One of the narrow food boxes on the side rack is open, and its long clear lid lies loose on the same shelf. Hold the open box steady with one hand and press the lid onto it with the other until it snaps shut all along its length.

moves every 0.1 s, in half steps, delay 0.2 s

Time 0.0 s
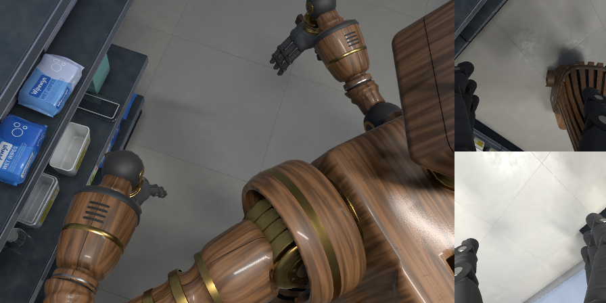C566 R586782452500600500411500454126t500425645i523574647m500574647r477574647e625739377 L475761324500600500589500546126t500576645i523426647m500426647r477426647e463679243

hold
R500502500 L500502500e500502500
R500508500e500510500 L500508500e500510500
R500518500e500520500 L500518500e500518500
R500528498e500528500 L500528500e500528500
R500536498e500536500 L500536500e500538500
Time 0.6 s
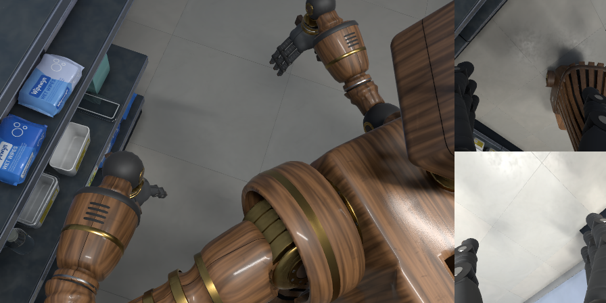C566 R586784452500600500411500454126t500425645i523574647m500574647r477574647e625741377 L475763324500600500589500546126t500576645i523426647m500426647r477426647e463682243

R500544500e500540500 L500544500e508558496
R500550500e500542498 L500550500e518582490
R500548500e502540498 L502548500e516574492
R500542500e500540500 L502542500e506552498
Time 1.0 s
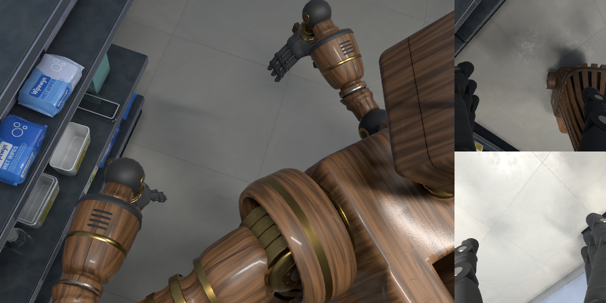C566 R586794452500600500411500454126t500425645i523574647m500574647r477574647e625750377 L475773324500600500589500546126t500576645i523426647m500426647r477426647e465695241

R500538500e500540500 L500538500e500540500
R500534500e500540500 L500536500e496532502
R500536500e500540500 L500538500e498536502
R500540500e500542500 L502540500e502544500
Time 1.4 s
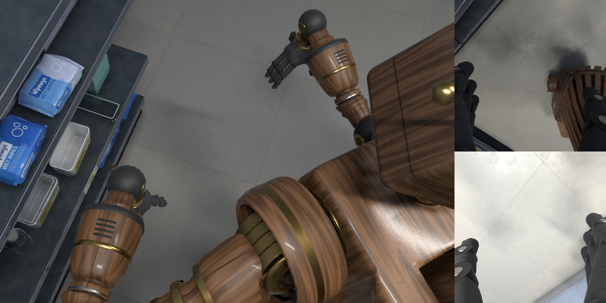C566 R586803452500600500411500454126t500425645i523574647m500574647r477574647e625758377 L475782324500600500589500546126t500576645i523426647m500426647r477426647e465705241

R500544500e500542500 L500542500e504548498
R500540500e500540500 L500540500e500540500
R500536500e500540500 L500536500e496532502
R500538500e500540500 L500538500e500540500
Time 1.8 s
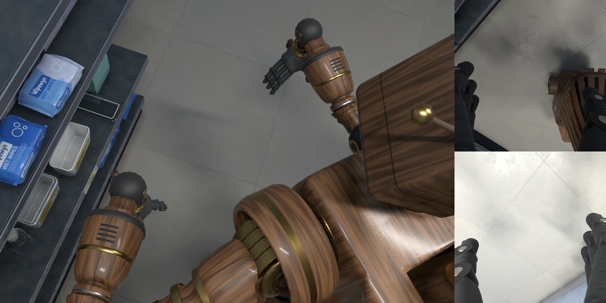C566 R586812452500600500411500454126t500425645i523574647m500574647r477574647e625768377 L475791324500600500589500546126t500576645i523426647m500426647r477426647e466714241

R500538500e500540500 L500540500e500540500
R500540500e500542500 L500540500e500540500
R500540500e500542500 L502540500e500542500
R502542500e500542500 L502540500e500540500
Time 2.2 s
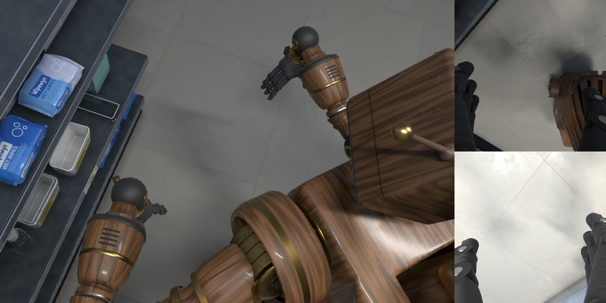C566 R586821452500600500411500454126t500425645i523574647m500574647r477574647e625776377 L475800324500600500589500546126t500576645i523426647m500426647r477426647e466723241

R502540500e500542500 L500540500e498538500
R500540500e500542500 L500540500e500540500
R500540500e500542500 L500542500e500542500
R500542500e500542500 L500542500e500542500
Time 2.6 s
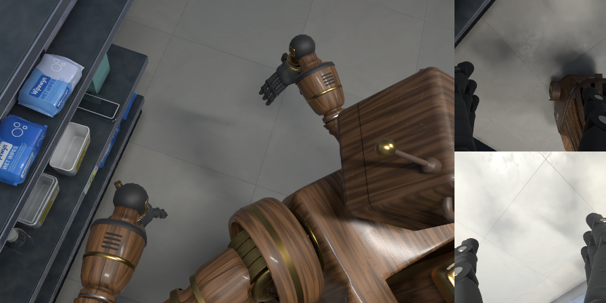C566 R586830452500600500411500454126t500425645i523574647m500574647r477574647e625786377 L475809324500600500589500546126t500576645i523426647m500426647r477426647e465732241

R500542498e500542498 L500542500e502544500
R500540498e500540500 L500538500e498538500
R500536500e500540500 L500534500e494526502
R500528500e500538502 L500528500e484502508
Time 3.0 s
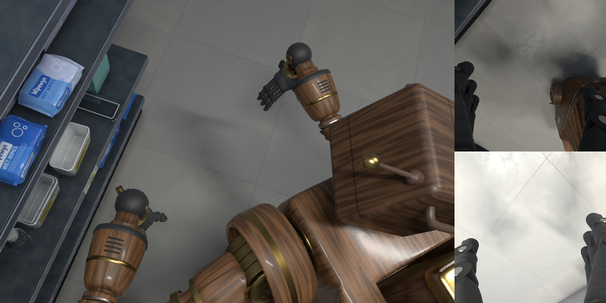C566 R586839452500600500411500454126t500425645i523574647m500574647r477574647e625795377 L475818325500600500589500546126t500576645i523426647m500426647r477426647e465741241

R500518500e500530502 L500520500e484492510
R500510500e500516502 L502510498e492498504
Le498502500
hold
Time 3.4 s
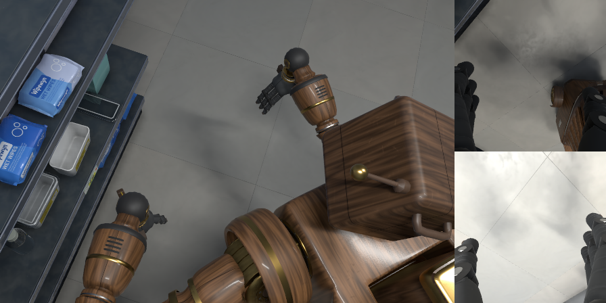C566 R586844452500600500411500454126t500425645i523574647m500574647r477574647e625801377 L475823325500600500589500546126t500576645i523426647m500426647r477426647e463742243

L498502500
hold
L500500500
R496506508508496502500t500505500i500495500m500495500r500495500 L496500510504498504500t500491500i500509500m500509500r500509500
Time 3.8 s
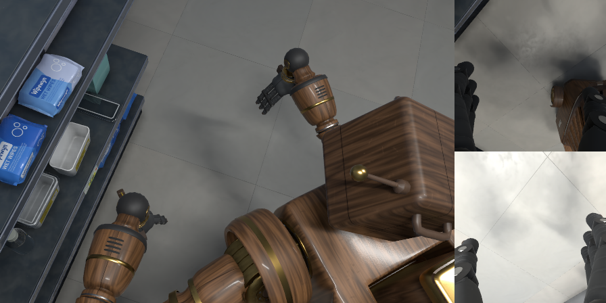C566 R586844452500600500411500454126t500425645i523574647m500574647r477574647e625801377 L475823324500600500589500546126t500576645i523426647m500426647r477426647e463742242

R490514526522490506500 L486500526512496510500t500488500i500512500m500512500r500512500
R482520542536484508500i500496500m500496500r500496500 L476500542520496514500t500489500i500511500m500511500r500511500
R478522552546478508500t500503500i500496500m500496500r500496500 L470500554524494518500t500491499i500510499m500510499r500510499
R476522556550476506500t500503500i500496500m500496500r500496500 L470498560526492520500t500493500i500504500m500504500r500504500
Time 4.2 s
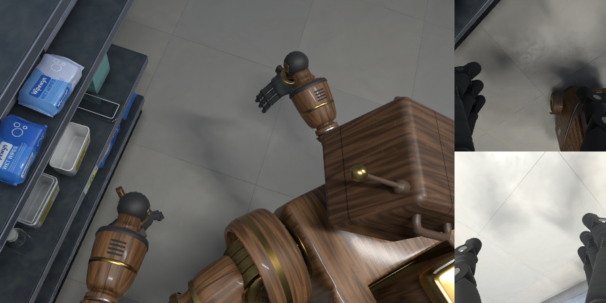C566 R584847458496599515415504448121t500429645i523569647m500569647r477569647e625803374 L472823330494599508588501548110t500565645i523437647m500437647r477437647e466749241

R476516558554476506500t500503500 L470496562526490520500t500494500i500504500m500504500r500504500
R474516556554476504500t500501500i500500499m500500499r500500499 L468496564526490518500t500501500
R474516552554478502500t500509502i500496501m500496501r500496501 L470496564526490518500t500493502i500508501m500508501r500508501
R472514546554478502500t500501500i500499500m500499500r500499500 L470496562524490520500t500498499i500502500m500502500r500502500
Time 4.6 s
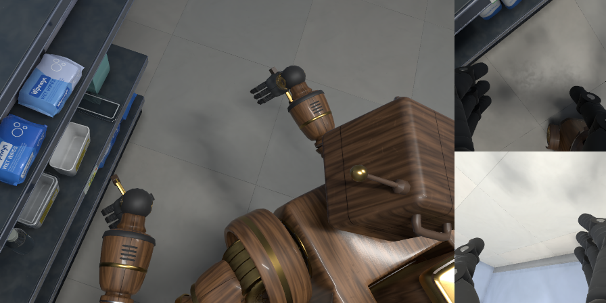C566 R578851471487586549425524438115t500432646i523565647m500565647r477565647e626806367 L465822344480594526584503555099t500559646i523443647m500443647r477443647e476770243

R472514540554478502500t500508502i500495501m500495501r500495501 L470496564524488518500t500492500i500504500m500504500r500504500
R472510532556476500500t500498498i500502499m500502499r500502499 L472496564522488518500t500500498i500498499m500498499r500498499
R470508522554474500500 L474496564520490518500t500501499
R466502508552472502500t500496498 L474496566516490518500
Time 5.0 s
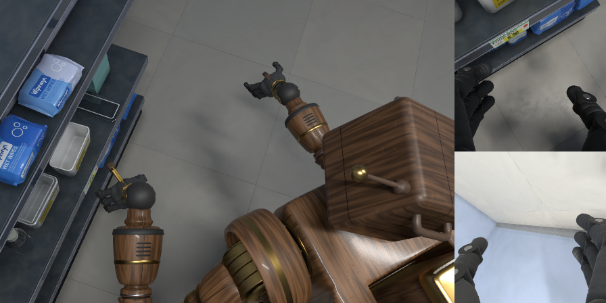C566 R572853481476561576436549441107t500438647i523562647m500562647r477562647e627807362 L458821359465585540578503562090t500554646i523447647m500447647r477447647e489789252

R466496498550470500500 L474494566514488518500
R470496490540472500500 L480494554512490516500t500501500
R480496490522482502500 L488494532506494510500
R490494492512490502500 L492496518502496506500
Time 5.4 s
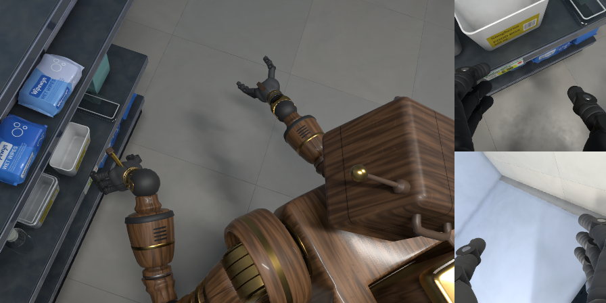C566 R564852481459532585447568449113t500434645i523565646m500565646r477565646e628808360 L452820372452575545573505568094t500557645i523445646m500445646r477445646e503802268

R494494496510492500500 L494496514502498504500
R494496496510492500500 L496498512502498504500
R490498494508492500500 L496498512502498504500
R490498492506492500500 L496498514502498504500
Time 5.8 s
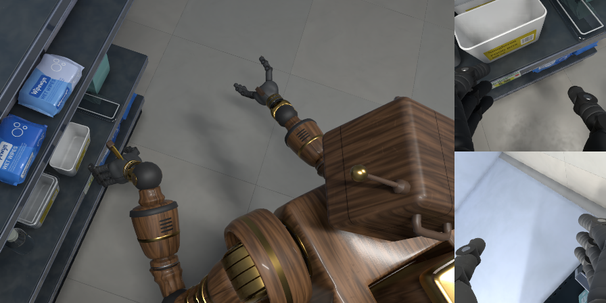C566 R562851480453525585451572452113t500434645i523565646m500565646r477565646e629808360 L451819376449573545571507570094t500557645i523445646m500445646r477445646e506805273

R490496494508490500500 L496496514502498504500
R492496494508490498500 L496496512502498502500
R492494494508492500500 L494498512502496502500
R484490486514484500500 L490496526504494506500
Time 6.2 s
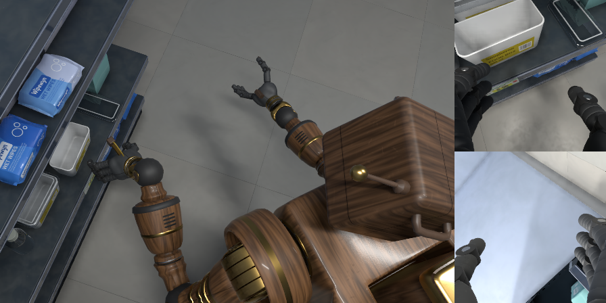C566 R560851479448521583454575453113t500434645i523565646m500565646r477565646e629808360 L450819379447571545570507571094t500557645i523445646m500445646r477445646e508806276

R468482472524468496500 L484490548504490512500
R456474460530458494500 L478486562504488514500
R450470454532454492500 L478484568504486514500
R448464452530452490500 L480486568502486512500
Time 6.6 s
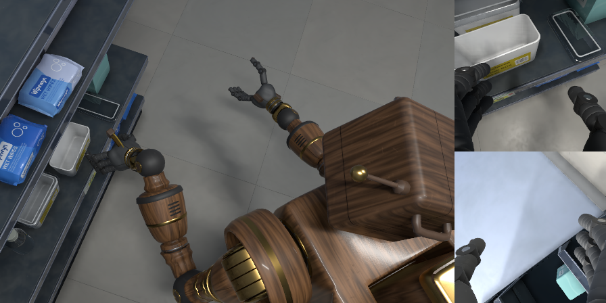C566 R553847473432509573466584457113t500434645i523565646m500565646r477565646e631808361 L446817388439566544564510576095t500557645i523445646m500445646r477445646e515808290

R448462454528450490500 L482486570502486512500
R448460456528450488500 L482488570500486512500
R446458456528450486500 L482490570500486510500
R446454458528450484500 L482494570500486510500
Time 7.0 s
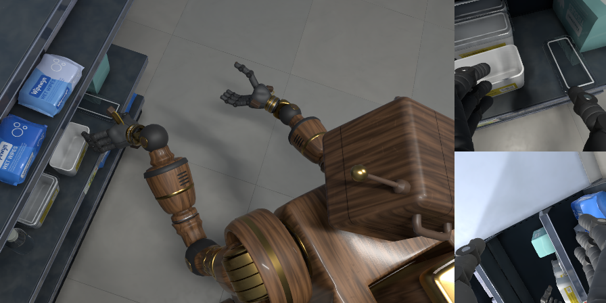C566 R541839462411503545487594468113t500434645i523565646m500565646r477565646e631807365 L442814404429560537555515582095t500557645i523445646m500445646r477445646e521806310

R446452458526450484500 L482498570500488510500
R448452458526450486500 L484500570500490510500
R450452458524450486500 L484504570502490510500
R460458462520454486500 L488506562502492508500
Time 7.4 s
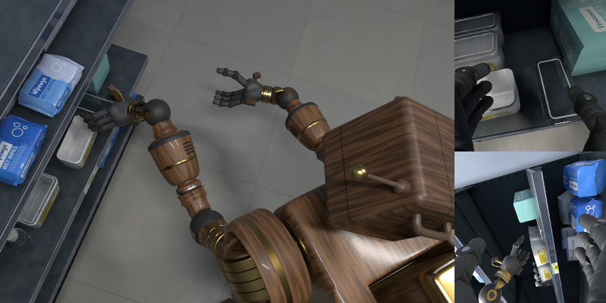C566 R529829452401509511507599487114t500434645i523565646m500565646r477565646e626804372 L438814419421554529545519587095t500557645i523445646m500445646r477445646e522799327

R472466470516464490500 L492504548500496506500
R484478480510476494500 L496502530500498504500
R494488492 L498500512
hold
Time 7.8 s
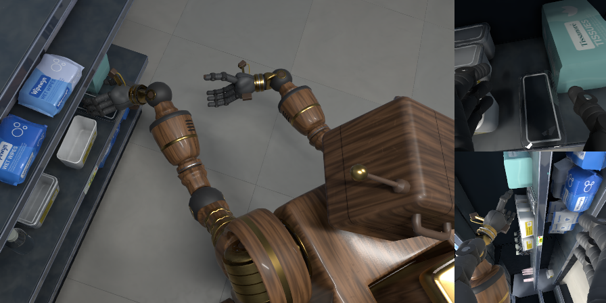C566 R522823445403517486517599502114t500434645i523565646m500565646r477565646e620799379 L436815430417550526541520589095t500557645i523445646m500445646r477445646e520792338

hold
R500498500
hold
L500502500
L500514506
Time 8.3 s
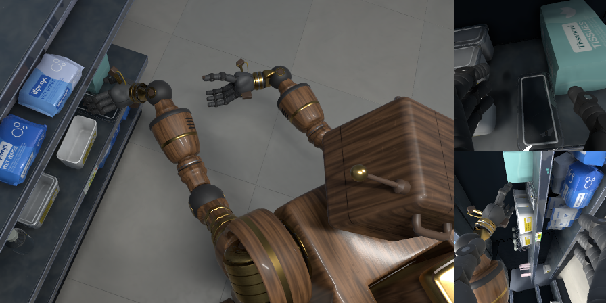C566 R522822444403517485517598502114t500434645i523565646m500565646r477565646e620799379 L436815431417550526541520589095t500557645i523445646m500445646r477445646e520792338

L502530514
L506542520
L504548518
L492548508
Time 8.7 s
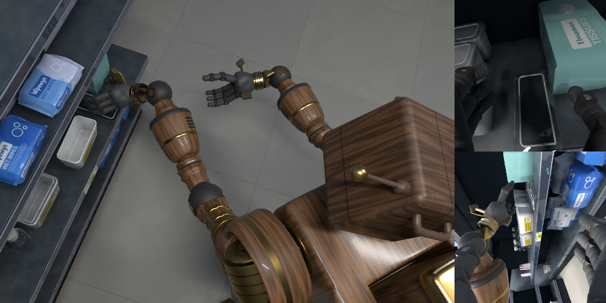C566 R522822444403517485517599502114t500434645i523565646m500565646r477565646e620799379 L436819433417550526540520589095t500557645i523445646m500445646r477445646e520790340

L480546496500500500500
L476534490500498500500
L480520488
L488508492
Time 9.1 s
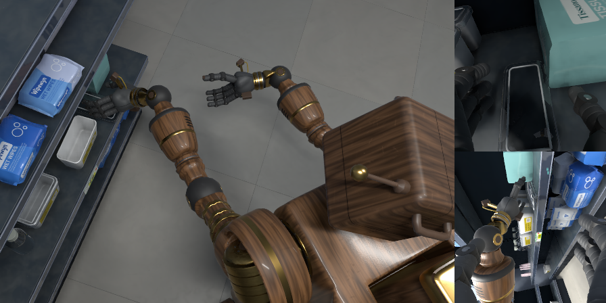C566 R522822444403517485517598502114t500434645i523565646m500565646r477565646e620799379 L433830434417550526540521589095t500557645i523445646m500445646r477445646e517787342

hold
L500500500
hold
hold
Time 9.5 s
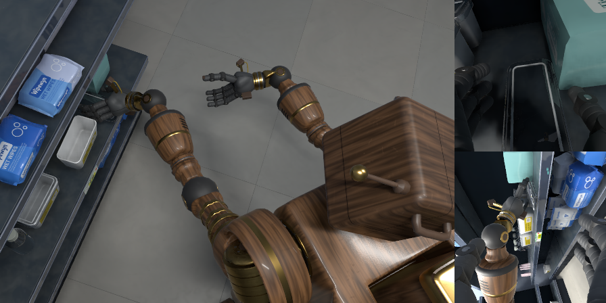C566 R522822444403517485517599502114t500434645i523565646m500565646r477565646e620799379 L431832433417550525540520590095t500557645i523445646m500445646r477445646e516787341

L502500500
L502504500
L502508500
L502508500
L500508500
L500510500
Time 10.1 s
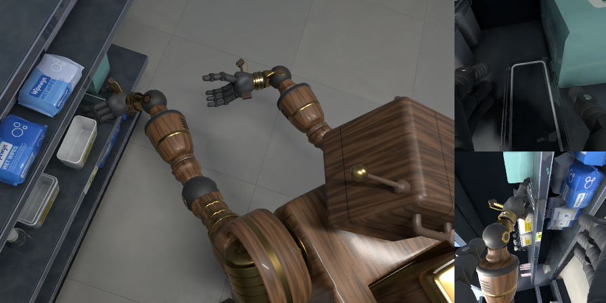C566 R522822444403517485517599502114t500434645i523565646m500565646r477565646e620799379 L432833433417550525540520590095t500557645i523445646m500445646r477445646e516787342

L500510500
L500510500
L500510500
L500512498
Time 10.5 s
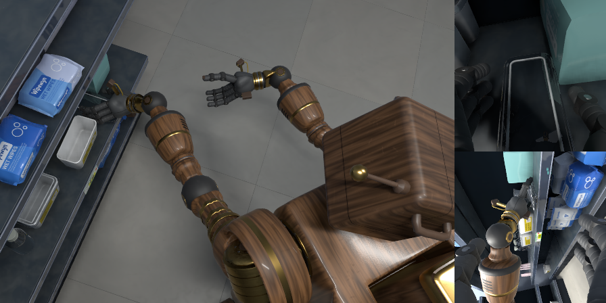C566 R522822444403517485517599502114t500434645i523565646m500565646r477565646e620799379 L432835433417550525540520590095t500557645i523445646m500445646r477445646e515786342

L500498498
L500498498
Lt500501500
hold
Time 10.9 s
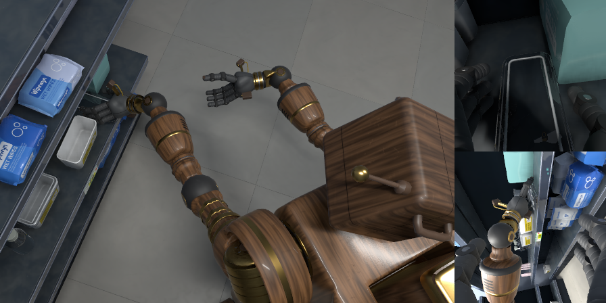C566 R522823444403517485517599502114t500434645i523565646m500565646r477565646e620799379 L432836433417550526540520590094t500557645i523445646m500445646r477445646e515786342

hold
hold
Lt500492500i500506500m500506500r500506500
L500502498t500489500
Li500506500m500506500r500506500
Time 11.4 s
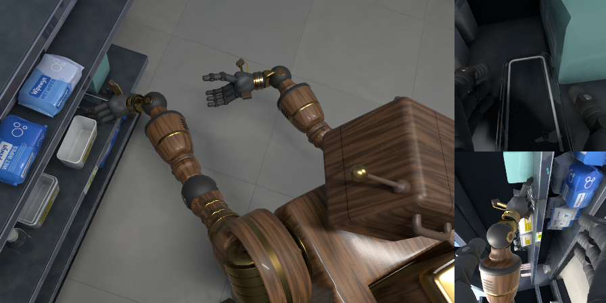C566 R522822444403517485517599502114t500434645i523565646m500565646r477565646e620799379 L432836433417550525540520590093t500556645i523446646m500446646r477446646e515786342

Li500506500m500506500r500506500
L500500500t500501500i500506500m500506500r500506500
L500500500t500502500
Lt500501500r500503500
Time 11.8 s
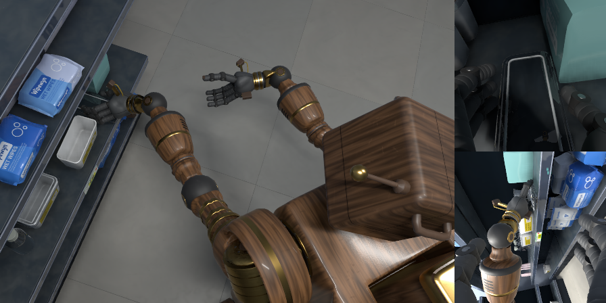C566 R522822444403517485517599502114t500434645i523565646m500565646r477565646e620799379 L432836433417550525540520590076t500548645i523454646m500454646r477453646e515786342

Lt500488499i500506500m500506500r500506500
Lt500478498i500511500m500511500r500511500
Lt500481499i500509500m500509500r500510500
Li500509499m500509499r500516499
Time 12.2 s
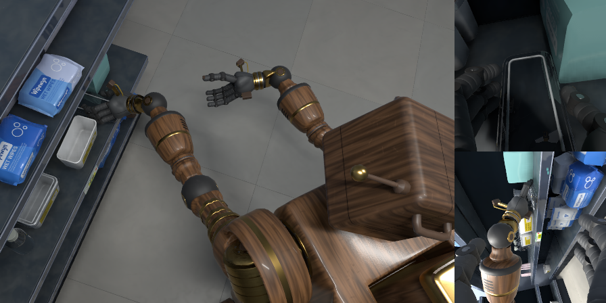C566 R522822444403517485517599502114t500434645i523565646m500565646r477565646e620799379 L432836433417550525540520590067t500545645i523460646m500460646r477453646e515786342

Lt500492500i500504500m500504500r500517500
Lt500496499i500501500m500501500r500516500
Lt500498500i500497501m500497501r500514500
Lt500499500r500513500
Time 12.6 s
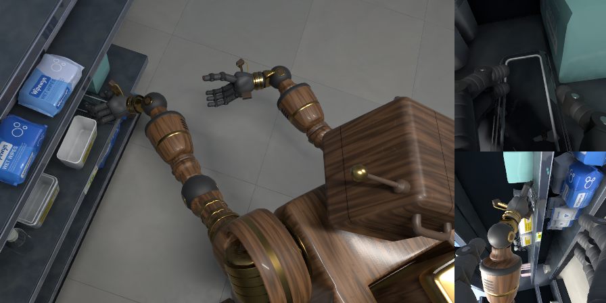C566 R522822444403517485517599502114t500434645i523565646m500565646r477565646e620799379 L432836433417550525540521589057t500542645i523467646m500467646r477451646e515786342

Lt500499500i500496500m500496500r500511500
hold
Lt500498500r500509500
hold
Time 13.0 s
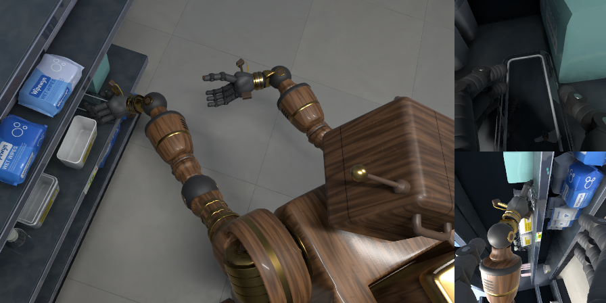C566 R522822444403517485517599502114t500434645i523565646m500565646r477565646e620799379 L432836433417550525540521590064t500546645i523464647m500464647r477453647e515786342

Lt500498500i500499500m500499500
L500494500r500508500
L500486500r500507500
L500476498
L500466498i500499500m500499500
L498458496
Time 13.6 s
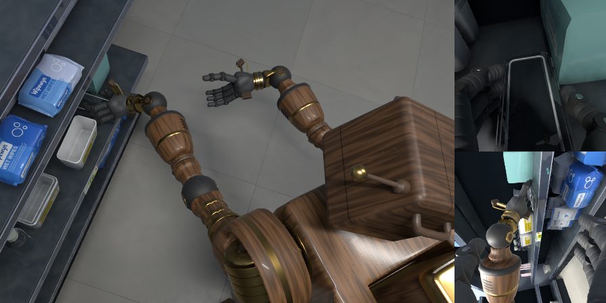C566 R522822444403517485517599502114t500434645i523565646m500565646r477565646e620799379 L432834432417550525540521589067t500547645i523462646m500462646r477454647e516787342

L498458492
L498462492
L498468494
L500480494
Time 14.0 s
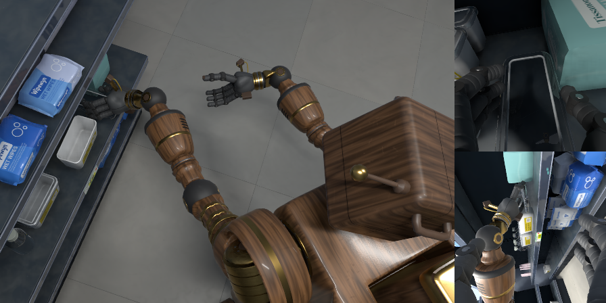C566 R522822444403517485517599502114t500434645i523565646m500565646r477565646e620799379 L431825431417550525540520589068t500547645i523462646m500462646r477454647e517789339

L500492496
hold
hold
L502472496498502498500t500498500
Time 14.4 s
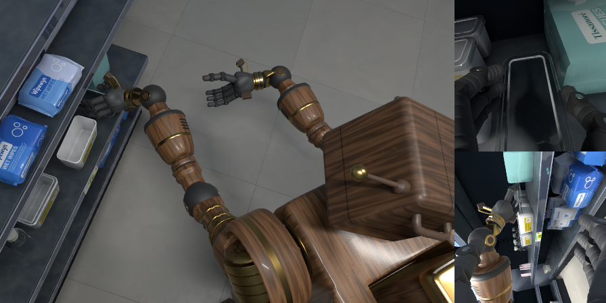C566 R522822444403517485517599502114t500434645i523565646m500565646r477565646e620799379 L431822430417550525540521589068t500547645i523462646m500462646r477454647e517790339

L502446492496508498500
L504428486494514498500
L506422480492518496500
L506426476492524498500
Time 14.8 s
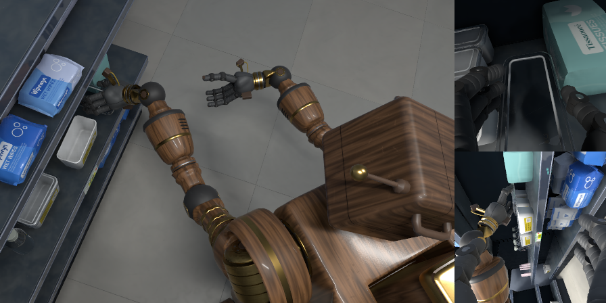C566 R522822444403517485517599502114t500434645i523565646m500565646r477565646e620799379 L432812429419552529545522586068t500548645i523462646m500462646r477455647e517792336

L504440472494530498500
L498460472496534498500
L492476476498534500500
L490492478500534500500
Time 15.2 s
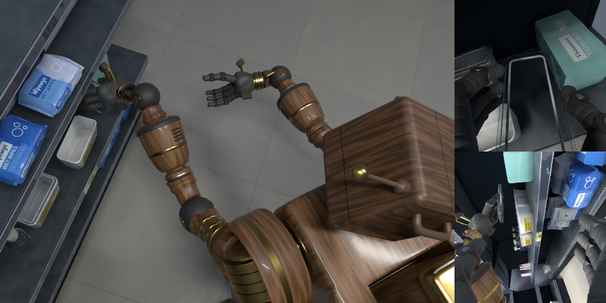C566 R522822444403517485517599502114t500434645i523565646m500565646r477565646e620799379 L433800424427555541561525576069t500548645i523462646m500462646r477455647e515795330

L488502478504534500500
L486510478506534498500
L484512478506534498500
L484514478506534498500
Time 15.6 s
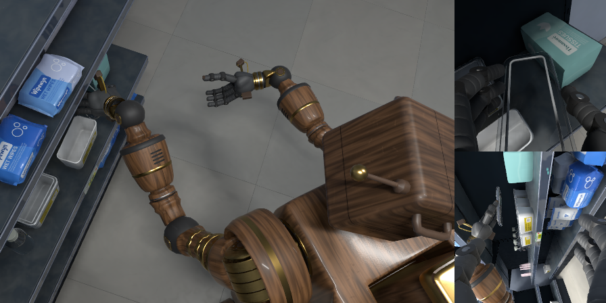C566 R522822444403517485517599502114t500434645i523565646m500565646r477565646e620799379 L430799419442554561580524555069t500548645i523462646m500462646r477455647e502799313

L486514476506534496500
L486512474506534496500
L488508474506534498500
L490506474504534498500
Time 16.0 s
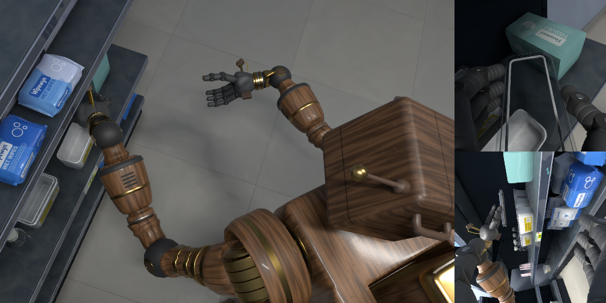C566 R522822444403517485517599502114t500434645i523565646m500565646r477565646e620799379 L428802414460552576592521534069t500548645i523462646m500462646r477455647e491796299

L492504474504534500500
L494504476504534500500
L494506476502534502500
L494508476500534502500
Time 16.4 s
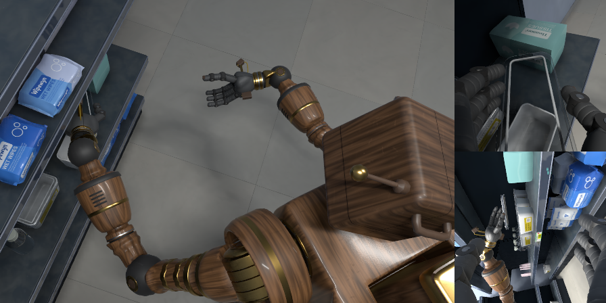C566 R522822444403517485517599502114t500434645i523565646m500565646r477565646e620799379 L426803409481550585597520510069t500548645i523462646m500462646r477455647e482791288

L494510472500534502500
L494514468500534502500
L492520462500534502500
L490522456502534500500
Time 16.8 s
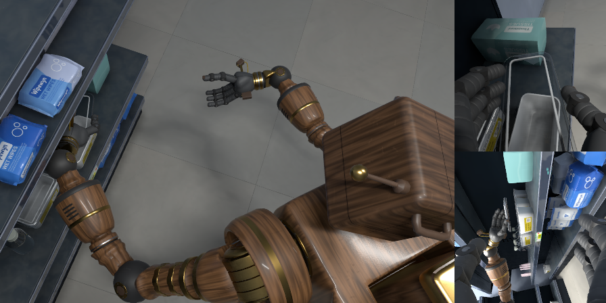C566 R522822444403517485517599502114t500434645i523565646m500565646r477565646e620799379 L425806403502550587596522485069t500548645i523462646m500462646r477455647e476786285

L490524452502532498500
L492530464502522498500
L496532482502512498500
L500522496
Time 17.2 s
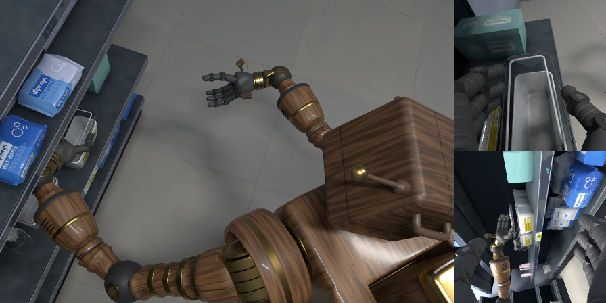C566 R522822444403517485517599502114t500434645i523565646m500565646r477565646e620799379 L423812394521548585591522465069t500548645i523462646m500462646r477455647e473782285

hold
hold
hold
L496498494502498492500
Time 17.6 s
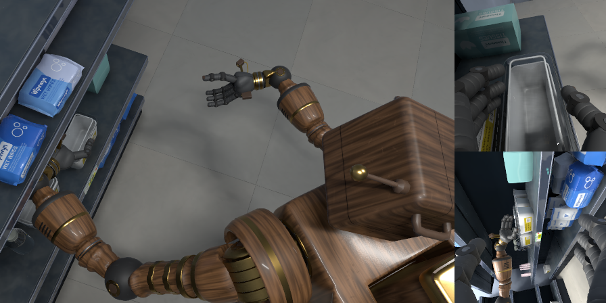C566 R522822444403517485517599502114t500434645i523565646m500565646r477565646e620799379 L423815393524548585590522463069t500548645i523462646m500462646r477455647e473782286

L492500488504496486500
L492504490504496486500
L498508498502498490500
L506506504
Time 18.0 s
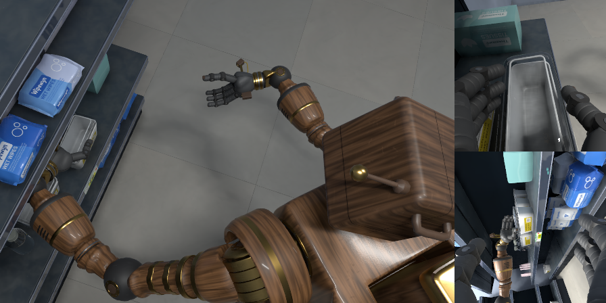C566 R522822444403517485517599502114t500434645i523565646m500565646r477565646e620799379 L422815391525544586593515465069t500548645i523462646m500462646r477455647e473782286

L510502506
L510504504498500510500
L508510502496500518500
L502508500496500516500
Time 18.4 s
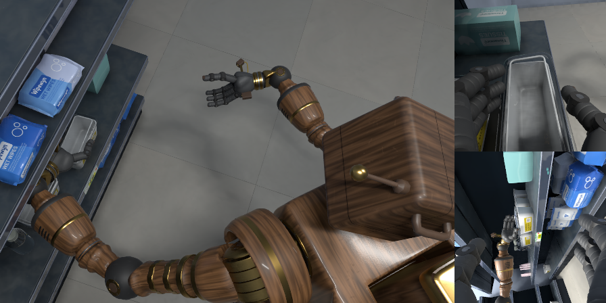C566 R522822444403517485517599502114t500434645i523565646m500565646r477565646e620799379 L423817392525545586592516465069t500548645i523462646m500462646r477455647e474783286

L498504500
hold
hold
hold
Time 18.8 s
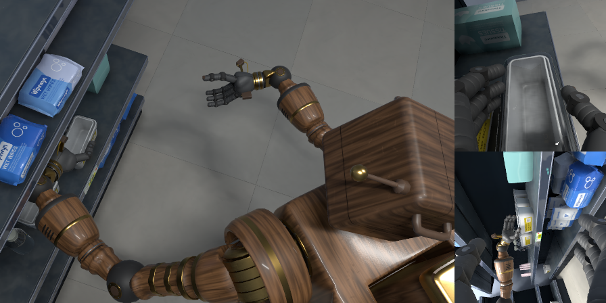C566 R522822444403517485517599502114t500434645i523565646m500565646r477565646e620799379 L423818392521548585591522465069t500548645i523462646m500462646r477455647e474783285

L502498500500492500500
L504498502500484500500
L504500504500478500500
L504500506500474500500
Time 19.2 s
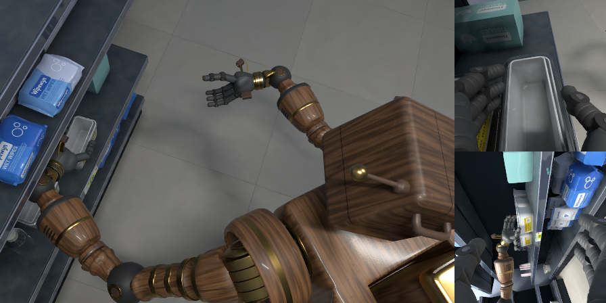C566 R522822444403517485517599502114t500434645i523565646m500565646r477565646e620799379 L424818393516548586593522470069t500548645i523462646m500462646r477455647e475784282

L506500506500472500500
L506498506500472500500
L506498508500472500500
L506498508500474502500
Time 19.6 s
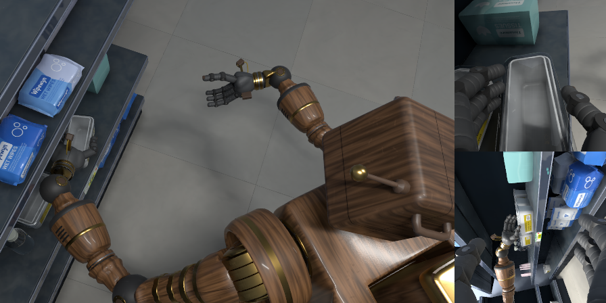C566 R522822444403517485517599502114t500434645i523565646m500565646r477565646e620799379 L424818394498548588597521490069t500548645i523462646m500462646r477455647e479787276

L504500506500480502500
L504500504502486500500
L502498502502492500500
L500498500500496500500
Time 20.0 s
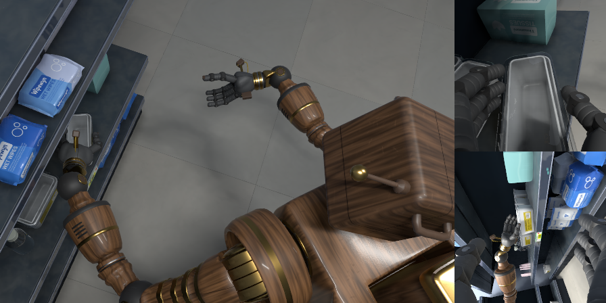C566 R522822444403517485517599502114t500434645i523565646m500565646r477565646e620799379 L425818396484548587597522505069t500548645i523462646m500462646r477455647e482790274

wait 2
Lr500505500
Lt500499500r500502500
Lt500501500i500499500m500499500r500499500
Lt500502500i500497500m500497500r500498500
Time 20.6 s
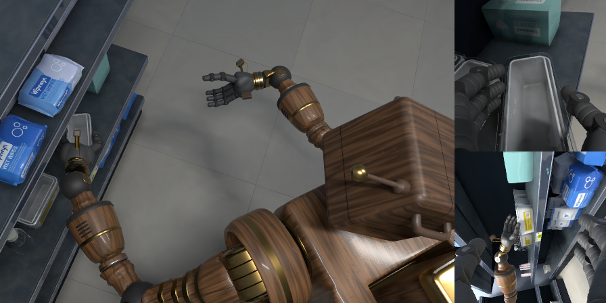C566 R522822444403517485517599502114t500434645i523565646m500565646r477565646e620799379 L425818396483548586597522507069t500548645i523462646m500462646r477455647e483790274

Lt500504500i500496500m500496500r500497500
Lt500505500i500495500m500495500r500496500
Lt500512500i500483500m500483500r500488500
Li500483500m500483500
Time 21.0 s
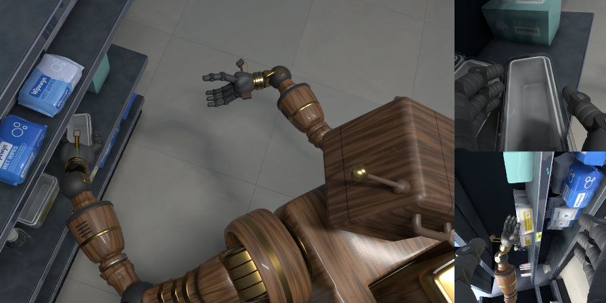C566 R522822444403517485517599502114t500434645i523565646m500565646r477565646e620799379 L425818396483548586597522507074t500551645i523459646m500459646r477452647e483790274

Lt500507500
hold
Li500498500m500498500
hold
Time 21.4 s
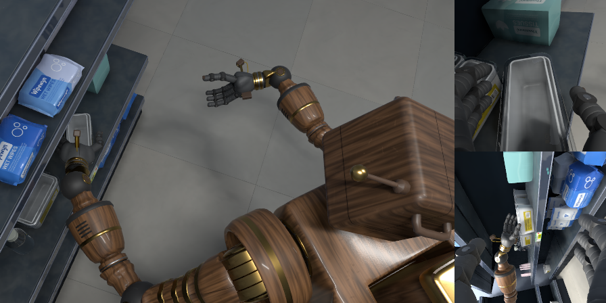C566 R522822444403517485517599502114t500434645i523565646m500565646r477565646e620799379 L425818396483548586597522507100t500560645i523442646m500442646r477441647e483790274

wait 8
L502498498
L504498486506498494500
L504500472512494486500
L506500462514490482500
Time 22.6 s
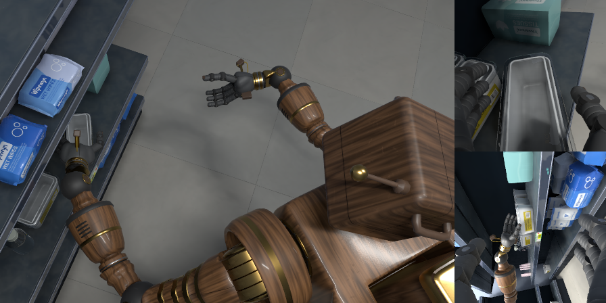C566 R522822444403517485517599502114t500434645i523565646m500565646r477565646e620799379 L425818395483547587597521507102t500561645i523441646m500441646r477441647e482790272

L508500458516490480500
L508508462516490482500
L506520470514492486500
L502532486510496492500
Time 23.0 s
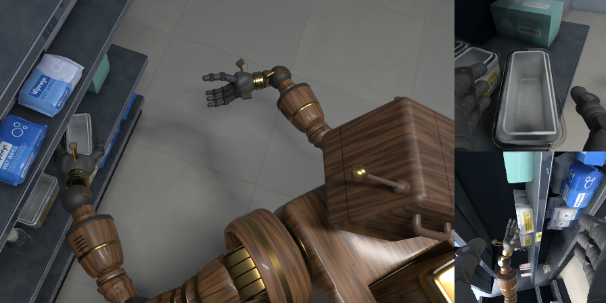C566 R522822444403517485517599502114t500434645i523565646m500565646r477565646e620799379 L426818387483540590599506516102t500561645i523441646m500441646r477441647e482787261

L500540498
L500544502
L500542502
L500534502
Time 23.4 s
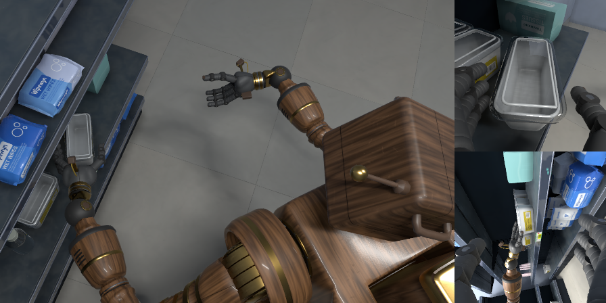C566 R522822444403517485517599502114t500434645i523565646m500565646r477565646e620799379 L427826384482536592598500519102t500561645i523441646m500441646r477441647e486790262

L500524502
L500512500
L500504500
hold
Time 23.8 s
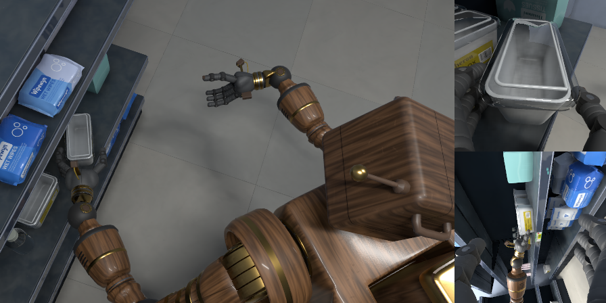C566 R522822444403517485517599502114t500434645i523565646m500565646r477565646e620799379 L427832385482536592598500519102t500561645i523441646m500441646r477441647e488793265

hold
Lt500495500i500505500m500505500r500503500
Lt500487500i500512500m500512500r500511500
Li500512500m500512500
Li500512500m500512500r500511500
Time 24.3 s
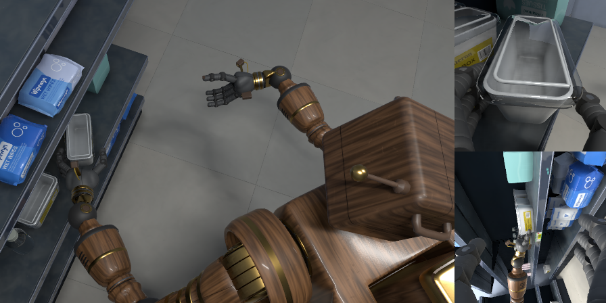C566 R522822444403517485517599502114t500434645i523565646m500565646r477565646e620799379 L427833385482536592598500519093t500556645i523446646m500446646r477445647e488793265

Li500512500m500512500r500511499
Lt500496499i500512500m500512500r500511499
Lt500494500i500512500m500511500r500512500
Lt500492500i500505500m500505500r500505500
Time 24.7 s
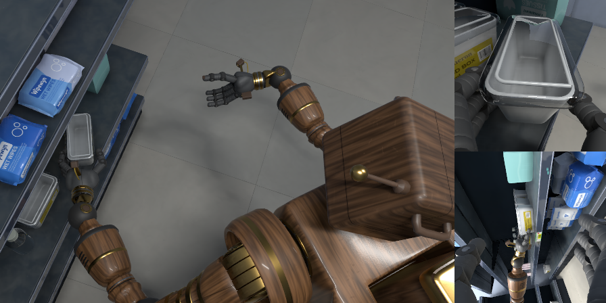C566 R522822444403517485517599502114t500434645i523565646m500565646r477565646e620799379 L427833385482536592598500519070t500548645i523460646m500461646r477459646e488793265

Lt500491500i500501500m500504500r500505500
Lt500498500i500503500r500502500
Lt500489499i500510499m500508499r500507499
Lt500479496i500516497m500513497r500511498
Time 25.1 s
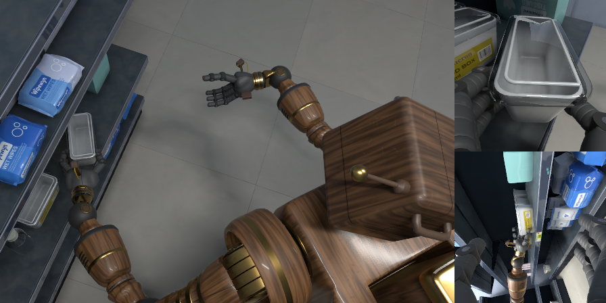C566 R522822444403517485517599502114t500434645i523565646m500565646r477565646e620799379 L427833385482536592598500519061t500544645i523463647m500465647r477466646e488793265

Lt500475495i500516497m500515497r500512498
Lt500473495i500519497m500517497r500513498
hold
hold
Li500519496
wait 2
L500498498
hold
L500498500
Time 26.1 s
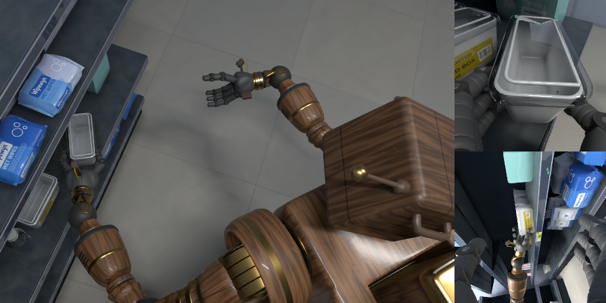C566 R522822444403517485517599502114t500434645i523565646m500565646r477565646e620799379 L427833385482536592598500519058t500543645i523465647m500467647r477469646e488793265

hold
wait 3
R494488502 L500494500
R488476506 L500488500
R486470508500498500500 L500480500
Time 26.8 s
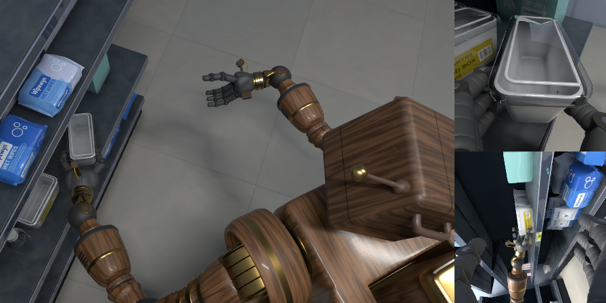C566 R522822444403517485517598502114t500434645i523565646m500565646r477565646e620799379 L427833385482536592598500519058t500543645i523465647m500467647r477469646e488792265

R488472506 L504476502
R488472506 L518472516500502500500
R486472508 L532468534502504500500
R486472508500498500500 L546464550504504500500
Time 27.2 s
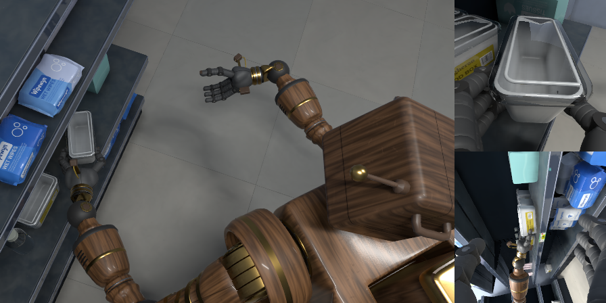C566 R519816446403517484517598502114t500434645i523565646m500565646r477565646e617797381 L428828385482536592598500519058t500543645i523465647m500467647r477469646e487791263

R488472506 L554464558502504500500
R488470506 L558464560502506502500
R486472506 L558464558
R486472506 L558462556502504500500
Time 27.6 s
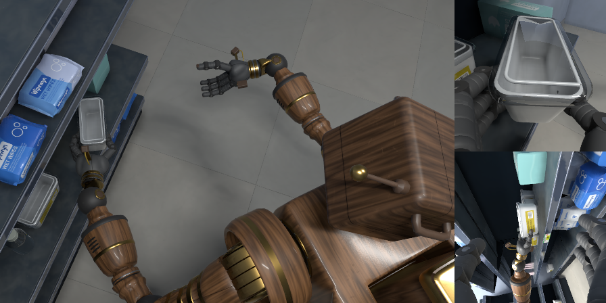C566 R516810448403517483517598502114t500434645i523565646m500565646r477565646e615795383 L438821397485534593599500516058t500543645i523465647m500467647r477469646e491796270

R488472506500498500500 L558462556
R488472506 L560460556
R488472506 L560460554
R488470506 L560458552
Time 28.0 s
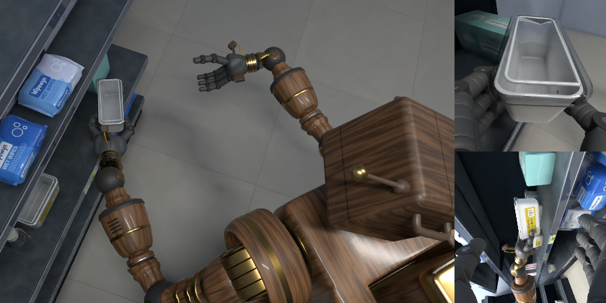C566 R513804449403517482517599503114t500434645i523565646m500565646r477565646e613792386 L451813409487533593599500513058t500543645i523465647m500467647r477469646e499802280

R486470504 L560458552500498500500
R486472504 L560458552498496500500
R488470506502498500500 L560458552498496500500
R488470506 L562456552498496500500
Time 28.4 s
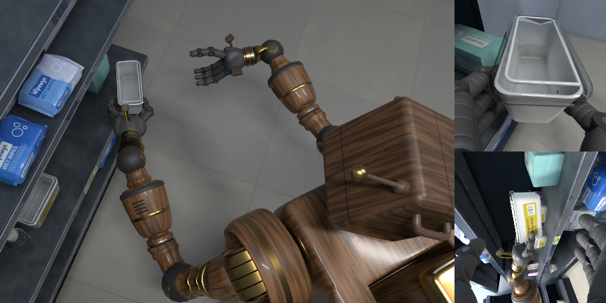C566 R510798450403517482517598502114t500434645i523565646m500565646r477565646e610790387 L465804421486534593599500515058t500543645i523465647m500467647r477469646e511807294

R484474504 L560458548498496498500
R470484498 L548464538498496498500
R452494492 L534472526
R438498486 L518486512
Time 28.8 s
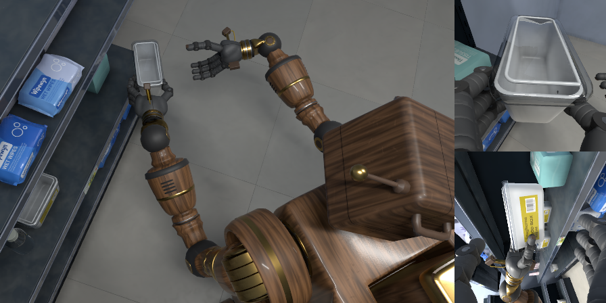C566 R507792451403517481517598503114t500434645i523565646m500565646r477565646e607787389 L478795432483536592598500518058t500543645i523465647m500467647r477469646e525807309

R432498484
R434498486 L500500500500500500500
R444500488
R468500494
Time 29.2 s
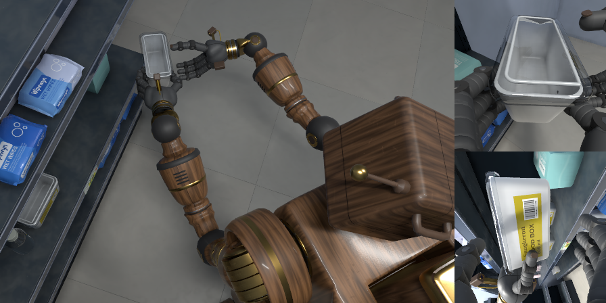C566 R493792449403517481517599503114t500434645i523565646m500565646r477565646e598780390 L481793434483536592598500519058t500543645i523465647m500467647r477469646e528807311

hold
R500498500
hold
L500498498
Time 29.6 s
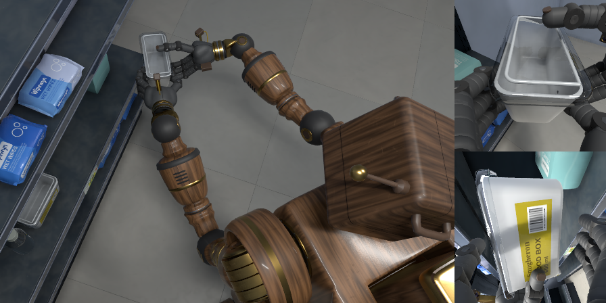C566 R487792448403517481517598503114t500434645i523565646m500565646r477565646e595777391 L481793434483536592598500519058t500543645i523465647m500467647r477469646e528807312

hold
R498498500t500511500i500491500m500491500r500491500
R494498500t500514500i500487500m500487500r500487500
R490498500i500487500m500487500r500487500 L500498500500498500500
R488500498t500507500i500487500m500487500r500487500
R488500498498500500500t500504500i500487500m500487500r500487500
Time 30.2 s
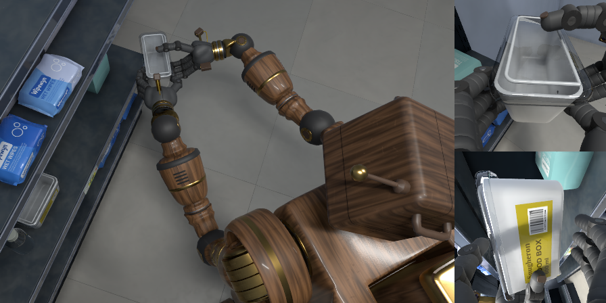C566 R486792448403517481517598503094t500443645i523555646m500555646r477555646e595776391 L481793434482536592598500519058t500543645i523465647m500467647r477469646e528807312

R488500500t500504500i500488500m500488500r500487500
R490498500t500506500i500495500m500495500r500495500
R494498500t500500501i500500501m500500501r500500501
Rt500509501i500497500m500496500r500497500
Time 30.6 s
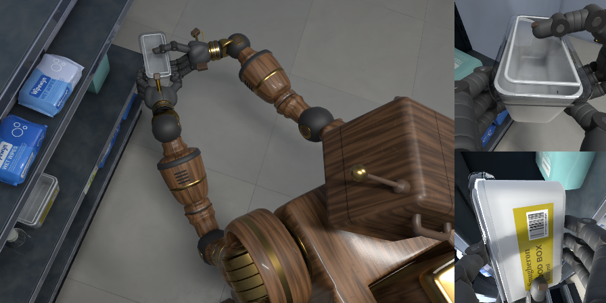C566 R483792448403517481517598503079t500446645i523543646m500543646r477543646e593773392 L481792434481536591598500520058t500543645i523465647m500467647r477469646e528807312

Rt500519500i500491499m500491499r500491499
Rt500526499i500486499m500486499r500486499
Rt500525498i500487499m500487499
Rt500529496i500482498m500482498r500482498
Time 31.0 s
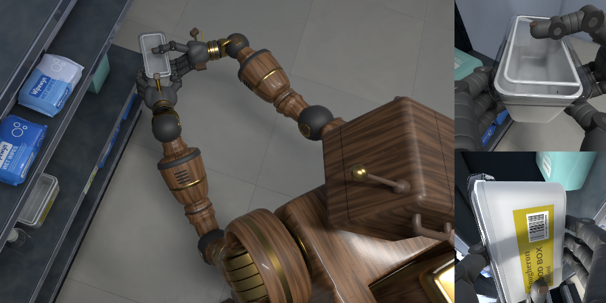C566 R483792448403517481517599503077t500449645i523543647m500543647r477543647e593773392 L481792434481536591598500520058t500543645i523465647m500467647r477469646e528807312

Rr500482498
Ri500482498m500482498
Rr500482498
hold
Rt500528497
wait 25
Rt500524498i500485498m500485498r500485498
Rt500510500i500494500m500494500r500494500
Rt500499500i500501500m500501500r500501500
Rt500498500i500502500m500502500r500502500
Rt500497500i500503500m500503500r500503500
Rt500496500i500504500m500504500r500504500
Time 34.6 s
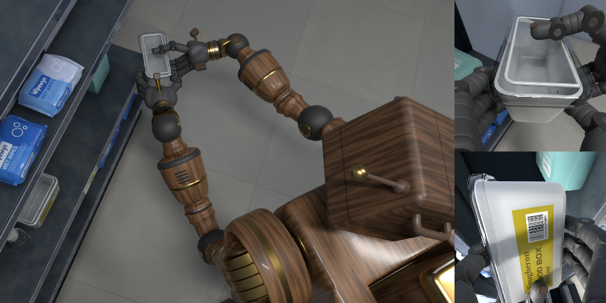C566 R483792448403517481517599503080t500447645i523544647m500544647r477544647e593773392 L481792434482536591598500520058t500543645i523465647m500467647r477469646e528807312

Rt500491500i500513500m500513500r500513500
Rt500486500i500519500m500519500r500520500
Rt500489500r500516500
Rt500492500
Rt500497500
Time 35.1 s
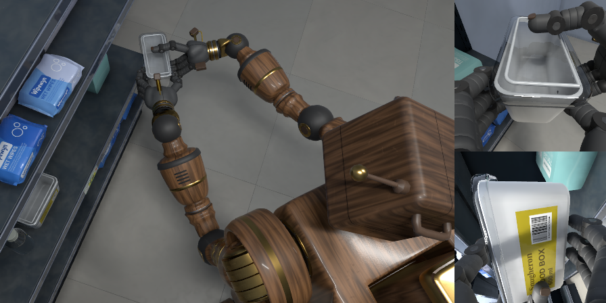C566 R483792448403517481517599503105t500437645i523559647m500559647r477560647e593773392 L481793434482536591598500519058t500543645i523465647m500467647r477469646e528807312

hold
Rt500501500
hold
hold
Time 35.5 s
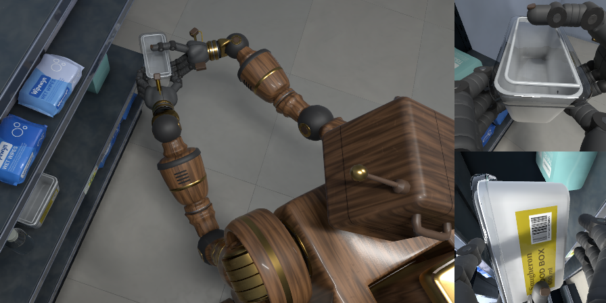C566 R483792448403517481517599503114t500433645i523564647m500565647r477565647e593773392 L481793434482536591598500519058t500543645i523465647m500467647r477469646e528807312

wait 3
R502498500
hold
hold
R514500502
R534500506
R558500512
R578498516 L500500498
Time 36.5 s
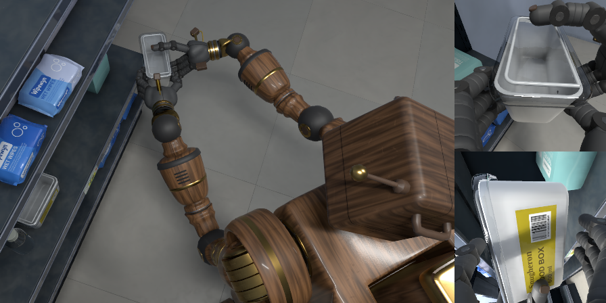C566 R485792448403517481517598502113t500434645i523565647m500565647r477565647e595776391 L481793434482536591598500519058t500543645i523465647m500467647r477469646e528807312

R588498518 L486510488502502500500
R588498516 L466524476502504502500i500519495m500517496r500512498
R578498514 L448534462502504502500
R568500514 L440538454502506500500
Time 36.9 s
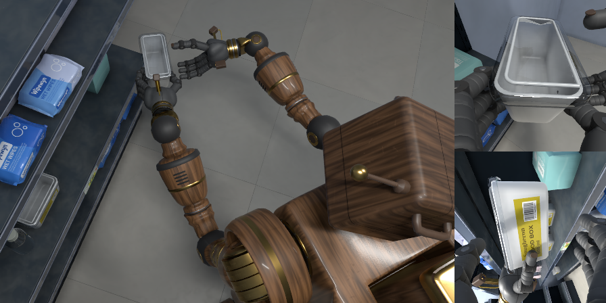C566 R503792452403518482517598503113t500434645i523565647m500565647r477565647e606786390 L479794432483536592598500518058t500543645i523465647m500467647r477469646e523807307

R552498510 L438542450502506500500
R532500506 L436540448502504502500
R514498502 L436540448502502502500
R506500500 L438540448502502500500
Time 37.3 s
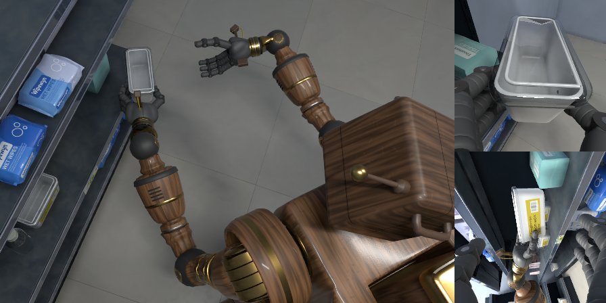C566 R516792454403517481517598503113t500434645i523565647m500565647r477565647e614790390 L465803422486535593599501514058t500543645i523465647m500467647r477469646e508806292

L440540446
L438538446
L438536446500498500500
L440536444
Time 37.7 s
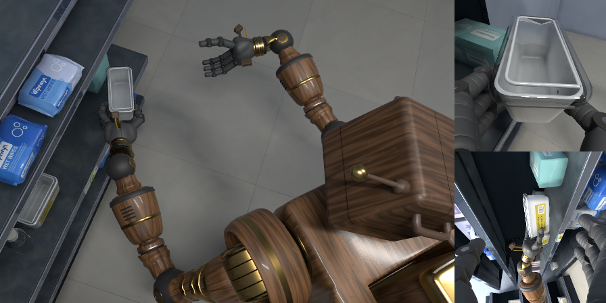C566 R517792454403517481517598503113t500434645i523565647m500565647r477565647e615790390 L451812411487534593599501513058t500543645i523465647m500467647r477469646e497801280

L440534442500496500500
L440534442498496500500
L442534442498496500500
L442534442498494500500
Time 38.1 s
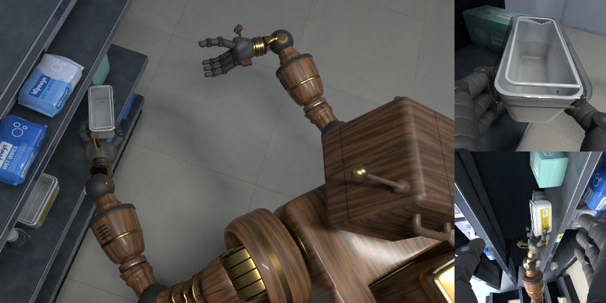C566 R517792454403517481517599503113t500434645i523565647m500565647r477565647e615790390 L438820398486534593599500515058t500543645i523465647m500467647r477469646e490795270

L452528452498494500500
L464518464498494500500
L482520478
L494524492
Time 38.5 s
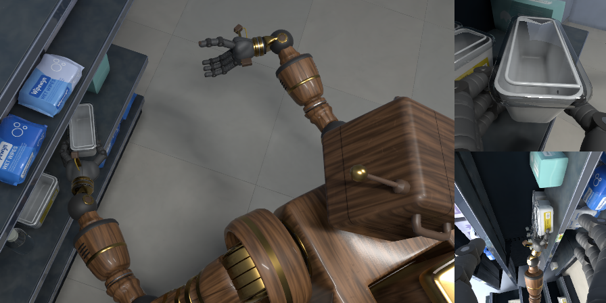C566 R517792454403517481517598503113t500434645i523565647m500565647r477565647e615790390 L426827387482536592598500519058t500543645i523465647m500467647r477469646e486791265

L500522500
L502516502
L502510500
L500506500
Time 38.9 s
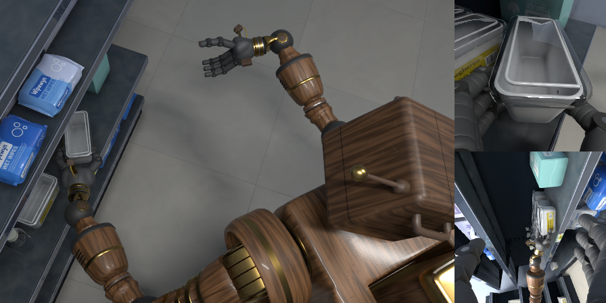C566 R517792454403517481517598503113t500434645i523565647m500565647r477565647e615790390 L424832385481536591598501520058t500543645i523465647m500467647r477469646e487792266

hold
L500502500
hold
hold
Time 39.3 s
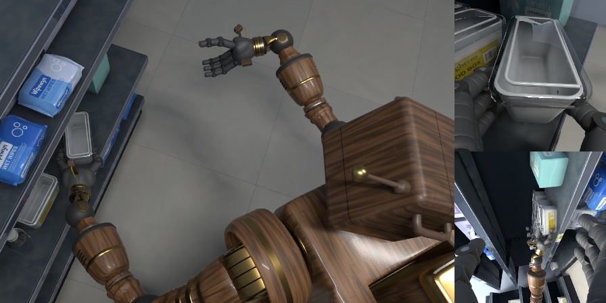C566 R517792454403517481517599503113t500434645i523565647m500565647r477565647e615790390 L424833385481536591598500520058t500543645i523465647m500467647r477469646e487793267

L500500500
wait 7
Lt500478497i500516496m500514497r500509498
Lt500492499i500506499m500505499r500504499
Lt500501500i500499500m500499500r500499500
L500502500t500502500i500498500m500498500r500498500
Lt500503500i500497500m500497500r500497500
Lt500503500i500496500m500496500r500496500
Lt500511500i500487500m500485500r500483500
Lt500518500i500480500m500478500r500476500
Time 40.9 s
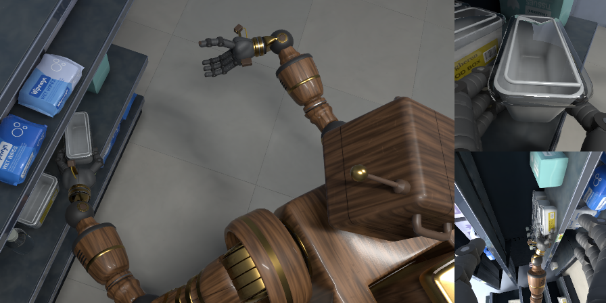C566 R517792454403517481517599503113t500434645i523565647m500565647r477565647e615790390 L424833385481536591598500520064t500546645i523463647m500465647r477467646e487793267

Lt500513500i500482500m500480500r500479500
Lt500506500
hold
hold
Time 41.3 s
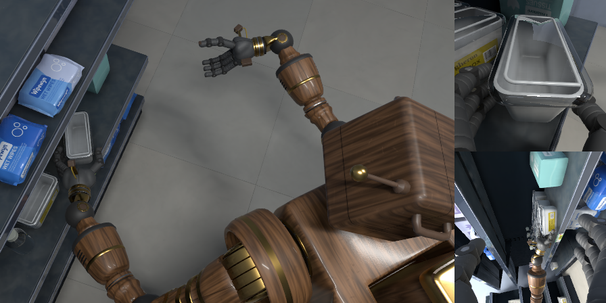C566 R517792454403517481517599503113t500434645i523565647m500565647r477565647e615790390 L424833385481536591598501520099t500560645i523444647m500444647r477444647e487793267

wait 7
L500498500
hold
hold
hold
hold
L502496500
L502476500
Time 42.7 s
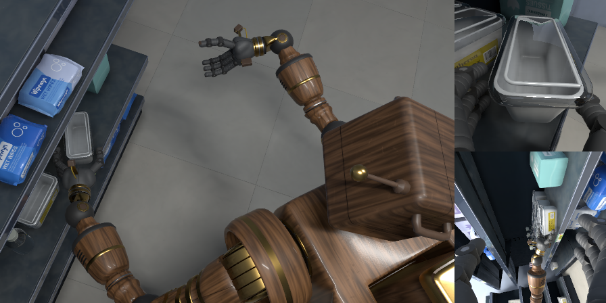C566 R517792454403517481517599503113t500434645i523565647m500565647r477565647e615790390 L424833386481536591598501520101t500560645i523441647m500441647r477442647e487793267

L500452498
R500498500 L500432496
L502420494
L514424484
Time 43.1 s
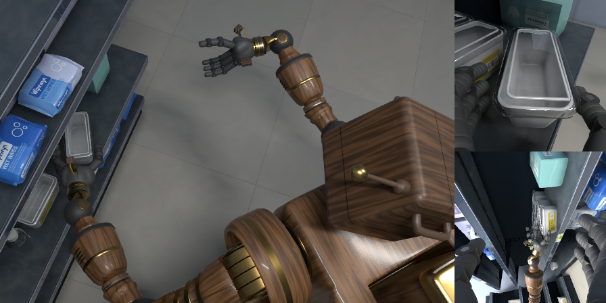C566 R517792454403517481517599503113t500434645i523565647m500565647r477565647e615790390 L424824385481536591598501520101t500560645i523441647m500441647r477442647e484789263

L532438474
L552458468
L566476464
L558488472
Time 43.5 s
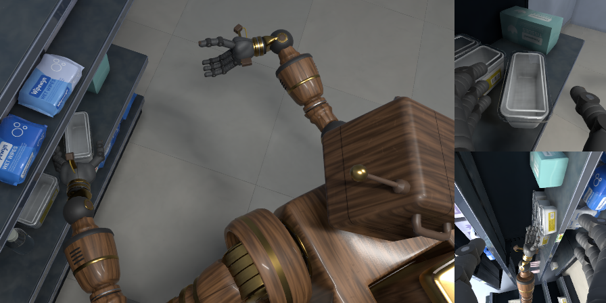C566 R517792454403517481517599503113t500434645i523565647m500565647r477565647e615790390 L431810380481536591598501520101t500560645i523441647m500441647r477442647e478777250

L540492482
L528494488
L526494488
L526494486
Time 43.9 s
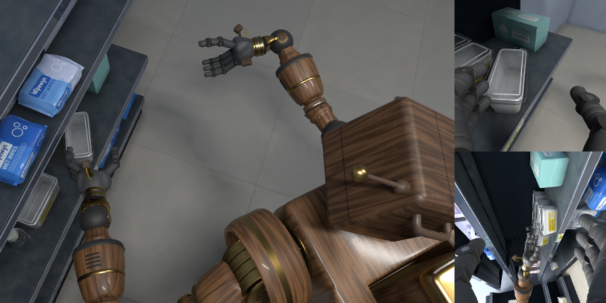C566 R517792454403517481517599503113t500434645i523565647m500565647r477565647e615790390 L441808375481536591598501520101t500560645i523441647m500441647r477442647e476768242

L526494486
L522496488
L520496488
L518496488
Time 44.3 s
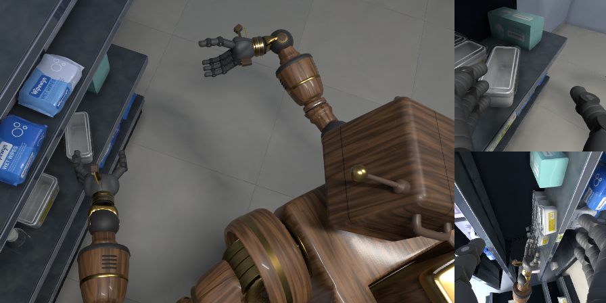C566 R517792454403517481517599503113t500434645i523565647m500565647r477565647e615790390 L446808372481536591598501520101t500560645i523441647m500441647r477442647e474762239

L516496490
L512496496
hold
hold
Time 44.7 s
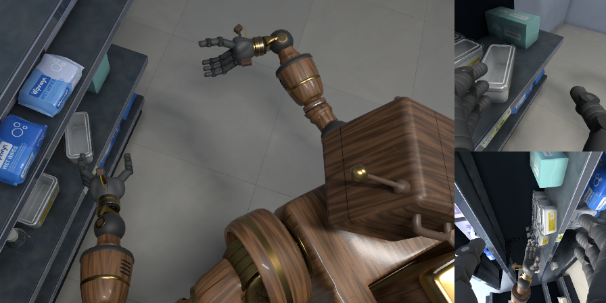C566 R517792454403517481517599503113t500434645i523565647m500565647r477565647e615790390 L450807370481536591598501520101t500560645i523441647m500441647r477442647e472757237

hold
hold
hold
hold
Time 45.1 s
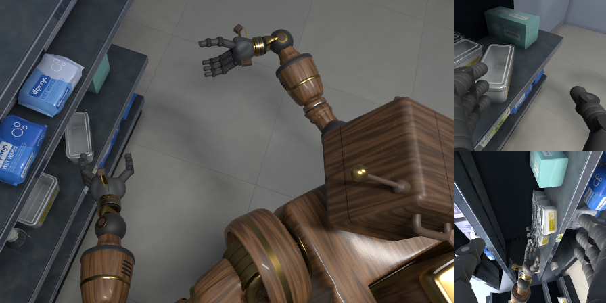C566 R517792454403517481517599503113t500434645i523565647m500565647r477565647e615790390 L450807370482536591598501520101t500560645i523441647m500441647r477442647e472757237

hold
hold
hold
hold
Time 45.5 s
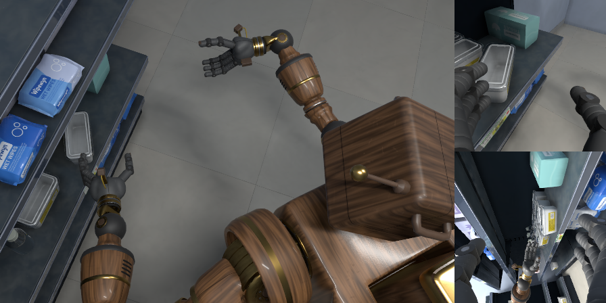C566 R517792454403517481517599503113t500434645i523565647m500565647r477565647e615790390 L450807370482536591598501520101t500560645i523441647m500441647r477442647e472757237

done
